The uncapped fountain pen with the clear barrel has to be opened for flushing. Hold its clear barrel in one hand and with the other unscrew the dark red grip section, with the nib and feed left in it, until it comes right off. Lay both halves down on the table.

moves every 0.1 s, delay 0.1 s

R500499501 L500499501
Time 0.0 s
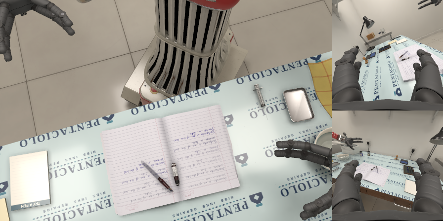C573 R427661338549507413414487450126t518426647i518574647m482574647r482426647e429723425 L565678263402507483487540591126t518574647i518426647m482426647r482574647e648632340

hold
hold
hold
hold
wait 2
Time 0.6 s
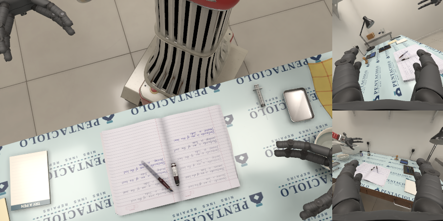C573 R427661338549507413414487450126t518426647i518574647m482574647r482426647e429723425 L564678263402507483487540591126t518574647i518426647m482426647r482574647e648632340

hold
hold
R501499500 L499499500498500499500
R501499497504499497500t500504500i500496500m500496500r500504500 L490501502490501496500t500496500i500504500m500504500r500496500
R502500494508499493500t500507500i500493500m500493500r500507500 L479504505480502492500t500493500i500508500m500508500r500492500
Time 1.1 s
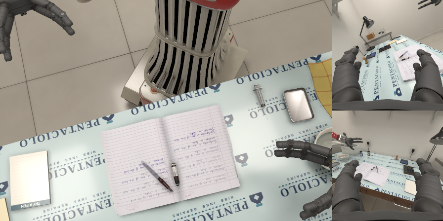C573 R427661338550507413414487450126t518426647i518574647m482574647r482426647e428723425 L564678263402508483488542590126t518574647i518426647m482426647r482574647e648633340

R503501490513499489500t500510500i500490500m500490500r500510500 L467507508469504488500t500490500i500510500m500510500r500490500
R505503488516499487500t500510500i500490500m500490500r500510500 L461509510460505484500t500490500i500510500m500510500r500490500
R505503487518499486500t500509500i500490500m500490500r500510500 L458511510456508482500t500491500i500510500m500510500r500490500
R504503487518499487500t500506500i500490500m500490500r500510500e488490484 L460511509456509482500t500493500i500510500m500510500r500490500
R504503487519500487500t500505500i500489500m500489500r500511500e489490483 L462511509457511482500t500495500i500511500m500511500r500489500
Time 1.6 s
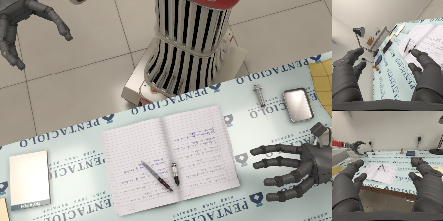C573 R429663333554518418416518449101t518441647i518558647m482558647r482442647e422719419 L546683267404521484511587548101t518559647i518442647m482442647r482558647e647637337

R505502487519500487500t500505500i500489500m500489500r500511500e490489483 L464510509457512482500t500495500i500511500m500511500r500489500
R504502488517501488500t500507500i500489500m500489500r500511500 L469509507461512484500t500494500i500511498m500511498r500489498
R504501489516501489500t500508500i500489500m500489500r500511500 L472508506464513485500t500493500i500511493m500511493r500489493
R504502489516502490500t500508500i500496500m500496500r500504500 L475509506467513486500t500492500i500505498m500505498r500495498
R504502489516502490500t500508500i500496500m500496500r500504500 L475509505466514485500t500491497i500503496m500503496r500497496
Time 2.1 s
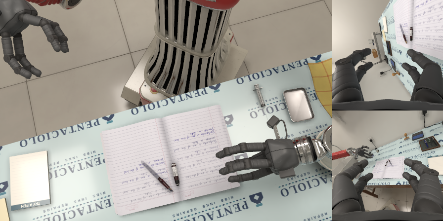C573 R431665326559530425423551460075t518451647i518542647m482542647r482458647e418714412 L529689271408536483539589477074t518549647i518459643m482459643r482541643e643646331

R504502489516503491500t500508500i500497500m500497500r500503500 L476509505466516485500t500491494
R505502488518503490500t500501500i500491499m500491499r500509499 L476510505463519483500t500498500i500509496m500509496r500491496
R505502487520504489500t500515498i500473494m500473494r500527494 L476512505461521482500t500487501i500522494m500522494r500478494e485516483
R505502487520505489500t500502500i500501500m500501500r500499500 L477511504461523482500t500497498i500501500m500501500r500499500e483515482
R505502487520505490500e487485490 L478511503462524482500t500490496i500506499m500506499r500494499
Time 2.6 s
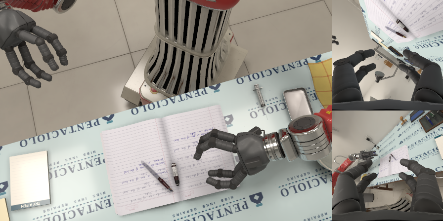C573 R433668320561542433433573484045t518465646i518526645m482526645r482474645e415708404 L517695273415550484540542419047t518536645i518473638m482473638r482527638e636656323

R505502487520505491500e486483491 L481511503463525482500t500488493i500511496m500511496r500489496
R504503487520506491500t500498500e489484489 L482511502464527483500t500505498i500491501m500491501r500509501
R505503486520507491500e488483490 L484511502464529483500
R505503487520507492500e488483490 L486511501466529483500
R505502487520508492500e493483486 L487510501466531483500
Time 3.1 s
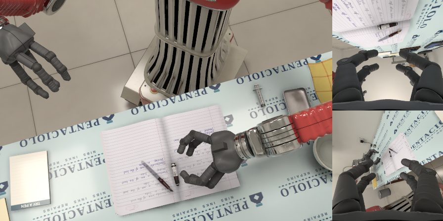C573 R435670313563554444447582519062t518461647i518539647m482539647r482461647e408699398 L508702274425564485498475403056t518537640i518465640m482465640r482535640e626663315

R505502487519508493500 L489511501469531483500
R504502489515506495500 L493508500476525487500t500499499
R503500493511504496500 L495505500483519490500
R502499498506503498500 L498502500491510495500t500501500
Lt500501500
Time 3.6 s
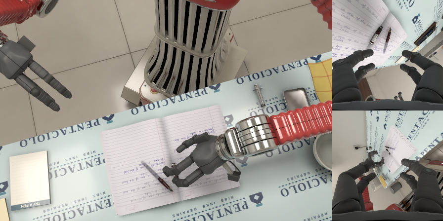C573 R437672308564561453459578546062t518461647i518539647m482539647r482461647e408694392 L503707274435574485451444434060t518538640i518461640m482461640r482539640e619665310

R501499501500500500500
hold
hold
L501498501
hold
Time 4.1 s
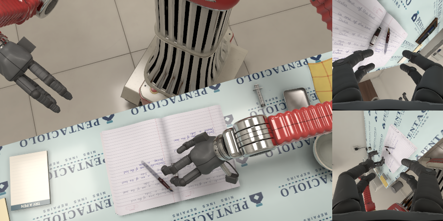C573 R437672308563561453459578547062t518461647i518539647m482539647r482461647e408694392 L503707274435574485450443434061t518539640i518461640m482461640r482539640e619665310

R500497501
R500497502
hold
hold
hold
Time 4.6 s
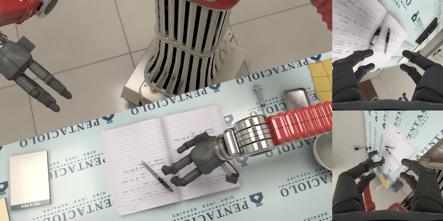C573 R437671308563561453459578547062t518461647i518539647m482539647r482461647e408694392 L503707274435574485450443434061t518539640i518461640m482461640r482539640e619665311

Rt500502500i500498500m500498500r500502500 L493503500500500496500t500498497i500502497m500502497r500498497
Rt500506500i500494500m500494500r500506500 L486507500501501492500t500494492i500505492m500505492r500495492
Rt500509500i500491500m500491500r500509500 L481509499502501489500t500491491i500508491m500508491r500492491
Rt500511500i500489500m500489500r500511500 L481509498502500486500t500490494i500509494m500509494r500491494
R501498501t500511500i500489500m500489500r500511500 L482509499502500484500i500510497m500510497r500490497
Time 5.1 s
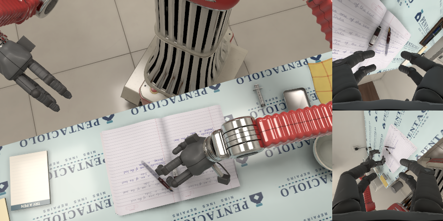C573 R437672308563561453459578547049t518468647i518533647m482533647r482467647e408694392 L498711274443581487444451434047t518531632i518468632m482468632r482532632e608668304

L484508500502500483500i500510499m500510499r500490499
Rt500510497i500486496m500486496r500514496 L487508500502500484500t500497500i500505500m500505500r500495500
Rt500502500i500499500m500499500r500501500 L488507500502500484500t500497500i500505500m500505500r500495500
Rt500502500i500498500m500498500r500502500 L489507500502500484500t500495500i500504500m500504500r500496500
Rt500509497i500488496m500488496r500512496 L489507500502501484500t500495500
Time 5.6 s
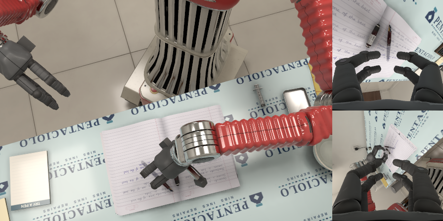C573 R437671308563561453459578547024t518480646i518520646m482520646r482480646e408694392 L491716273469595491432471432029t518524630i518479631m482479631r482521631e587668297

Rt500500501i500500501m500500501r500500501 L491508500503501484500
Rt500505499i500493498m500493498r500507498 L492509500503500484500t500500499i500502499m500502499r500498499
Rt500495502i500506503m500506503r500494503 L492509500503500484500t500496498i500509496m500509496r500491496
L493510500502501485500t500499500i500500501m500500501r500500501
L496509500501501490500t500497500i500503499m500503499r500497499
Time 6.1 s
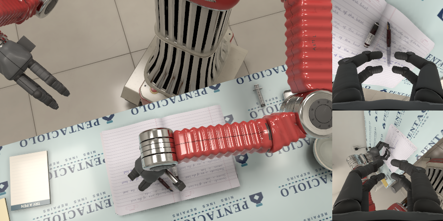C573 R437671308563561453459578547018t518483646i518516646m482516646r482484646e408694392 L487722273497600496427495432017t518519629i518486629m482486629r482514629e567666295

Ri500502500m500502500r500498500 L498507501t500500501i500496502m500496502r500504502
L500503501t500500501i500497501m500497501r500503501
hold
hold
hold
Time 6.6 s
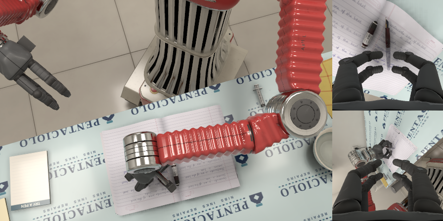C573 R437671308563561453459578547024t518480647i518520646m482520646r482480646e408694392 L486724273503600497426500433020t518518631i518482630m482482630r482518630e565666295

hold
hold
hold
L501497501
hold
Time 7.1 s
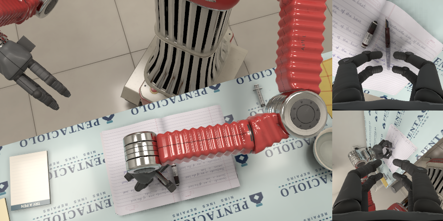C573 R437671308563561453459578547024t518480647i518520646m482520646r482480646e408694392 L487724273503600497426500433020t518518631i518482631m482482631r482518631e565666295

hold
hold
hold
L500500501500498500500
L500502501500497500500
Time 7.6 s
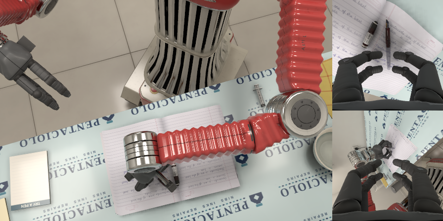C573 R437671308563561453459578547024t518480647i518520646m482520646r482480646e408694392 L487724273503600497426500433020t518518631i518482631m482482631r482518631e565666295

L500504501500496500500
L500504500500497500500
L500504501500498500500
L500502501
L500502501
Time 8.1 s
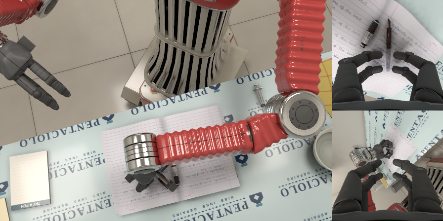C573 R437671308563561453459578547024t518480647i518520646m482520646r482480646e408694392 L486727273503600497430500429020t518518631i518482631m482482631r482518631e564667296

L500501500
L500502501
L500502501
L501502501
L501501500
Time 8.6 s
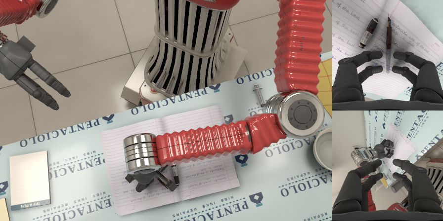C573 R437671308563561453459578547024t518480647i518520646m482520646r482480646e408694392 L486728274503600497430500429020t518518631i518482631m482482631r482518631e564668296

L501501500
L500498501
hold
hold
hold
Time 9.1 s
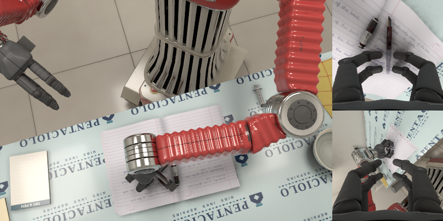C573 R437671308563561453459578547024t518480647i518520646m482520646r482480646e408694392 L486728274503600497430500429021t518518631i518482631m482482631r482518631e564668296

hold
L501499500
Lt500496500i500502500m500502500r500498500
Lt500494500i500505500m500505500r500495500
L500498500
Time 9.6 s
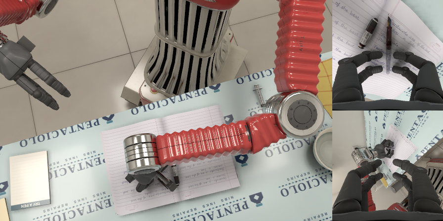C573 R437671308563561453459578547024t518480647i518520646m482520646r482480646e408694392 L486728273503600497430500429018t518516631i518483631m482483631r482517631e564668296

Lt500496500i500505500m500505500r500495500
L500498501t500497500i500505500m500505500r500495500
Li500505500m500505500r500495500
L501498501t500502500i500499500m500505500r500495500
Lt500498498i500505497m500504497r500496497
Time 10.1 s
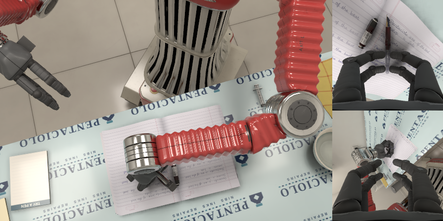C573 R437671308563561453459578547024t518480647i518520646m482520646r482480646e408694392 L486728273503600497430500429008t518512631i518488631m482489631r482511631e564668296

Lt500493495i500511493m500510493r500490493
Lt500488492i500517489m500516488r500484488
L500498501t500489493i500516490m500517489r500482488
hold
hold
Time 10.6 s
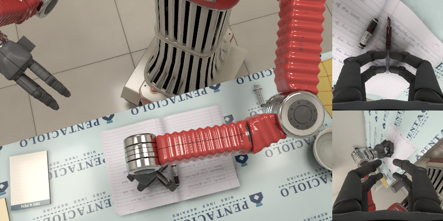C573 R437671308563561453459578547024t518480647i518520646m482520646r482480646e408694392 L486728273503600497430500429005t518511630i518490630m482490630r482510630e564668296

hold
R502500500 L500492501
R504502498 L500485501500502501500
R507504496 L501477501499515504500
R508505496 L501474501498530508500
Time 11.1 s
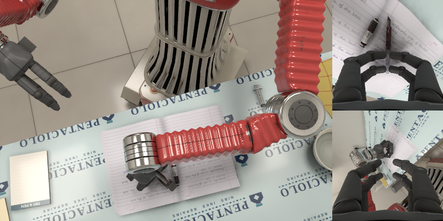C573 R438672307563561453459578547024t518480647i518520646m482520646r482480646e409694392 L486725274502600497428499431005t518511630i518490630m482490630r482510630e566666295

R507505496 L501475502497539510500
R506504497 L500479503495542510500
R505504497 L499482503493542510500
R505503498 L498483503491541511500
R504502498 L498484504489541510500
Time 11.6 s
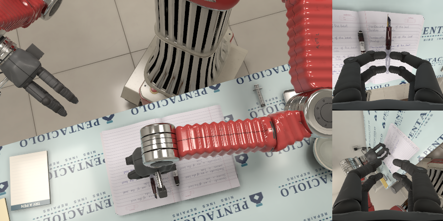C573 R441675305564561453459578547024t518480647i518520646m482520646r482480646e410696391 L485714274482598494402481494005t518511630i518490630m482490630r482510630e578663295

R504501498 L497486505488541510500
R504502498 L496487505486540509500
R504502498 L496488506484540510500
R504502499 L495487507482539510500
R504502499 L494488508480538509500
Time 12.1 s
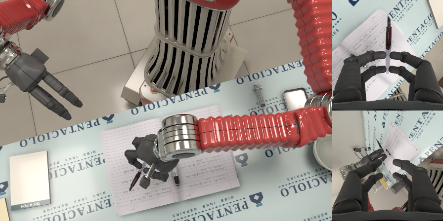C573 R443677303563561453459578547024t518480647i518520646m482520646r482480646e411697391 L483707277459591492428474564005t518511630i518490630m482490630r482510630e588662296

R504502498 L491489508479537509500
R504502498 L490490510477536509500
R504502498 L488490512475536509500
R504502498 L486490514473535508500
R504502498 L482491517472533508500t500490494i500516491r500482487e503500501
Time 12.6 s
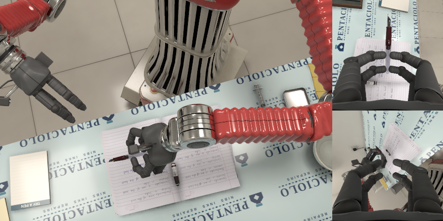C573 R445679302563561453459578547024t518480647i518520646m482520646r482480646e413697390 L477702281440579490484501599005t518511630i518490630m482490630r482510630e593663298

R505503498 L479492520472531508500
R504502498 L478494519476524507500
R503501499 L480496518482518505500
R502500499 L488497511491509503500
hold
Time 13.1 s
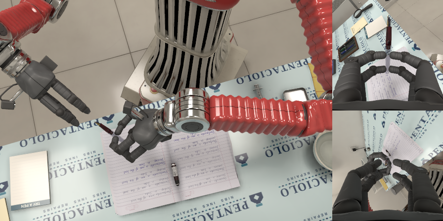C573 R447681301563561453459578547024t518480647i518520646m482520646r482480646e414698390 L466699290427567489524540588005t518511630i518490630m482490630r482510630e591665297

R501499501
hold
hold
hold
R505502498
R509506495
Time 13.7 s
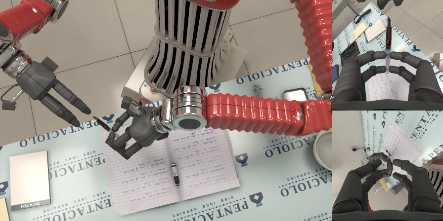C573 R447681301563561453459578547024t518480647i518520646m482520646r482480646e414698390 L466699290426567489525541588005t518511630i518490630m482490630r482510630e591665297

R514511491
R516512489499501501500
R515512490
R513510492
R509507495
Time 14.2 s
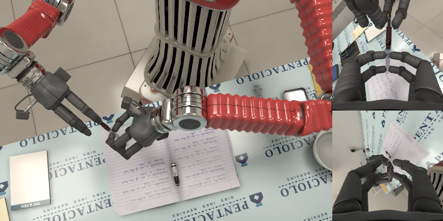C573 R454687296563562452459578547024t518480647i518520646m482520646r482480646e419701389 L466699290426567489524541588005t518511630i518490630m482490630r482510630e591665297

R505504497
hold
R501499500
R501498501
hold
Rm500490500r500510500
Rm500485496r500515496
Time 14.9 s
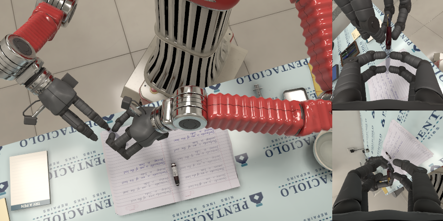C573 R455689294563562452459578547024t518480647i518520646m482519646r482481646e420701388 L466699290426567489524541588005t518511630i518490630m482490630r482510630e591665297

Rm500485496r500515496
Rm500483493r500511496 Lr500481486
Rm500482491r500515494
Rr500516493
Rm500484492
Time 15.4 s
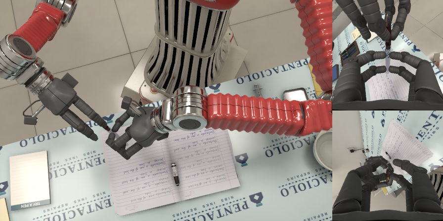C573 R455689294563562452459578547024t518480647i518520646m482511645r482491645e420701388 L466699290426567489524541588005t518510630i518489630m482490630r482510630e591665297

hold
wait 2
R502496500487487510500
R504493499473474520500
R505492500464465526500
R506492501462463528500
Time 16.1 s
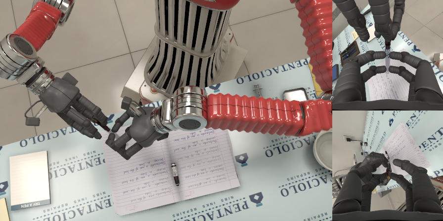C573 R457688294563561452433574507024t518480647i518520646m482511645r482493645e417699389 L466699290426567489524541588005t518510630i518489630m482490630r482510630e591665297

R507492503460462530500
R507493504459460531500
R507494505459460530500 Lt500492495
R506494506460461529500
R507496507459461530500
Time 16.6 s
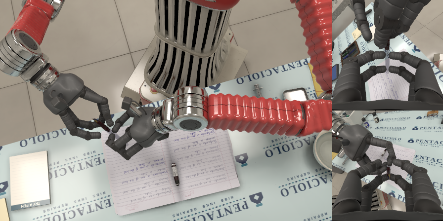C573 R460686296563562453435508425024t518480647i518520646m482506643r482498642e411696391 L466699290426566489524541588005t518509629i518488630m482490630r482510630e592665298

R506497508460462529500r500509495
R504499508462462528500r500510495
R503500507467467524500 L499501502
R503499504481481514500
Lt500492497m500517488r500481484
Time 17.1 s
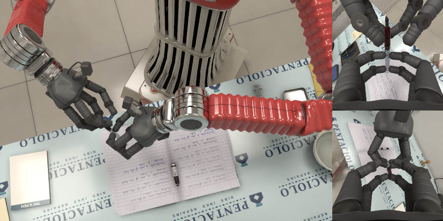C573 R461687299562562452492444418024t518480647i518520646m482505643r482496643e407695394 L466699290426566490524541588005t518510629i518489629m482490630r482510631e592665298

hold
R500498501500500500500 L500498501500500500500
hold
R501498501 L500499501
hold
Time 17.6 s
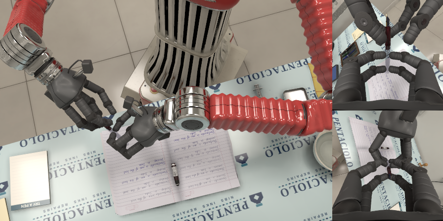C573 R460687299562562452493443418024t518480647i518520646m482506643r482495644e407694394 L466699291425566490524541588005t519510629i518489630m482490630r482510630e592665298

hold
Rm500493498r500507498
Rm500512503r500487503
Rm500513504
Rm500515504r500486503
Rm500511502r500494501
Rm500503500
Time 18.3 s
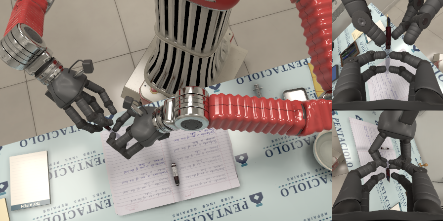C573 R461687299562562452493443418024t518480647i518520646m482519647r482483647e407694394 L466699290426566490524541588005t519511630i518490630m482490630r482510630e592665298

Rm500498499
hold
hold
hold
R501497498513513491500
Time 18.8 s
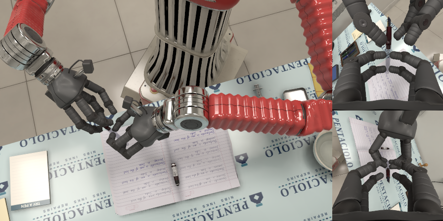C573 R461687299562562452493443418024t518480647i518520646m482519646r482482647e407694394 L466699290426566490524541588005t519511631i518490630m482490630r482510630e592665298

R501495495527526481500
R500495492535534474500
R499496492537537472500
R497497493538539471500
R495499494539540471500
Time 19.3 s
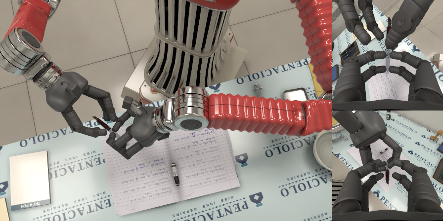C573 R460686295562562453435508424024t518480647i518520646m482519646r482482647e411695390 L466699290426566490524541588005t518511631i518490630m482490630r482510630e592665298

R493501495539540470500
R493503497538538471500
R493505499539538471500
R494505500539539471500
R495505501537537473500
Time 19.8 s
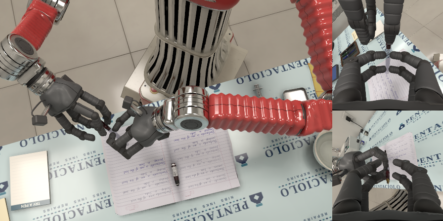C573 R457688294562562453432573507024t518480647i518520646m482519646r482482647e417699388 L466699290426566490524541588005t518511631i518490630m482490630r482510630e592665298

R496504503532532476500
R498502502520521485500
R500500502508508494500
hold
R500498501500500500500
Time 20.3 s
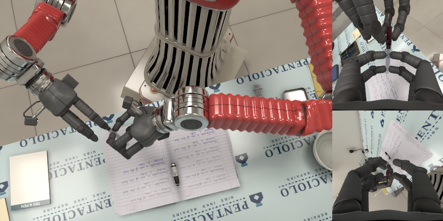C573 R455690294563562453459578548024t518480647i518520646m482519646r482482647e419701388 L466699290426566490524541588005t518511631i518490630m482490630r482510630e592665298

Rm500491500r500508500
Rm500482493r500518493
Rm500482492r500518492
Rm500482491r500517491
Rm500483491r500517491
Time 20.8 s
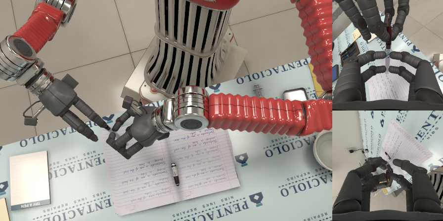C573 R455690294562562453458578547024t518480647i518520646m482511645r482490645e419701388 L466699291426566490524541588005t518511631i518489631m482490630r482510630e592665298

hold
Rm500483491r500517491
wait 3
Rt500504500i500497500m500505502r500495502
Rt500505500i500495500
Rt500505500r500496502
Rt500505500i500495500
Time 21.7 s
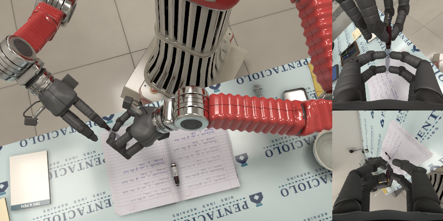C573 R455689294562562453458578547017t518484647i518517646m482514646r482487646e419701388 L466699290426566490524541588005t518511631i518489631m482490630r482510630e592665298

Rt500505500i500495500
Rt500505500i500495500
Rt500505500i500495500
Rt500505500i500495500
Rt500505500i500495500
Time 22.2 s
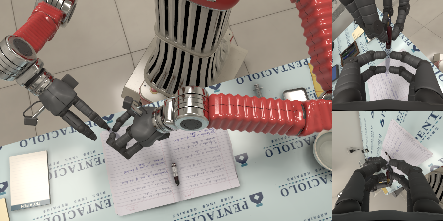C573 R455689294562562453458578547002t518491647i518510647m482515646r482486646e419701388 L466699290426566490524541588005t518511631i518489631m482490630r482510630e592665298

Rt500504500i500495500
Rt500508496i500488495m500488496r500512496
Rt500512494i500482491m500482493r500519493
Rt500505497i500493496m500493498r500507498
Rt500503499i500496498m500497500r500503500
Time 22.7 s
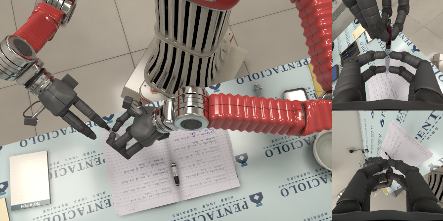C573 R455689294562562453458578547000t518495646i518507647m482512646r482490646e419701388 L466699290426566490524541588005t518511631i518489631m482490630r482510630e592665298

Rt500502499r500503499
Lr500482486
hold
Rt500503498i500496498
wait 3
Rt500501499i500497499m500497499r500503499
Rt500496500i500502500m500500499r500499500
Rt500491500i500508500m500502500r500496500
Rt500490500i500510500m500503500r500495500
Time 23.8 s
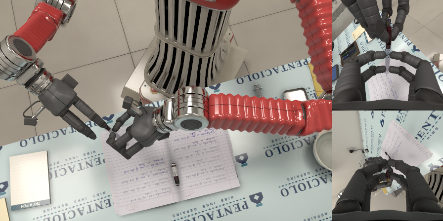C573 R455689294562562453458578547000t518492646i518508646m482513646r482489646e419701388 L466699290426566490524541588005t518511631i518489631m482490630r482510630e592665298

Rm500503501
Rt500497500i500504500
Rm500501500
Rt500501500
Ri500499500
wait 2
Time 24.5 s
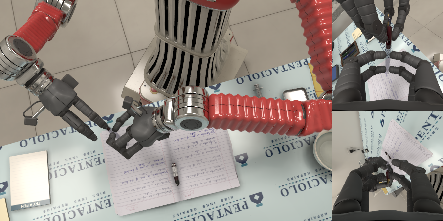C573 R455689294562562453458578547015t518484646i518516646m482516646r482484646e419701388 L466699290426566490524541588005t518511631i518489631m482490630r482510630e592665298

Rt500502500i500498500m500497500r500503500
Rt500504500i500496500m500496500r500504500
Ri500496500m500496500
Rt500504500i500496500m500495500r500504500
Rt500504500i500496500m500500501r500504500
Rt500504501i500496500m500501500r500504500
Rt500504500i500496500r500499500
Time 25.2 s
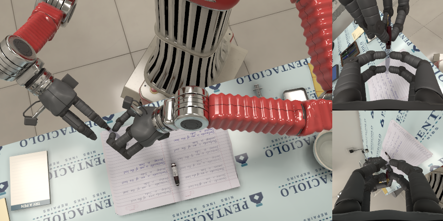C573 R455689294562562453458578547004t518491646i518510646m482513647r482489647e419701388 L466699290426566490524541588005t518511631i518489631m482490630r482510630e592665298

Rt500504500i500495500m500500499
Rt500502500i500498500m500498499r500501499
Rt500505497i500493496m500490496r500510496
Rt500513493i500482490m500479491r500521491
Rt500514492i500480488m500477489r500523489
Rt500506497i500490495m500488495r500512495
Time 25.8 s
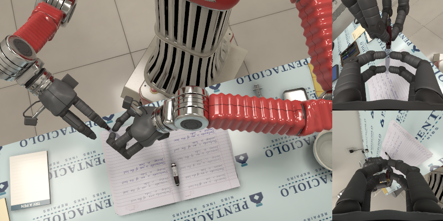C573 R455689294562562453458578547000t518495645i518506645m482511646r482491646e419701388 L466699290426566490524541588005t518511631i518489631m482490630r482510630e592665298

Rt500501500i500498500m500495499r500505499 Lt500491494i500516489r500482487
Rt500500499
R501499501499499501500t500501499i500498499
R501498500497497502500
R501498500495495504500
R501497500493493506500
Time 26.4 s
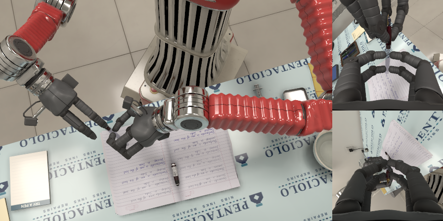C573 R456689294562562453455578543000t518493646i518507646m482512647r482490647e419701388 L466699290426566490524541588005t518511631i518489631m482490630r482510630e592665298

R502497500491491507500
R502497500490490508500
R502497500489489508500
R502496500489489508500
R502496500489489508500
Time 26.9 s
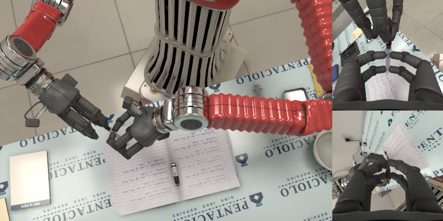C573 R456688294562563453439576520000t518493646i518507646m482512647r482490647e417699388 L466699290426566490524541588005t518511631i518490630m482490630r482510630e592665298

R502496500489490508500
R502497501491492506500
R502498501496496503500i500497499
R501499501
hold
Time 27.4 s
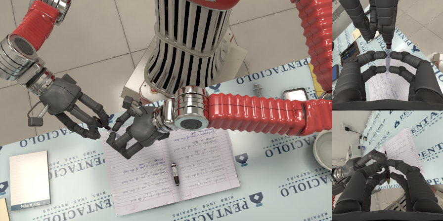C573 R457688294562562453431572504000t518493646i518507646m482512647r482490647e416698388 L466699290426566490524541588005t518511631i518490630m482490630r482510630e592665298

Rt500503500
Rm500485493r500513494
Rt500503499m500484492r500514493
Rm500485493
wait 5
Lt500490493i500515491
hold
hold
R501498501496496503500
R502497501492492506500
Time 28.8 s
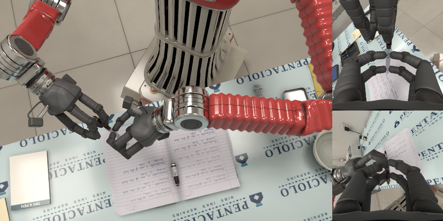C573 R457688294562562453431572504000t518494646i518507646m482511646r482490646e416698388 L466699290426566490524541588005t518511631i518490630m482490630r482510630e592665298

R503497501489489508500
R503496501488488509500
R503496501488488509500
R503496502488488509500
R503497502487488509500
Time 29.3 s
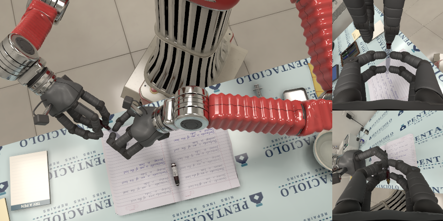C573 R458687294562563453423559477000t518494646i518507646m482511646r482490646e415697388 L466699290426566490524541588005t518511631i518490630m482490630r482510630e592665298

R503497502488489509500
R502498501492492506500 Lm500516490
R501498501
hold
hold
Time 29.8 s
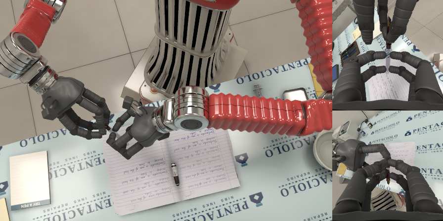C573 R459686294562562453422547459000t518494646i518507646m482511646r482490646e414697388 L466699290426566490524541588005t518511631i518490630m482490630r482510630e592665298

Rt500501499i500498499m500493497r500507497
Rt500500501i500499500m500499500r500501500
Rt500499500i500501500m500501500r500499500
hold
Rt500499500i500502500m500501500r500499500
Rt500498500
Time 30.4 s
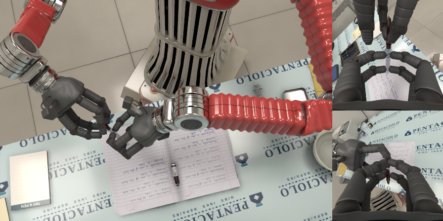C573 R459686294562562453422547459000t518493646i518508646m482513647r482488647e414697388 L466699290426566490524541588005t518511631i518490630m482490630r482510630e592665298

Rt500495500i500505500m500505500r500495500
Rt500491500i500508500m500507500r500493500
Rm500506500r500494500
Rm500503500r500498500
Rt500498500m500499500
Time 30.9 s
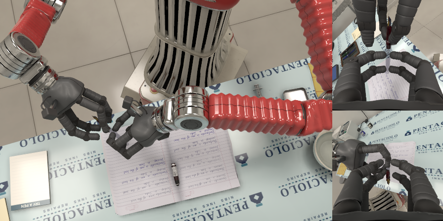C573 R459686294562562453422547459017t518483646i518516646m482519647r482482647e414697388 L466699290426566490524541588005t518511631i518490630m482490630r482510630e592665298

Ri500501500
R499500500506506495500
R498502499517517487500
R496505499527527480500
R496506499532532476500
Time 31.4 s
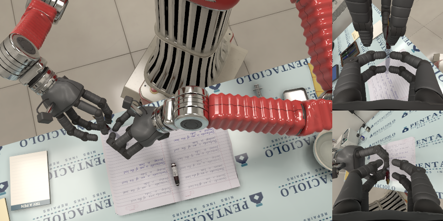C573 R458688294562562453425565487018t518483646i518517646m482518647r482483647e416698388 L466699290426566490524541588005t518511630i518489630m482490630r482510630e592665298

R497507500533533476500
R498506501532532477500
R499504502524524483500
R499501501512512491500
hold
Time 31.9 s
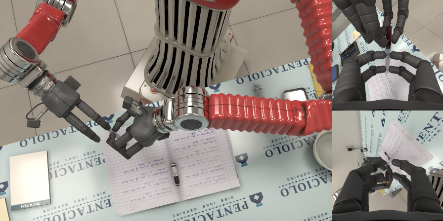C573 R456691294562563453458577547018t518483646i518517646m482518647r482483647e420701388 L466699290426566490524541588005t518511630i518489631m482490630r482510630e592665298

hold
R501498501500500500500
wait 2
Rt500503500i500497500m500497500r500503500
Rt500504500i500496500m500495500r500505500
Rt500504500i500496500m500495500r500505500
Rt500504500i500496500m500495500r500505500
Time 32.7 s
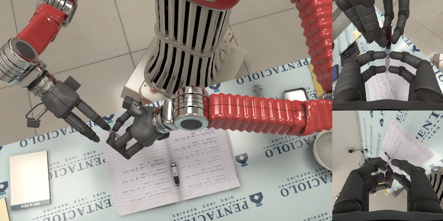C573 R456691294562563453458577548013t518486646i518514646m482515647r482486647e420701388 L466699290426566490524541588005t518511630i518489631m482490630r482510630e592665298

Rt500504500i500496500m500495500r500505500
Rt500504500i500496500m500495500r500501500
Rt500504500i500496500m500500499r500500499
Rt500504500i500496500m500500499
Rt500504500i500496500
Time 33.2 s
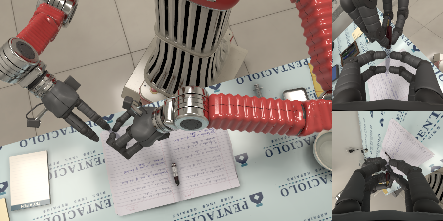C573 R456691294562563453458577548001t518492646i518509646m482512647r482487647e420701388 L466699290426566490524541588005t518511630i518489631m482490630r482510630e592665298

Rt500500499i500499500m500499500r500502500
Rt500507496i500488494m500486494r500514494
Rt500519489i500473483m500471484r500530484
Rt500522487i500469479m500466479r500534479
Rt500515492i500478487m500476487r500525487
Rt500507496i500488494m500486494r500515494
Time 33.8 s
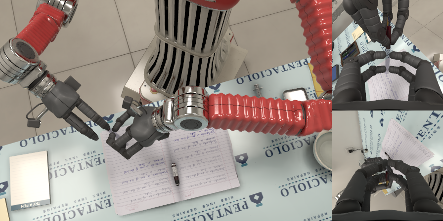C573 R457691294562563453458577548000t518495645i518505645m482509645r482490646e420701388 L466699290426566490524541588005t518511630i518489631m482490630r482510630e592665298

R500498501498498502500t500499500i500499499m500496499r500505499 Li500517489
R501498500494495504500t500498500i500501500m500497499r500503499
R501497500491491507500
R502497500489489508500
R502496500488488509500t500512493i500482490m500479489r500522489
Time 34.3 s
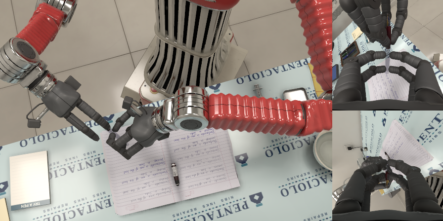C573 R457690293562563453449578537000t518492645i518507645m482510646r482488647e419701388 L466699290426566490524541588005t518511630i518489631m482490630r482510630e592665298

R502496500487488509500t500524485i500467476m500464476r500537476
R502496500487488509500t500526482i500464471m500460470r500541470
R501496500487488509500t500519488i500473481m500468479r500533479
R501496500488488510500t500512493i500481489m500476487r500524487
R501495500487488510500t500505497i500491495m500492496r500509496 Lt500493495i500519487m500518488r500483488
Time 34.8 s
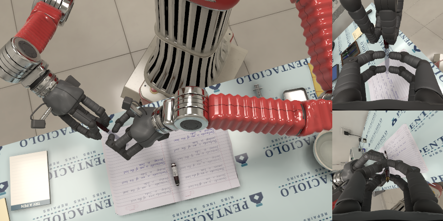C573 R458690293562562453432573507000t518495644i518504644m482503642r482496643e417699388 L466699290426566489524541588005t519509629i518488632m482490631r482510630e592665298

R501495500488488509500t500498500i500501500m500502501r500499500
R501496500488488508500t500492502i500508503m500507504r500491503
R501496500491491506500t500494502i500506503m500506504
Rr500491503
Ri500500501m500505501 Lt500492496i500519486
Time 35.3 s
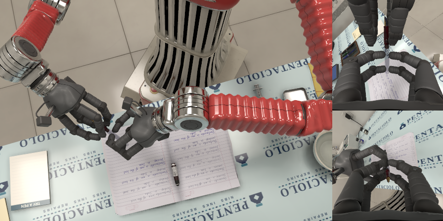C573 R458689293562562453424562481007t518488646i518511646m482509646r482488646e416698388 L466699290426566490524541588005t519510629i518488631m482490631r482510630e592665298

Ri500498501r500497501
Rt500501501i500497500m500501500r500498500
Rt500497501i500496500m500501500r500499500 Lt500490494i500517489m500516489r500482487
Rt500507497i500486493m500486494r500515494
Rt500521488i500469480m500468481r500533482
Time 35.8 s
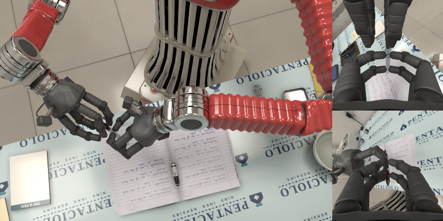C573 R459688293562562453424562481005t518487647i518507647m482512647r482485647e416698388 L466699290426566490524541588006t519511631i518489630m482490630r482510630e592665298

Rt500531480i500460466m500456466r500543468
Rt500527481i500465469m500458467r500541469
Rt500517489i500478483m500472481r500528482
Rt500499499i500503499m500501499r500500499
Rt500487502i500521504m500518504r500483505
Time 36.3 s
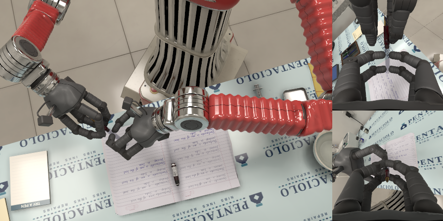C573 R459689294563562453424562481000t518491643i518501642m482501642r482497641e416698388 L466698290426566489524541588006t519509630i518488631m482490630r482510630e592665298

Rt500486503i500522505m500521505r500481505
Rt500489503i500517504m500518504r500483505
R500499500502502499500t500497501i500507501
R499500500509509494500i500501500m500502500r500498500
R498501500517517487500t500501500i500499500
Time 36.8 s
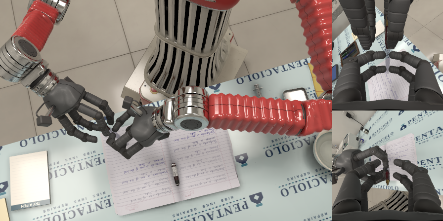C573 R458688293562563453424564484028t518478646i518522647m482522647r482478647e416698388 L466699290426566490524541588005t519510631i518489630m482490630r482510630e592665298

R497502501522523483500t500501500m500499500r500501500
R497502501524525482500m500499500r500501500
R498502502524524482500t500501500i500499500m500499500
R498503502521521484500m500499500r500501500
R499501502512512491500m500499500
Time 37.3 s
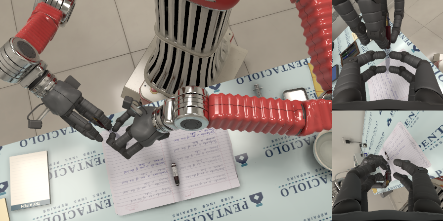C573 R457690293562562453451578538025t518479646i518521647m482521646r482479646e420701388 L466699290426566490524541588005t519510631i518489630m482490630r482510630e592665298

R500499502505505497500t500501500i500499500m500499500r500501500
Rm500499500
hold
R500499500
R500498500
R500498499
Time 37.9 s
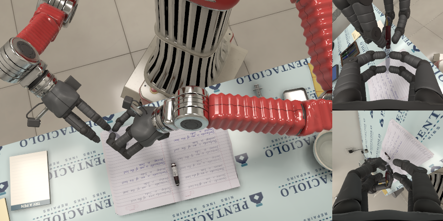C573 R457691293562563453458577548023t518480646i518520647m482520646r482480646e420701388 L466699290426566490524541588005t519510631i518489630m482490630r482510630e592665298

hold
hold
hold
Rm500490501r500510501
Rm500482493r500518493
Rm500482492r500518492
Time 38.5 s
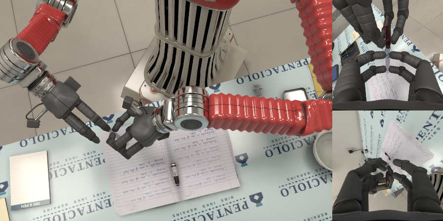C573 R456691293562563453458577548023t518480646i518520647m482512646r482488646e420701388 L466699290426566490524541588005t519510631i518489630m482490630r482510630e592665298

Rm500482491r500518491
Rm500483491r500517491
Rr500517491
Rm500483491
hold
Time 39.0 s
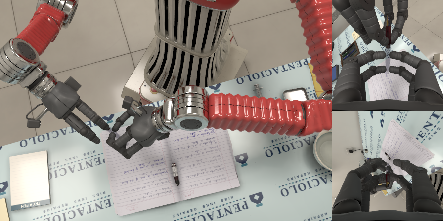C573 R457691293562563453458577548023t518480646i518520647m482510644r482490644e420701388 L466699291426566490524541588005t519510631i518489630m482490630r482510630e592665298

hold
R500497501497497502500
R501496501494494504500
R501496500491491506500
R501496500490489508500
R501496500489488509500
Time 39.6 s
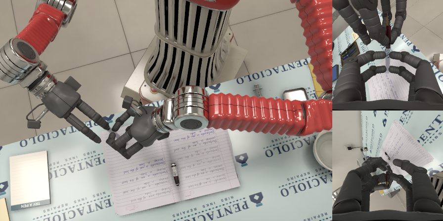C573 R457690293562562453449578536023t518480646i518520647m482510644r482490644e419700387 L466699290426566490524541588005t519510631i518489630m482490630r482510630e592665298

R501495500488488509500
R502495501487488509500
R502495501487488509500
R502496501488488509500
R502496501488487509500
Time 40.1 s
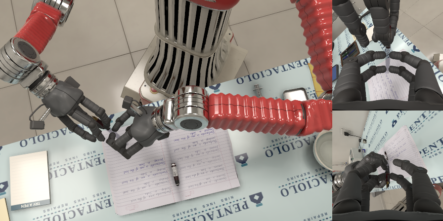C573 R458689292562562452432573507023t518480646i518520647m482510644r482490644e417699388 L466699291426566490524541588005t519510631i518489630m482490630r482510630e592665298

R502496501488487509500
R502495502488488509500
R502496502488488509500
R502496502488488509500
R502496502488487509500
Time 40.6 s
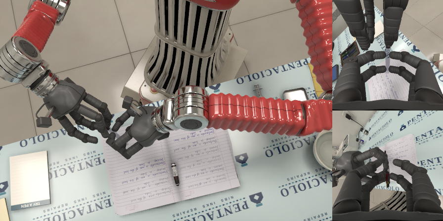C573 R459688293562562453423559477023t518480646i518520647m482510644r482490644e416697388 L466699291426566490524541588005t519510631i518489630m482490630r482510630e592665298

R502496502488488509500
R501497502492493506500
hold
R500498501
hold
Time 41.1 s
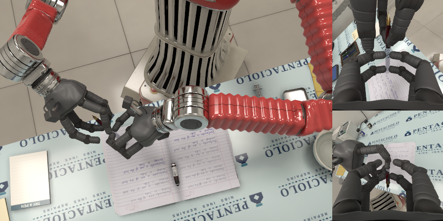C573 R460687293562562452421547460023t518480646i518520647m482510644r482490644e415697388 L466699290426566490524541588005t519510631i518489630m482490630r482510630e592665298

R501498501498498501500
R503497503488487509500
R505496505476475519500
R506496507466466526500
R506497508463463528500
R505499509462461529500
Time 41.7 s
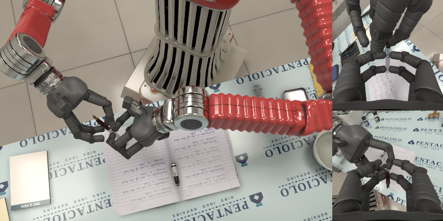C573 R462687295562562452436506424023t518480646i518520647m482510644r482490644e411695390 L466699290426566490524541588005t519510631i518489630m482490630r482510630e592665298

R504500509462461529500
R502501509462462528500
R501502509463463527500
R499504508464464527500 Lt500490493i501517490m501516489r501482486
R498504507464464527500
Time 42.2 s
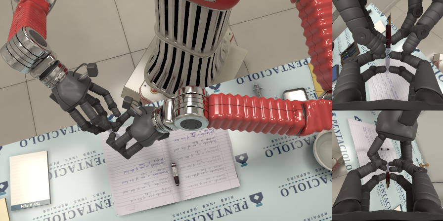C573 R463688299562562453507435424023t518480646i518520647m482510644r482490644e406694394 L466699291426566490524541588005t519510631i518489630m482490630r482510630e592665298

R497505506463464528500e486492510
R496505504464464527500
R494504503465464527500
R494504502466465526500
R493504500465465526500
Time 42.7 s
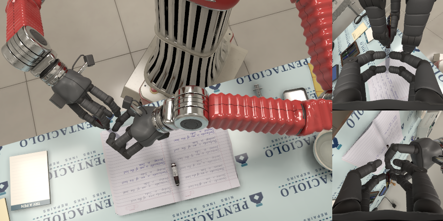C573 R461691300562563453570429497023t518480646i518520647m482510644r482490644e401691398 L466699290426566490524541588005t519510630i518489630m482490630r482510630e592665298

R493503499465465526500
R493502497464465527500 Lm501517489r501482488
R494500496464465527500
R494499495465466526500
R495498495466466525500
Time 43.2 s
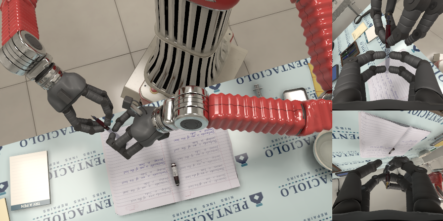C573 R458693299562563453568486572023t518480646i518520647m482510644r482490644e399689398 L466699290426566490524541588005t519510630i518489631m482490631r482510630e592665298

R496498495468468524500
R498497497479479516500
hold
R500498501 Lt500491494i501517489m501517488r501482488
hold
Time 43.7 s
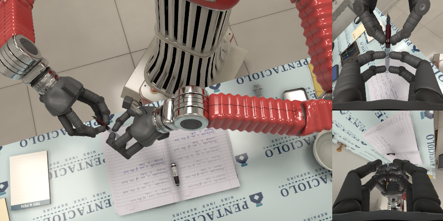C573 R456693297562563453536530588023t518480646i518520647m482510644r482489644e399687397 L466699291426566490524541588005t519510630i518489631m482490631r482510630e592665298

Rm500504499r500496499
Rm500508498r500492498
Rm500508498r500492498
Rm500510500r500489500
Rm500504503r500496503
Rm500500503r500501503
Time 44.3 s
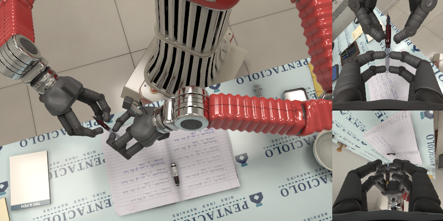C573 R456693297562563453537530588023t518480646i518520647m482520642r482479642e398687397 L466699290426566490524541588005t519510630i518489631m482490631r482510630e592665298

Rm500497503r500504503
Rr500503502
hold
hold
hold
R502499504513513490500 Li501517489m501518488r501483488
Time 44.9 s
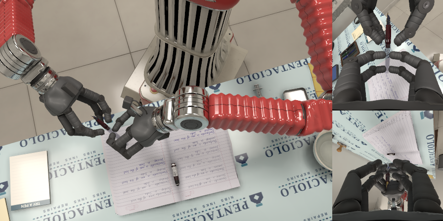C573 R456693297562563453537530588023t518480646i518520647m482518646r482482646e398687398 L466699290426566490524541588005t519510630i518489631m482490630r482510630e592665298

R503499507526526480500
R504498508533533475500
R505496507534535474500
R506496506534535475500
R507495506534534474500e507509499
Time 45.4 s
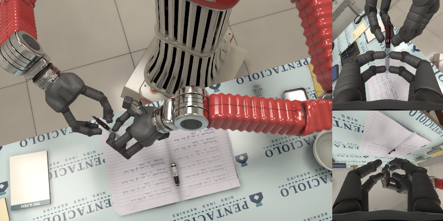C573 R458693300562562452574472561023t518480646i518520647m482518646r482482646e399690399 L466699290426566490524541588005t519510630i518489631m482490631r482510630e592665298

R507494504535534474500e509509497 Li501518488m501518487r501483488
R507493503535535473500 Li501518488m501518487r501483488
R506492501534534474500 Li501517488m501518487r501483488
R505492500535535474500 Li501517488m501518487r501483488
R505491498537536473500 Li501517489m501518487r501483488
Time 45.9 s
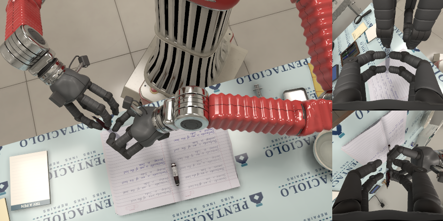C573 R461690301562562453562424482023t518480646i518520647m482518646r482482646e403693397 L466699290426566490524541588005t519510630i518489630m482490630r482510630e592665298

R504491496536536473500 Li501517489m501518487r501483488
R503492495536537473500 Li501517489m501517487r501483488
R501493495536537473500 Li501517489m501518487r501483488
R500493494538538472500 Li501517489m501517487r501483488
R499494493537537472500 Li501517490m501517488r501483489
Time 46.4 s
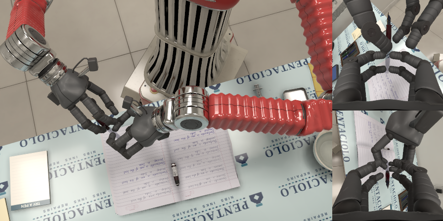C573 R462687298562563453493445417023t518480646i518520647m482518646r482482646e407694392 L466699290426566490524541588006t519511630i518489630m482490630r482510630e592665298

R498496492538538471500 Li501517490m501517488r501483489
R496498493538538471500 Li501517489m501517488r501483488
R494499494539540470500 Li501517489m501517488r501482488
R494500495539540471500 Li501517490m501517488r501482488
R493502496540540471500 Li501517490m501517488r501482488
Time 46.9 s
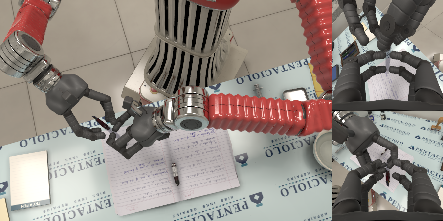C573 R460686294562562453428523435023t518480646i518520647m482518646r482482646e412695389 L466699290426566490524541588006t519511630i518489630m482490630r482510630e592665298

R493503497540540470500 Li501517490m501517488r501482488
R493504499540540470500 Li501517490m501517488r501482488
R494505501538539471500 Li501517490m501517488r501482488
R496505502536536474500e518513498 Li501517490m501517488r501482488
R497504502528528480500e517512498 Li501517490m501517488r501482488
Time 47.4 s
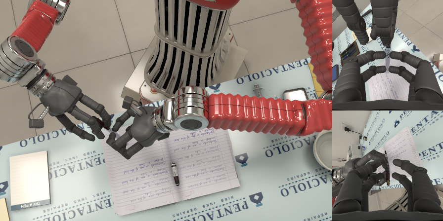C573 R456689293562562453441577523023t518480646i518520647m482518646r482482646e418700388 L466699290426566490524541588006t519511630i518489630m482490630r482510630e592665298

R499501502514515489500 Li501517490m501517488r501482488
Li501517490m501517488r501482488
R500498501500500500500 Li501517490m501517488r501482488
Li501517490m501517488r501482488
Li501517490m501517488r501482488
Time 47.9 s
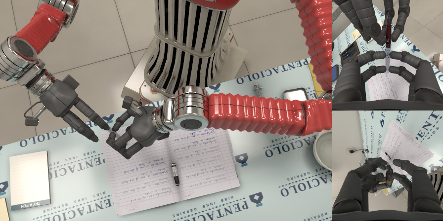C573 R456690294562562453459578548023t518480646i518520647m482518646r482482646e421702387 L466699290426566490524541588005t519511630i518489630m482490630r482510630e592665298

Rm500483494r500516495 Li501517490m501517488r501482488
Rm500482493r500518493 Li501517490m501517488r501483488
Rm500482492r500518492 Li501517490m501517488r501483488
Rm500483491r500517491 Li501517490m501517488r501483488
Rr500517491 Li501517490m501517488r501482488
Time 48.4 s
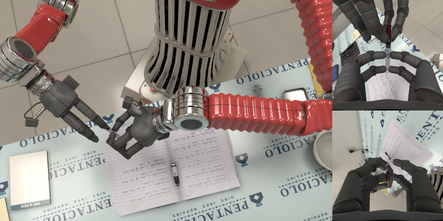C573 R456690294562562453458578547023t518480646i518520647m482511644r482490644e421702387 L466699290426566490524541588005t519511630i518489630m482490630r482510630e592665298

Li501517490m501517488r501483488
Li502517490m501517488r501483488
Li502517490m501517488r501483488
Li502517490m501517488r501483488
Li502517490m501517488r502483488
Li502517490m502517488r502483488
Li502517490m502517488r502483488
Li502517490m502517488r502483489
R501497500493493505500 Li502517490m502517488r502483489
R503495499480480515500 Li502517490m502517488r502483488
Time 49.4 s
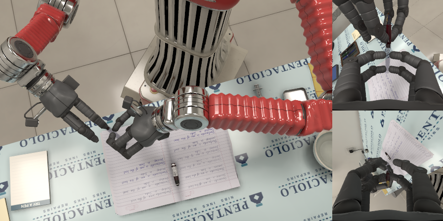C573 R456690294562562453458578547023t518480646i518520647m482511644r482490644e420701387 L466699290426566490524541588005t519511630i518489630m482490630r482510630e592665298

R505493500469470523500 Li502517490m502517488r502482488
R506492501464464528500 Li502517490m502517488r502483489
R507492502461461530500 Li502517489m502517487r502483488
R508493503461460529500 Li502517490m502517488r502483488
R507494505460460529500 Li502516490m502517488r502482488
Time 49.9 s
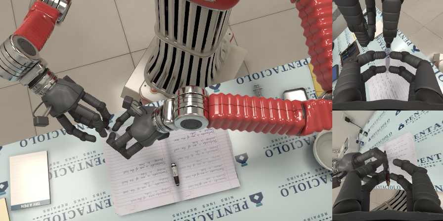C573 R459687293562563453422554469023t518480646i518520647m482511644r482490644e415697388 L466699290426566490524541588005t519511630i518489630m482490630r482510630e592665298

R507495507460460530500 Lt499490493i502516490m502517488r502482488
R506497508460460530500 Li502517490m502517488r502482488
R505499508462462529500 Li502517490m502517488r502482488
R504500509462462528500 Lt500490494i502516490m502517488r502483488
R503501509462462528500 Li502516490m502517488r502483489
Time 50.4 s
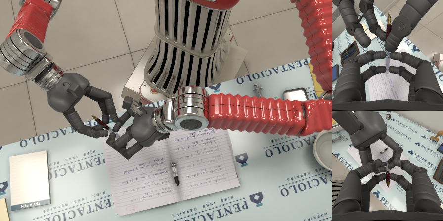C573 R462686297562563453459475413023t518480646i518520647m482510643r482490644e409695391 L466699290426566490524541588005t517511631i518489631m482490630r482510630e592665298

R501502508462462529500e486494510 Li502516490m502517488r502483489
R500504507463463528500e485493510 Li502516489m502517487r502483488
R498504507464464527500 Li502517489m501517488r502482488
R496505506463463527500 Li502517489m501517488r501482488
R496505504463463527500 Li501516490m501517488r501482488
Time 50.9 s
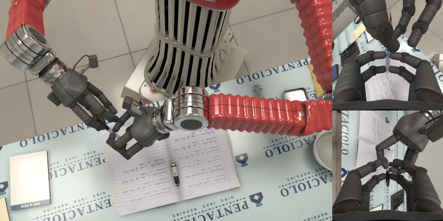C573 R462689300562562452537423447023t518480646i518520647m482510643r482489644e403693396 L466699290426566490524541588005t517511631i518490630m482490630r482510630e592665298

R495505502464464527500 Lt501490493i501516490m501517488r501482488
R494504501465465527500 Li501516490m501517488r501482488
R494503500465465527500 Li501516490m501517488r501482488
R494502498465466526500 Li501516490m501517488r501482488
R494502497465465526500 Li501517490m501517488r501482488
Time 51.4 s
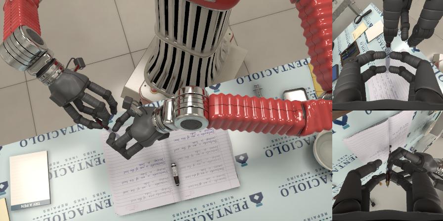C573 R459692301562562453578445531023t518480646i518520647m482510643r482490644e400691399 L466699290426566490524541588005t518511630i518489630m482490630r482510630e592665298

R494501496465465526500 Li501517490m501517488r501482488
R494499495465466526500 Li501517490m501517488r501482488
R495498494466467526500 Li501517489m501517488r501482488
R496497495468468525500 Li501517490m501517488r501482488
R498497497479479516500 Li501517490m501517488r501482488
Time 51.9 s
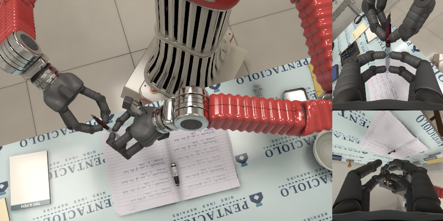C573 R456693298562563453550515585023t518480646i518520647m482510643r482490644e398688398 L466699290426566490524541588005t518511630i518489630m482490630r482510630e592665298

R499497499491491506500 Li501517490m501517488r501482488
Li501517490m501517488r501482488
Li501517490m501517488r501482488
Rm500504499r500497499 Li501517490m501517488r501482488
Rm500508498r500492498 Li501517489m501517488r501482488
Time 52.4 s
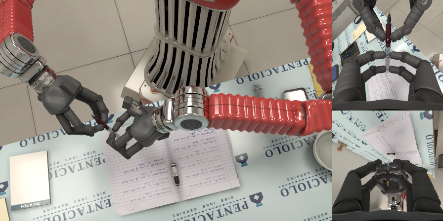C573 R456693297562562453536530588023t518480646i518520647m482511643r482490644e398688398 L466699290426566490524541588005t518511630i518489630m482490630r482510630e592665298

Rm500508498r500492498 Li501517490m501517488r501483488
Rm500509498r500490499 Li501517490m501517488r501483488
Rm500504503r500496503 Li501517490m501517488r501482488
Rm500499503r500500503 Li501517489m501517488r501483488
Rm500495503r500503503 Li501517489m501517488r501483488
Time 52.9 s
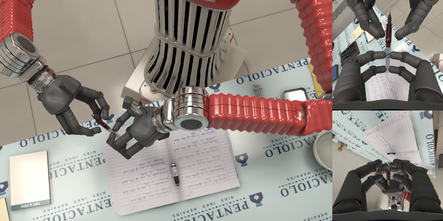C573 R455692297562562453537530588023t518480646i518520647m482521643r482479643e398688398 L466699290426566490524541588005t518511630i518489630m482490630r482510630e592665298

Rm500497503r500502502 Li501517490m501517488r501483488
Li501517490m501517488r501483488
Li501517489m501517488r501483488
Li501517489m501517488r501483488
Li501517490m501517488r501483489
Li501517490m501517488r501483489
R501499501502502499500 Li501517489m501517488r501483488
R502499504513513491500 Li501517489m501517488r501483488
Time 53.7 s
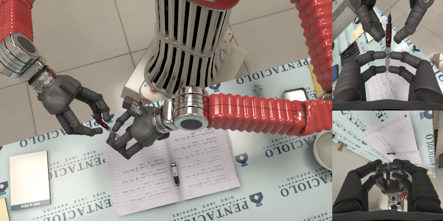C573 R455692297562562453537530588023t518480646i518520647m482518647r482482646e398688398 L466699290426566490524541588005t518511630i518489630m482490630r482510630e592665298

R504499506525525481500 Li501517489m501517488r501483488
R505499508533533475500 Li501517490m501517488r501483489
R506498507534534474500 Li501517490m501517488r501483489
R507497506535535474500e507509500 Li501517489m501517488r501483488
R507495505535535474500e510510498 Li501517489m501517488r501483488
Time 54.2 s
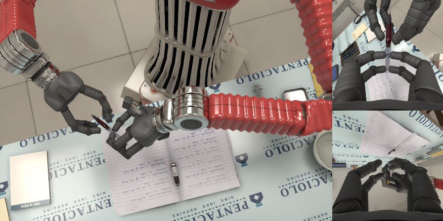C573 R457692300562562453574473562023t518480646i518520647m482518647r482482646e400691399 L466699290426566490524541588005t518511630i518489630m482490630r482510630e592665298

R507494504535535474500 Li501517489m501517488r501483488
R507493502534534474500 Li501517490m501517488r501483489
R507493501535535474500 Li501517490m501517488r501483489
R506492499536536473500 Li501517489m501517488r501483488
R505492498536536473500 Li501517489m501517488r501483488
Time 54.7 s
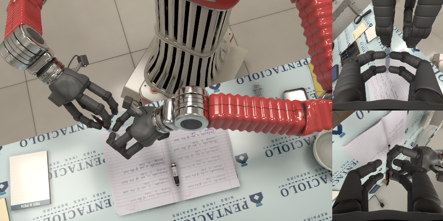C573 R461690301562563453563424482023t518480646i518520647m482518647r482482646e404693397 L466699290426566490524541588005t518511630i518489630m482490630r482510630e592665298

R504492497536536473500 Li501517489m501517488r501483488
R503492496537537472500 Li501517490m501517488r501483489
R502492494537537472500 Li501517490m501517488r501483489
R500494493537537472500 Li501517489m501517488r501483488
R498494493538538472500 Li501517489m501517488r501483488
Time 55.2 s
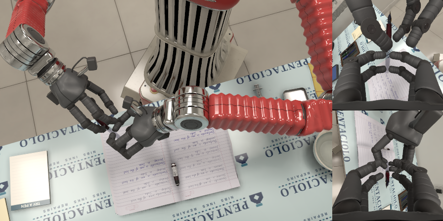C573 R462687298562563453493445417023t518480646i518520647m482518647r482482646e408695392 L466699290426566490524541588005t518511630i518489630m482490630r482510630e592665298

R497496493538539471500 Li501517489m501517488r501483488
R496497493538539471500 Li501517490m501517488r501483489
R495499493539539471500 Li501517490m501517488r501483489
R494500494539539471500 Li501517489m501517488r501483488
R494502496540540470500 Li501517489m501517488r501483488
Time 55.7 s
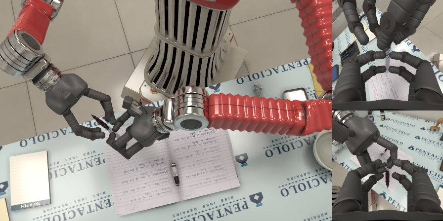C573 R460686294562562453428523435023t518480646i518520647m482518647r482482646e414696388 L466699290426566490524541588005t518511630i518489630m482490630r482510630e592665298

R493504498539540471500 Li501517489m501517488r501483488
R493504499540540470500 Li501517490m501517488r501483489
R494505500539539471500 Li501517490m501517488r501483489
R495505502537537472500 Li501517489m501517488r501483488
R497504503528528479500 Li501517489m501517488r501483488
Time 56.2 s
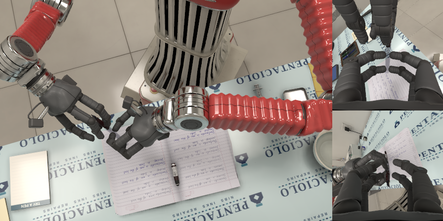C573 R456689293562562453441577524023t518480646i518520647m482518647r482482646e419700388 L466699290426566490524541588005t518511630i518489630m482490630r482510630e592665298

R499501502514514490500 Li501517489m501517488r501483488
R500499501 Li501517490m501517488r501483489
Li501517490m501517488r501483489
Li501517489m501517488r501483488
R501498501500500500500m500484494r500515495 Li501517489m501517488r501483488
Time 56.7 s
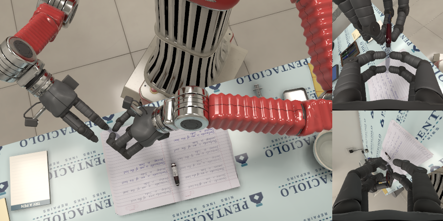C573 R456690294562562453458577547023t518480646i518520647m482518647r482482646e420701388 L466699290426566490524541588005t518511630i518489630m482490630r482510630e592665298

Rm500482493r500518493 Li501517489m501517488r501483489
Rm500482492r500518492 Li501517489m501517488r501483489
R500499501m500483491r500517491 Li501517489m501517488r501483488
Rm500483491r500517491 Li501517489m501517488r501483488
Li501517489m501517488r501483489
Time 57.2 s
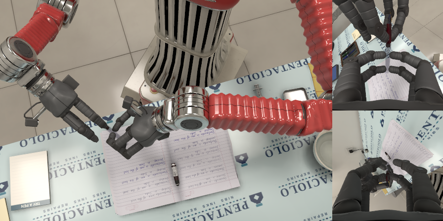C573 R456690294562562453458577548023t518480646i518520647m482511644r482490643e420701388 L466699290426566490524541588005t518511630i518489630m482490630r482510630e592665298

R500498501 Li501517489m501517488r501483489
Li501517489m501517488r501483489
Li501517489m501517488r501483489
Li501517489m501517488r501483489
Li501517489m501517488r501483489
Li501517489m501517488r501483489
Li501517489m501517488r501483489
R501497500493493505500 Li501517489m501517488r501483489
R503494499480480515500 Li501517489m501517488r501483489
R505492500469469524500 Li501517489m501517488r501483489
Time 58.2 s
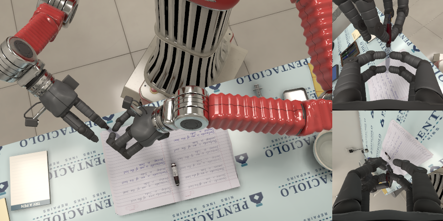C573 R456690294562562453452578540023t518480646i518520647m482511644r482490643e419700387 L466699290426566490524541588005t518511630i518489630m482490630r482510630e592665298

R506491501463463528500 Li501517489m501517488r501483489
R507492503460461529500 Li501517490m501517488r501483489
R508493504460460529500 Li501517489m501517488r501483488
R507494506461460530500 Li501517490m501517488r501483489
R507495507461460530500 Li501517489m501517487r501483488
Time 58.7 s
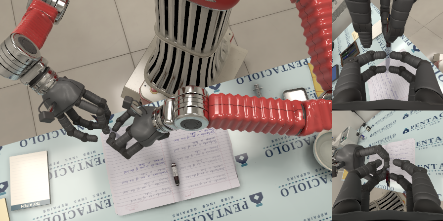C573 R459686294562562453422541452023t518480646i518520647m482511644r482490643e413696389 L466699291426566490524541588005t518511630i518489630m482490630r482510630e592665298

R506498508460460530500 Li501517489m501517487r501483488
R505500509461461529500 Li501517489m501517488r501483488
R504501510461461529500 Li501517489m501517488r501482488
R503502509462461529500 Li501516489m501517488r501482488
R500503509463462528500 Li501516491m501517489r501482488
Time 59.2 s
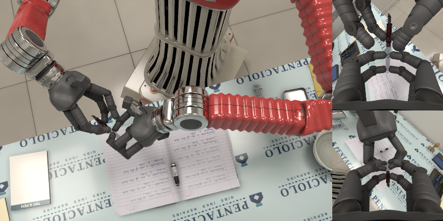C573 R462687298562562452475458413023t518480646i518520647m482511644r482490643e408695393 L466699290426566490524541588005t518511631i518490630m482490630r482510631e592665298

R499504508464463527500e487495510 Li501515491m501517489r501482488
R498505507464464527500e487495510 Li501515491m501516489r501482487
R496505505464464527500 Li501515491m501516489r501482487
R495505504463464527500 Li501515491m501516489r501482487
R494504502464464527500 Li501515491m501516489r501482487
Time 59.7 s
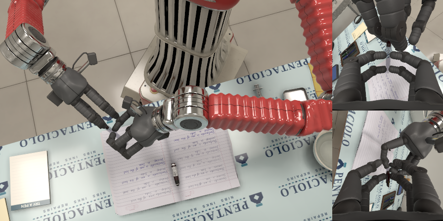C573 R461690301562562453550422463023t518480646i518520647m482511644r482490643e402693398 L466699290426566489524541588005t518511631i518490629m482491630r482510631e592665298

R494504501465465527500 Li501515491m501516489r501482487
R494503499466466526500 Li501515491m501516489r501482487
R493503498465465526500 Li501515492m501516490r501482487
R493502497466466526500 Li501515492m501516490r501482487
R493501496465466526500 Li501515492m501516490r501482487
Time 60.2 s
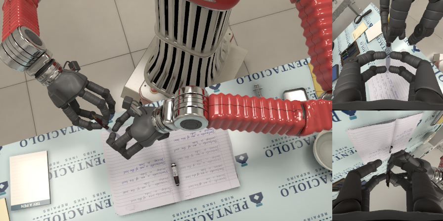C573 R458692301562562453578458547023t518480646i518520647m482511644r482490643e399690399 L466699290426566490524541588005t518511631i518490629m482491630r482511631e592665298

R494499495466466526500 Lt500489492i501515492m501516489r501482487
R495497494465465526500 Li501515492m501516489r501482486
R496496494468469524500 Li501515492m501516489r501482486
R498497496479479515500 Li501515492m501516489r501482486
R499497499492492506500 Li501515492m501516489r501482486
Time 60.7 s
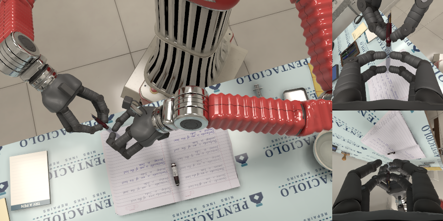C573 R455693298562563453540527588023t518480646i518520647m482511644r482490643e399688398 L466699290426566490524541588005t518511631i518490629m482491630r482511631e592665298

Li501515492m501516489r501482486
R500498501 Li501515492m501516489r501482486
Rm500503499r500497499 Li501515492m501516489r501482486
Rm500508498r500492498 Li501515492m501516489r501482486
Rm500508498r500492498 Li501515493m501516490r501482486
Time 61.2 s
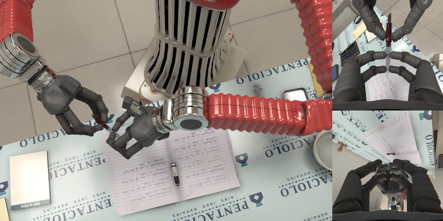C573 R455692297562563453537530588023t518480646i518520647m482514643r482488642e398688398 L466699290426566490524541588005t518511631i518490629m482491630r482510631e592665298

Rm500508498r500490499 Li501514493m501516490r501481486
Rm500504502r500495503 Li501514493m501516490r501481486
Rm500500503r500500503 Li501514493m501516490r501481486
Rm500496503r500503503 Li501514493m501516490r501481486
Rm500497503r500502503 Li501514493m501516489r501481486
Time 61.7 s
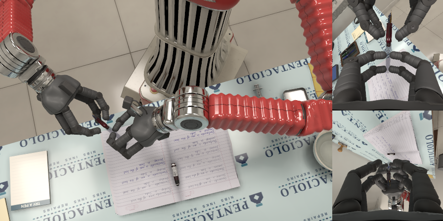C573 R455692297562563453537530588023t518480646i518520647m482520645r482481644e398688398 L466699290426566490524541588005t518511631i518490629m482490630r482510631e592665298

Li501514493m501516489r501481486
Li501514493m501516489r501481485
Li501514493m501516489r501481485
Li501514494m501516490r501481486
Li501514494m501516490r501481486
R501499501502502498500 Li501514493m501516489r501481485
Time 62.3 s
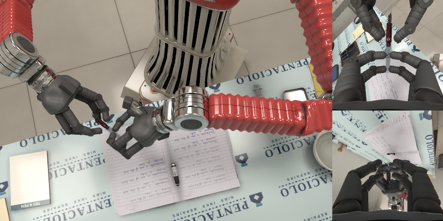C573 R455692297562563453537530588023t518480646i518520647m482518647r482482646e398688398 L466699290426566490524541588005t518511631i518490630m482490630r482510631e592665298

R502499504513513490500 Li501514493m501516489r501481485
R504499507525525481500 Li501514493m501516489r501481485
R505498508532533476500 Li501514493m501516489r501481485
R506498507534534475500 Li501514493m501516489r501481485
R507497506535535474500e508509500 Li501514493m501516489r501481485
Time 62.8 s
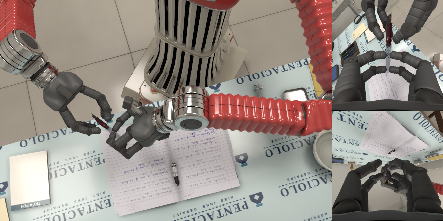C573 R457692300562563453571480567023t518480646i518520647m482518647r482482646e399690399 L466699290426566490524541588005t518511631i518490630m482490630r482510631e592665298

R507496505535535474500e510511498 Li501514493m501516489r501481485
R507495504534534474500 Li501514493m501516489r501481485
R507494503535535474500 Li501514493m501516489r501481485
R507492501535535474500 Lt500489492i501514494m501516489r501481486
R506492500535535473500 Li501514494m501516489r501481486
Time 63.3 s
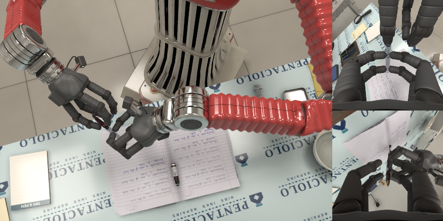C573 R460690301562563453567427491023t518480646i518520647m482518647r482482646e403693398 L466699290426566490524541588005t518511630i518490630m482490630r482510630e592665298

R505492498536536472500 Li501514494m501516489r501481486
R504492496536536473500 Li501514493m501517488r501481485
R503492495536536473500 Li501514493m501517488r501481485
R502493495536536473500 Li501514493m501517488r501482486
R500494494537537473500 Li501514493m501517488r501482486
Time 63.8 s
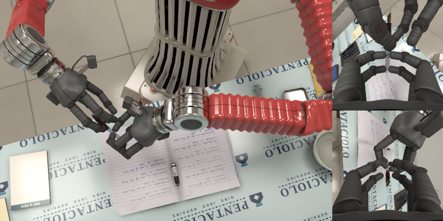C573 R462687299562562453501439421023t518480646i518520647m482518647r482482646e407695393 L466699290426566490524541588005t518511630i518489630m482490631r482510630e592665298

R499494493538539471500 Li501514493m501517488r501482486
R497495493538538472500 Li501514493m501517488r501482486
R495497493538538472500 Li501514493m501517488r501482486
R495498493538539471500 Li501514493m501517488r501482486
R494501494539540470500 Li501514493m501517488r501482486
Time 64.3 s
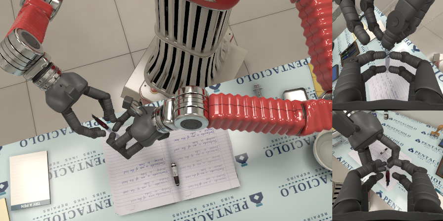C573 R460686295562563453431514429023t518480646i518520647m482518647r482482646e412696389 L466699290426566490524541588005t518511630i518489630m482490631r482510630e592665298

R493502496540540470500 Li501514493m501517488r501482486
R493503497540540470500 Li501514493m501517488r501482486
R494504499539540471500 Li501514493m501517488r501482486
R494505501539539471500 Li501514493m501517488r501482486
R495506503537537472500e515511499 Li501514493m501517488r501482486
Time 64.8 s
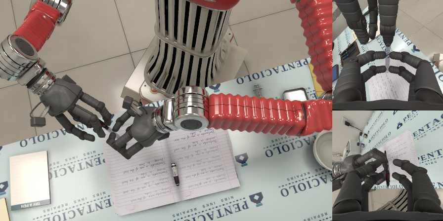C573 R456688294562562453436575515023t518480646i518520647m482518647r482482646e418700388 L466699290426566490524541588005t518511630i518489630m482490631r482510630e592665298

R497504502527528480500 Li501514493m501517487r501482486
R499501502514514490500 Li501514493m501517487r501482486
Li501514493m501517487r501482486
Li501514493m501517487r501482486
Li501514493m501517487r501482486
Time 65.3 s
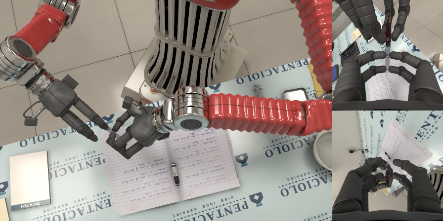C573 R455690294562562453459577548023t518480646i518520647m482518647r482482646e421702387 L466699290426566490524541588005t518511630i518489630m482490631r482510630e592665298

Rm500483494r500516495 Li501514493m501517487r501482486
Rm500482493r500518493 Li501514493m501517487r501482486
Rm500482492r500518492 Li501514493m501517487r501482486
Rm500483491r500517491 Li501514493m501517487r501482486
Li501514493m501517487r501482486
Li501514493m501517487r501482486
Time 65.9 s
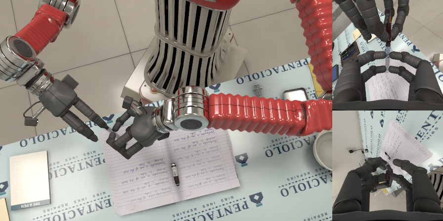C573 R455690294562563453458577548023t518480646i518520647m482510644r482489644e421702387 L466699290426566490524541588005t518511630i518489630m482490631r482510630e592665298

Rr500517492 Li501514493m501517487r501482486
Li501514493m501517487r501482486
Li501514493m501518487r501482486
Li501514493m501518487r501482486
Li501514493m501518487r501482486
Li501514493m501518487r501482486
Li501514493m501518487r501482486
R501497500493493505500 Li501514493m501518487r501482486
R503494499480480515500 Li501514493m501518487r501482486
R505492499469469523500 Lt500490493i501514493m501518487r501482486
R506491500463463528500 Li501514493m501518486r501482486
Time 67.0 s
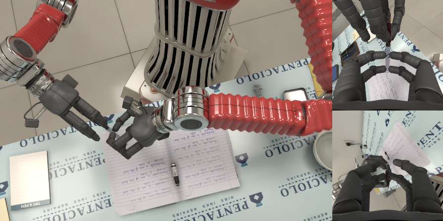C573 R456688293562563453437576517023t518480646i518520647m482510644r482489644e419700387 L466699290426566490524541588005t518511630i518490630m482490631r482510630e592665298

R507492502461461529500 Li501514493m501518486r501482486
R508493504460460530500 Li501514493m501518486r501482486
R508494506460460530500 Li501514493m501518486r501482486
R507495507460460530500 Li501514493m501518486r501482486
R506497508460460529500 Li501514493m501518486r501482486
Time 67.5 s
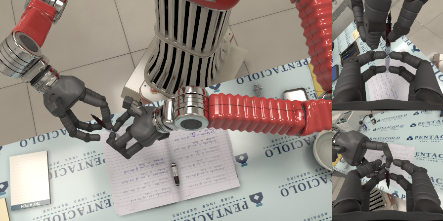C573 R460686295562563452430515430023t518480646i518520647m482510644r482489644e413696389 L466699291426566490524541588005t518511630i518490630m482490631r482510630e592665298

R505499509462461528500 Li501514493m501518486r501482486
R504501509462462529500 Li501514493m501518486r501482486
R503502509462461529500 Li501514493m501518486r501482486
R501503509462462528500e486494511 Li501514493m501518486r501482486
R499503508464463527500e485493511 Li501514493m501518486r501482486
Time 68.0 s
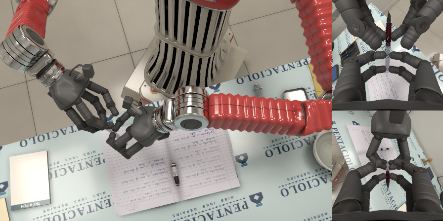C573 R462687299562562453499440420023t518480646i518520647m482510644r482489644e407694393 L466699290426566490524541588005t518511630i518490630m482490631r482510630e592665298

R498504507464464527500 Li501514493m501518486r501482486
R497505506464464527500 Li501514493m501518486r501482486
R496505504464464527500 Li501514493m501518486r501482486
R495505503464464527500 Li501514493m501518486r501482486
R494504502465466526500 Li501514493m501518486r501482486
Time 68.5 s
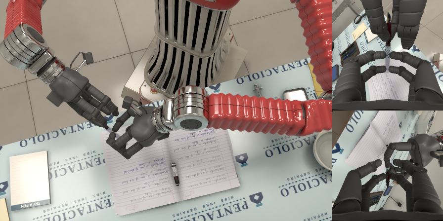C573 R460690301562562453566426488023t518480646i518520647m482510644r482489644e402692398 L466699290426566490524541588005t518511630i518490630m482490631r482510630e592665298

R494504500465465526500 Li501514494m501518486r501482486
R494503499465466526500 Li501514494m501518486r501482487
R493502497465465527500 Li501514494m501518486r501482487
R494500496466466526500 Li501514494m501518486r501482487
R494499495465465526500 Li501514494m501518486r501482487
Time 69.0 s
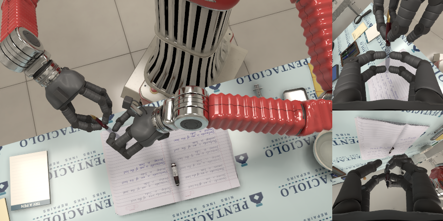C573 R457692300562563453572478566023t518480646i518520647m482510644r482489644e399690399 L466699290426566490524541588005t518511630i518490630m482490631r482510630e592665298

R495498495466466526500 Li501514494m501518486r501482487
R495497495468468524500 Li501514494m501518486r501482487
R497497497479479516500 Li501514494m501518486r501482487
Li501514494m501518486r501482487
R500498501498499501500 Li501514494m501518486r501482487
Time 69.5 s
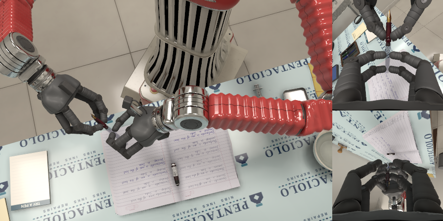C573 R455692298562563453536530588023t518480646i518520647m482510644r482489644e399688398 L466699290426566490524541588005t518511630i518490631m482490631r482510630e592665298

Li501514494m501518486r501482487
Rm500504499r500497499 Li501514494m501518486r501482487
Rm500508498r500492498 Li501514494m501518486r501482487
Rm500508498r500492498 Li501514494m501518486r501482487
Rm500511499r500490499 Li501514494m501518486r501482487
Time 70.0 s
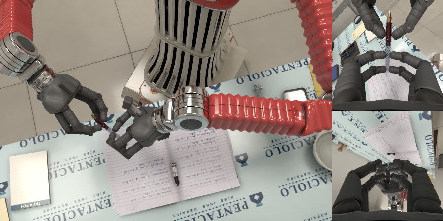C573 R455692298562563453537530588023t518480646i518520647m482516642r482484642e399688398 L466699290426566490524541588005t518511630i518490631m482490631r482510630e592665298

Rm500504503r500496503 Li501514494m501518486r501482487
Rm500499503r500501503 Li501514494m501518486r501482487
Rm500496503 Li501514494m501518486r501482487
Rm500497502r500503502 Li501514494m501518486r501482487
Li501514493m501518485r501482487
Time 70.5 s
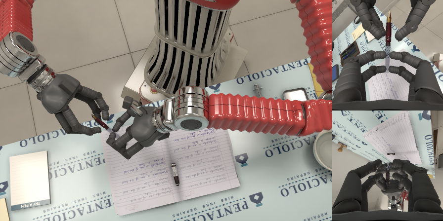C573 R455692298562563453537530588023t518480646i518520647m482518646r482482646e399688398 L466699290426566490524541588005t518511630i518490631m482490631r482510630e592665298

Li501514493m501518485r501482487
Li501514493m501518485r501482487
Li501514493m501518485r501482487
Li501514493m501518485r501482487
R501498501502502499500 Li501514493m501518485r501482487
R502499503513513490500 Li501514494m501518485r501482487
R504499506525525481500 Li501514494m501518485r501482487
R505499507532532476500 Li501514494m501518485r501482487
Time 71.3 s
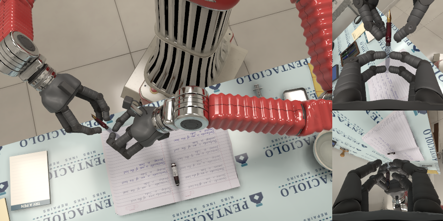C573 R456692299562562453554509584023t518480646i518520647m482518646r482482647e399689399 L466699290426566490524541588005t518511630i518490630m482490631r482510630e592665298

R506498507534535474500 Li501514493m501518485r501482487
R507497506534534474500e507510500 Li501514493m501518485r501482487
R507496505535535474500e509511498 Li501514493m501518485r501482487
R507495504535534474500e509508497 Li501514494m501518485r501482487
R507493503534534474500 Li501514494m501518485r501482487
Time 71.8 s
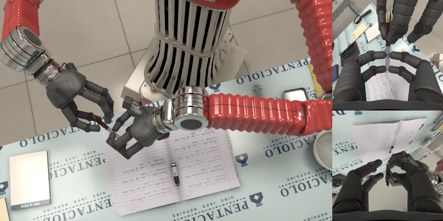C573 R459692301562563453577442525023t518480646i518520647m482518646r482482647e402693399 L466699290426566490524541588005t518511630i518490630m482490631r482510630e592665298

R506492501535535474500 Li501514493m501518485r501482487
R506493499535535474500 Li501514493m501518485r501482487
R506492498536536473500 Li501514493m501519485r501482487
R504492497536536473500 Li501514494m501519485r501482487
R503492496536536473500 Li501514494m501519485r501482487
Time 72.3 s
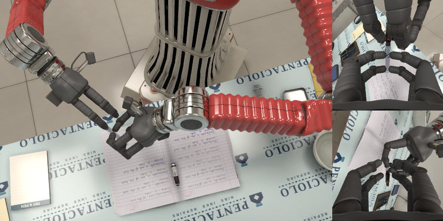C573 R461688300562563453532425443023t518480646i518520647m482518646r482482647e406694395 L466699290426566490524541588005t518511630i518490630m482490631r482510630e592665298

R502493494537537472500 Li501514494m501519485r501482487
R500494493537537472500 Li501514493m501519484r501482487
R498494493538538472500 Li501514493m501519484r501482487
R497495493538538472500 Li501514493m501519484r501482487
R496497493538539471500 Li501514493m501519484r501482487
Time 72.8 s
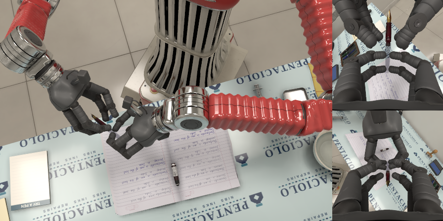C573 R461686297562563453454481413023t518480646i518520647m482518646r482482647e411695390 L466699290426566490524541588005t518511630i518490630m482490631r482510630e592665298

R495499494538539471500 Li501514493m501519484r501482487
R494500494540540470500 Li501514493m501519484r501482487
R493502495540540470500 Li501514493m501519484r501482487
R493504497540540471500e514509496 Li501514493m501519484r501482487
R493504500540540470500 Li501514493m501519484r501482487
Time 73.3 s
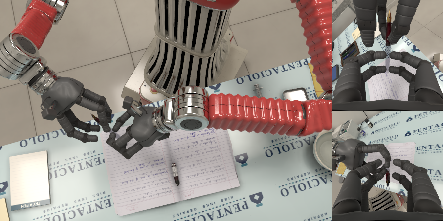C573 R458687294562562453423559476023t518480646i518520647m482518646r482482647e417698388 L466699290426566490524541588005t518511630i518490630m482490631r482510630e592665298

R494505501538539472500 Li501514493m501519484r501482487
R495505502536537473500 Li501514493m501519484r501482487
R497503502527527480500 Li501514493m501519484r501482487
R499501502515514489500 Li501514493m501519484r501482487
Li501514493m501519484r501482487
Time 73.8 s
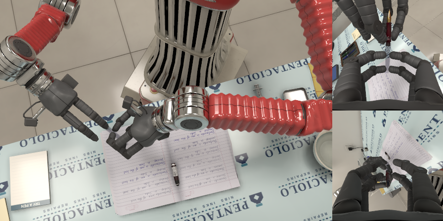C573 R455690294562562453458578547023t518480646i518520647m482518646r482482647e422702387 L466699290426566490524541588005t518511630i518490630m482490631r482510630e592665298

R500498501500501500500 Li501514493m501519484r501482487
Li501514493m501519484r501482487
Li501514493m501519484r501482487
Rm500483494r500517494 Li501514493m501519484r501482487
Rm500482493r500518493 Li501514493m501519484r501482487
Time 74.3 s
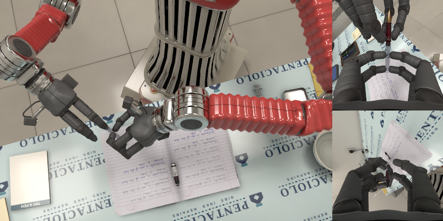C573 R455690294562562452458578548023t518480646i518520647m482514645r482485646e422702387 L466699290426566490524541588005t518511630i518490630m482490631r482510630e592665298

Rm500482492r500518492 Li501514493m501519484r501482487
Rm500483491r500517491 Li501514493m501519484r501482487
Li501514493m501519484r501482487
Li501514494m501519484r501482488
Li501514494m501519484r501482488
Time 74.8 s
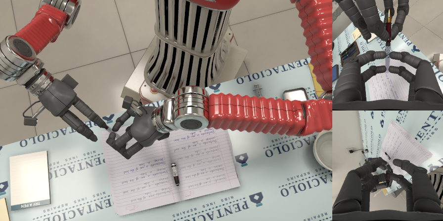C573 R455690294562562452458578547023t518480646i518520647m482510644r482490644e422702387 L466699290426566490524541588005t518511630i518490630m482490631r482510630e592665298

Li501514494m501519484r501482488
Li501514494m501519484r501482488
Li501514494m501519484r501482488
Li501514494m501519484r501482488
Li501514494m501519484r501482488
Li501514494m501519484r501482488
R502497500493493505500 Li501514494m501519484r501482488
R503495499481480515500 Li501514494m501519484r501482488
R505492500469469523500 Li501514494m501519484r501482488
R506491501463463527500 Li501514494m501519484r501482488
R507492502461461529500 Li501514494m501519484r501482488
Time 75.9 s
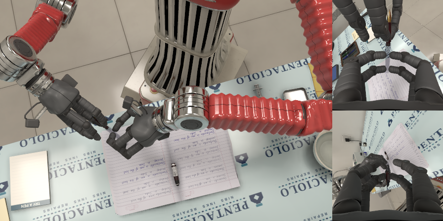C573 R457688294562562453432573508023t518480646i518520647m482510644r482490644e418700387 L466699290426566490524541588005t518511630i518490630m482490631r482510630e592665298

R508493503460460530500 Li501514494m501519484r501482488
R508494505460460530500 Li501514493m501519483r501482487
R507495507460460530500 Li501514493m501519483r501482487
R506497508461461529500 Li501514494m501519484r501482488
R505499509461461529500 Lt500490494i501514494m501519484r501482488
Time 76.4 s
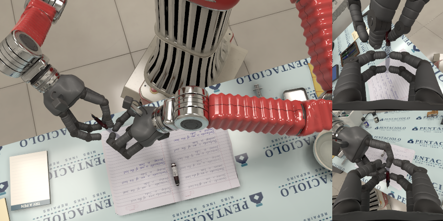C573 R460686295562563453435507424023t518480646i518520647m482510644r482490644e412696390 L466699290426566490524541588005t518511630i518490630m482490631r482510630e592665298

R504501509462462528500 Li501514494m501519484r501482488
R503502509462462528500 Li501514493m501519483r501482487
R502503509463463528500e486494510 Li501514493m501519483r501482487
R500503508463463528500e485493511 Li501514493m501519483r501482487
R498504507463463528500 Lt500490493i501514493m501519483r501482487
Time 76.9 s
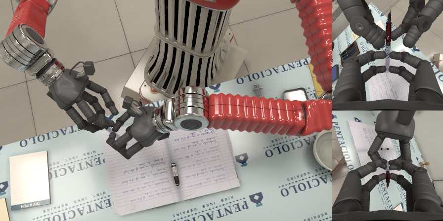C573 R462687299562562452506436424023t518480646i518520647m482510644r482490644e406694395 L466699290426566490524541588005t518511631i518490630m482490630r482510630e592665298

R497505506463463528500 Li501514493m501519483r501482487
R496505505464463527500 Li501514494m501519484r501482488
R495505503465464527500 Li501514494m501519484r501482488
R494504501465465527500 Li501513494m501519484r501482488
R494503500465465526500 Li501514493m501519483r501482487
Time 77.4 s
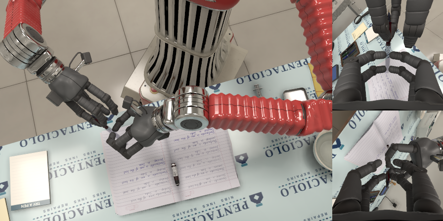C573 R460691301562563453570428497023t518480646i518520647m482510644r482490644e401692398 L466699290426566490524541588005t518511631i518490630m482490631r482510630e592665298

R493502499465465526500 Li501514493m501519483r501482487
R493501498465466526500 Li501514494m501519484r501482488
R493499497465465526500 Li501513494m501519483r501482488
R493498496466466526500 Li501513494m501519483r501482488
R494498495466466526500 Li501513494m501519483r501482488
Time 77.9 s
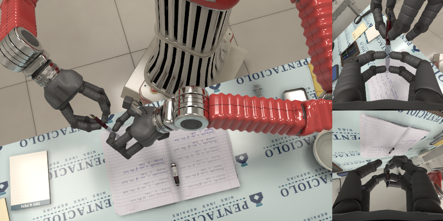C573 R456692300562563453568485571023t518480646i518520647m482510644r482490644e399689399 L466699290426566490524541588005t518511631i518490630m482490630r482510630e592665298

R495497495468468524500 Li501514494m501519483r501482488
R497497497478479516500 Li501513494m501519483r501482488
Li501513494m501519483r501482488
Li501513494m501519483r501482488
R501499501500500500500 Li501513494m501519483r501482488
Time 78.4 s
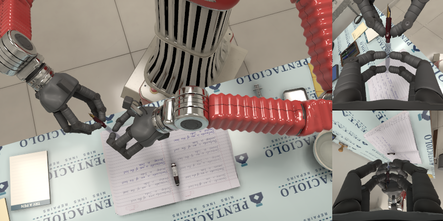C573 R454692298562562452537530588023t518480646i518520647m482510644r482490644e398688399 L466699290426566490524541588005t518511631i518490630m482490630r482510630e592665298

Li501513494m501519483r501482488
Li501513494m501519483r501482488
R500497501 Li501513494m501519483r501482488
R498495503 Li501513494m501519483r501482488
R494492505501501499500 Li501513494m501519483r501482488
R491490510507507495500 Li501513494m501519483r501482488
R489487513514514489500 L502499500501498500500i501513494m501519483r501482488
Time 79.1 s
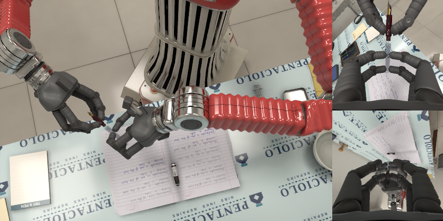C573 R453690299562562453538529588023t518480646i518520647m482510644r482490644e397687400 L466699290426566490524541588005t518511631i518490630m482490630r482510630e592665298

R490488514520522483500 L507501495510491497500i501513494m501519483r501482488
R492490512523528479500 L514504490520482495500i501513494m501519483r501482488
R493494508526532475500 L516506487526474493500i501513494m501519483r501482488
R494497505529535472500 L516507487528469491500i501513494m501519483r501482488
R495499501529535470500 L513506489528467491500i501513494m501519483r501482488
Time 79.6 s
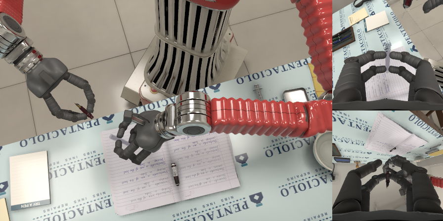C573 R448686305561560448575478563023t518480646i518520647m482510644r482490644e394688406 L472702286434574490500513599005t518511631i518490630m482490630r482510630e592665298

R496500498529536469500 L512506490527465491500i501513494m501519483r501483488
R497501496529535468500 L511507491525464491500i501513494m501519483r501483488
R497502494529534467500 L510506491523463491500i501513494m501519483r501483488
R496503492529534465500 L509507492522462490500i501513494m501519483r501483488
R496505490528533465500 L508507492520461490500i501513494m501519483r501483488e483496496
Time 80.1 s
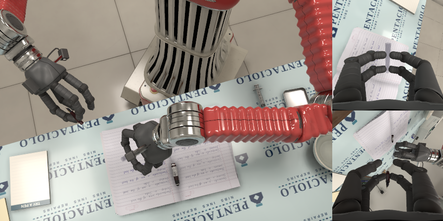C573 R446687302559554440562422490023t518480646i518520647m482510644r482490644e397693409 L478706281453588492441476577005t518511631i518490630m482490630r482510630e585665296

R495506488528533464500 L508508493518460490500i501513494m501519483r501483488
R494508487527532463500 L508509493516459490500i501513494m501519483r501483488
R492511486527531463500 L508511494514458489500i501513494m501519483r501483488
R491514486526530463500 L507511494512458489500i501513494m501519483r501483488
R489518485526530461500 L506512494510457489500i501513494m501519483r501483488
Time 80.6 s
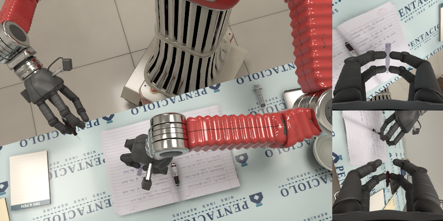C573 R442691295556548432486425435023t518480646i518520647m482510644r482490644e403700408 L482712277476597494403476511005t518511631i518490630m482490630r482510630e576664295

R489523484526530459500 L506515494509455489500i501513494m501519483r501483488
R488530485525527460500 L505518495506456489500i501513494m501519483r501483488
R488537486523525462500 L505521495504457489500i501513494m501519483r501483488
R491540490517519472500 L504521497502467491500i501513494m501519483r501483488
R495537494510511484500 L503519498501479494500i501513494m501519483r501483488
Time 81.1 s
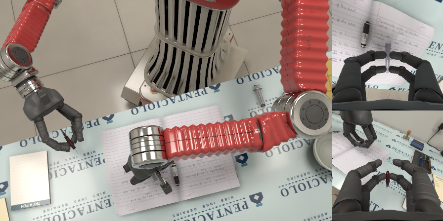C573 R436707287553541426422489439023t518480646i518520647m482510644r482490644e413710409 L486721274499600497421497439005t518511631i518490630m482490630r482510630e565667296

R497528497504505494500 L502515500500490497500i501513494m501519483r501483488
R499520499 L501510500i501513494m501519483r501483488
R500511500 L500505500i501513494m501519482r501483488
R501506501 L500502500i501513494m501519482r501483488
L500500501i501513494m501519482r501483488
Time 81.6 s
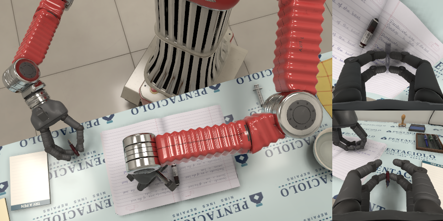C573 R435719286551541424417500444023t518480646i518520647m482510644r482490644e416712410 L486728273503600497430500429005t518511630i518490630m482490630r482510630e564669296

Li501513494m501519482r501483488
Li501513494m501519482r501483488
Li501513494m501519482r501483488
Lt500493495i501510496m501515488r501486492
R500501501 Lt500497499i500504499m500506497r500495498
R500503501 Lt500501500i500500501m500499500r500500501
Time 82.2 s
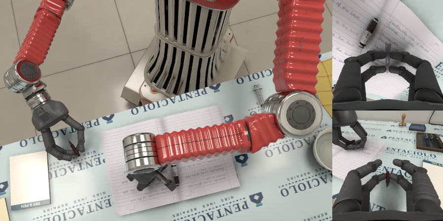C573 R435720286551541424417500444023t518480646i518520647m482510644r482490644e416712410 L486728274503600497430500429005t518511631i518490630m482490631r482510630e564669296

R500505500 Li500499500r500501500
R500504500 Lt500501500m500499500
R501504500 Lt500501500i500498500m500499500r500502499
R501504501 Lt500503500i500496500m500497500r500503500
R501504501 Lt500507500i500492500m500493500r500506500
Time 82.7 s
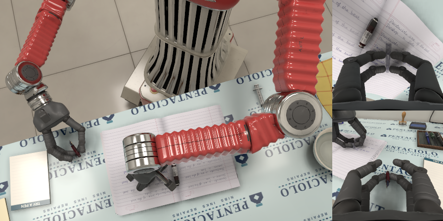C573 R435723286551541425417500444023t518480646i518520647m482510644r482490644e417713410 L486728274503600497429500429010t518513631i518488630m482488631r482512630e564670296

R500504501 Li500494500r500506500
R500503501 Lt500503500
R500503501
R500502500
R501502500
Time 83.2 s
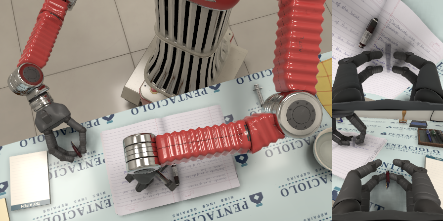C573 R435725286551541424417500444023t518480646i518520647m482510644r482490644e418714411 L486728274503600497429500429021t518519631i518482630m482482631r482518630e564670296

R501502501
R501503501
R500498501
hold
hold
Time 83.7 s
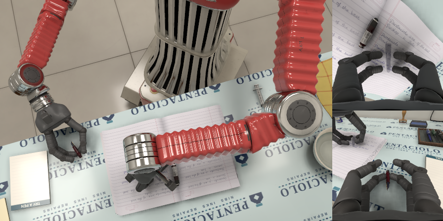C573 R435725286551541424417500444023t518480646i518520647m482510644r482490644e418714411 L486728273503600497430500429021t518518631i518482630m482482631r482518630e564670296

hold
hold
hold
Rm500490496r500510496 L500495501t500502500i500498500m500497500r500503500
Rm500498499r500502499 L501490501t500506500i500494500m500494500r500506500
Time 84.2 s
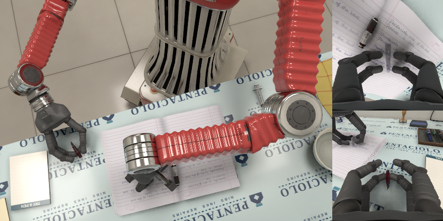C573 R435725286551541424417500444023t518480646i518520647m482511644r482490644e418714411 L486728274503600497429500429021t518519631i518481630m482482631r482519630e564669296

Rt500499500i500501500m500501500r500499500 L501480501498500503500t500509501i500491500m500491500r500509500
L502473501497500506500t500510500i500489500m500489500r500511500
R501495501t500498500i500502500 L503469502494501511500t500511503i500489503m500488503r500511503
R501491501t500498500i500502500m500501500r500499500 L505470504492501515500t500511508i500488508m500488508r500512508
R501481501501501501500t500496500i500505500m500504500r500496500 L507473505491501517500t500509510i500489511m500489511r500511511
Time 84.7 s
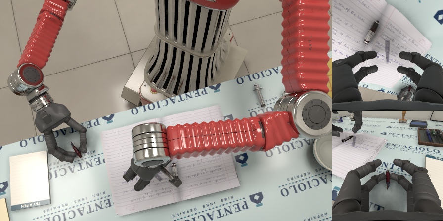C573 R435724286551541425417500444027t518478646i518521647m482513644r482488644e418713410 L487716274489599489430485430052t518535635i518466634m482466634r482534634e573666295

R501472502502503503500t500492500i500508500m500514501r500486501 L509475506490501517500
R501465503504507506500t500490500i500510500m500517502r500483502 L510477507490501517500
R501463506506510510500t500489500i500511500m500517502r500483502 L512478508491501518500t500502502
R500463510507512512500t500489500i500511500m500515501r500485501 L517477510491501518500t500500501r500500501
R500465514507512512500t500490501i500510500m500512501r500488501 L520476512491501517500
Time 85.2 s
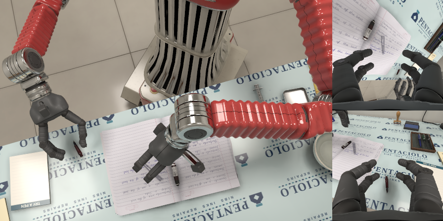C573 R435708288535553423411493455054t518464646i518535647m482533646r482468646e412709409 L492704277459587474439453437065t518540643i518459642m482459642r482541642e596667299

R499466520507512511500t500494500 L519478513493500513500
R497466524507512511500t500498500r500495500 L516483511495500509500t500501500
R497472524505509508500m500502500 L510490507
R498481520503505505500
R498490511 L500498501t500501500
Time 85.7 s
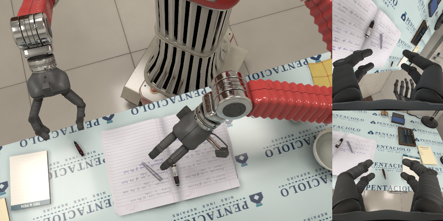C573 R433695299513564424407482469066t518459647i518541647m482540647r482459647e408705408 L498697281448579467446440441065t518540643i518459642m482459642r482541643e609665304

R500496504
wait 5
R500499500
hold
hold
R501498500
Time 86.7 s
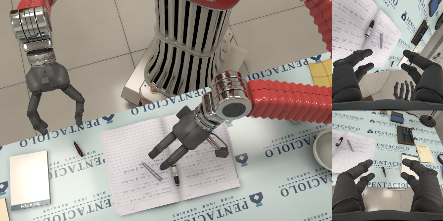C573 R433694299513564424407482469066t518459647i518541647m482541647r482459647e407704408 L498697281448579467446440441066t518541643i518459642m482459642r482541643e609665304

hold
hold
hold
hold
hold
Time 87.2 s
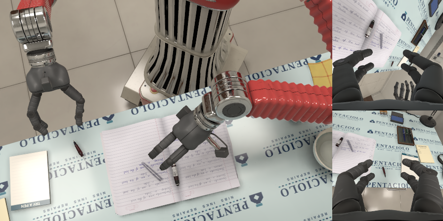C573 R433694299513564424407482469066t518459647i518541647m482541647r482459647e407704408 L498697281448579467446440441066t518541643i518459642m482459642r482541643e609665304

hold
hold
hold
hold
hold
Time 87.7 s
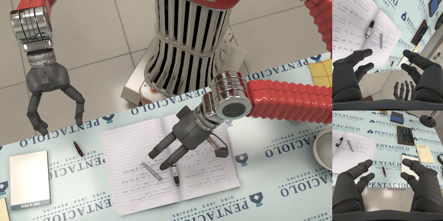C573 R433694299513564424407482469066t518459647i518541647m482541647r482459647e407704408 L498697281448579467446440441066t518541643i518459642m482459642r482541643e609665304

done
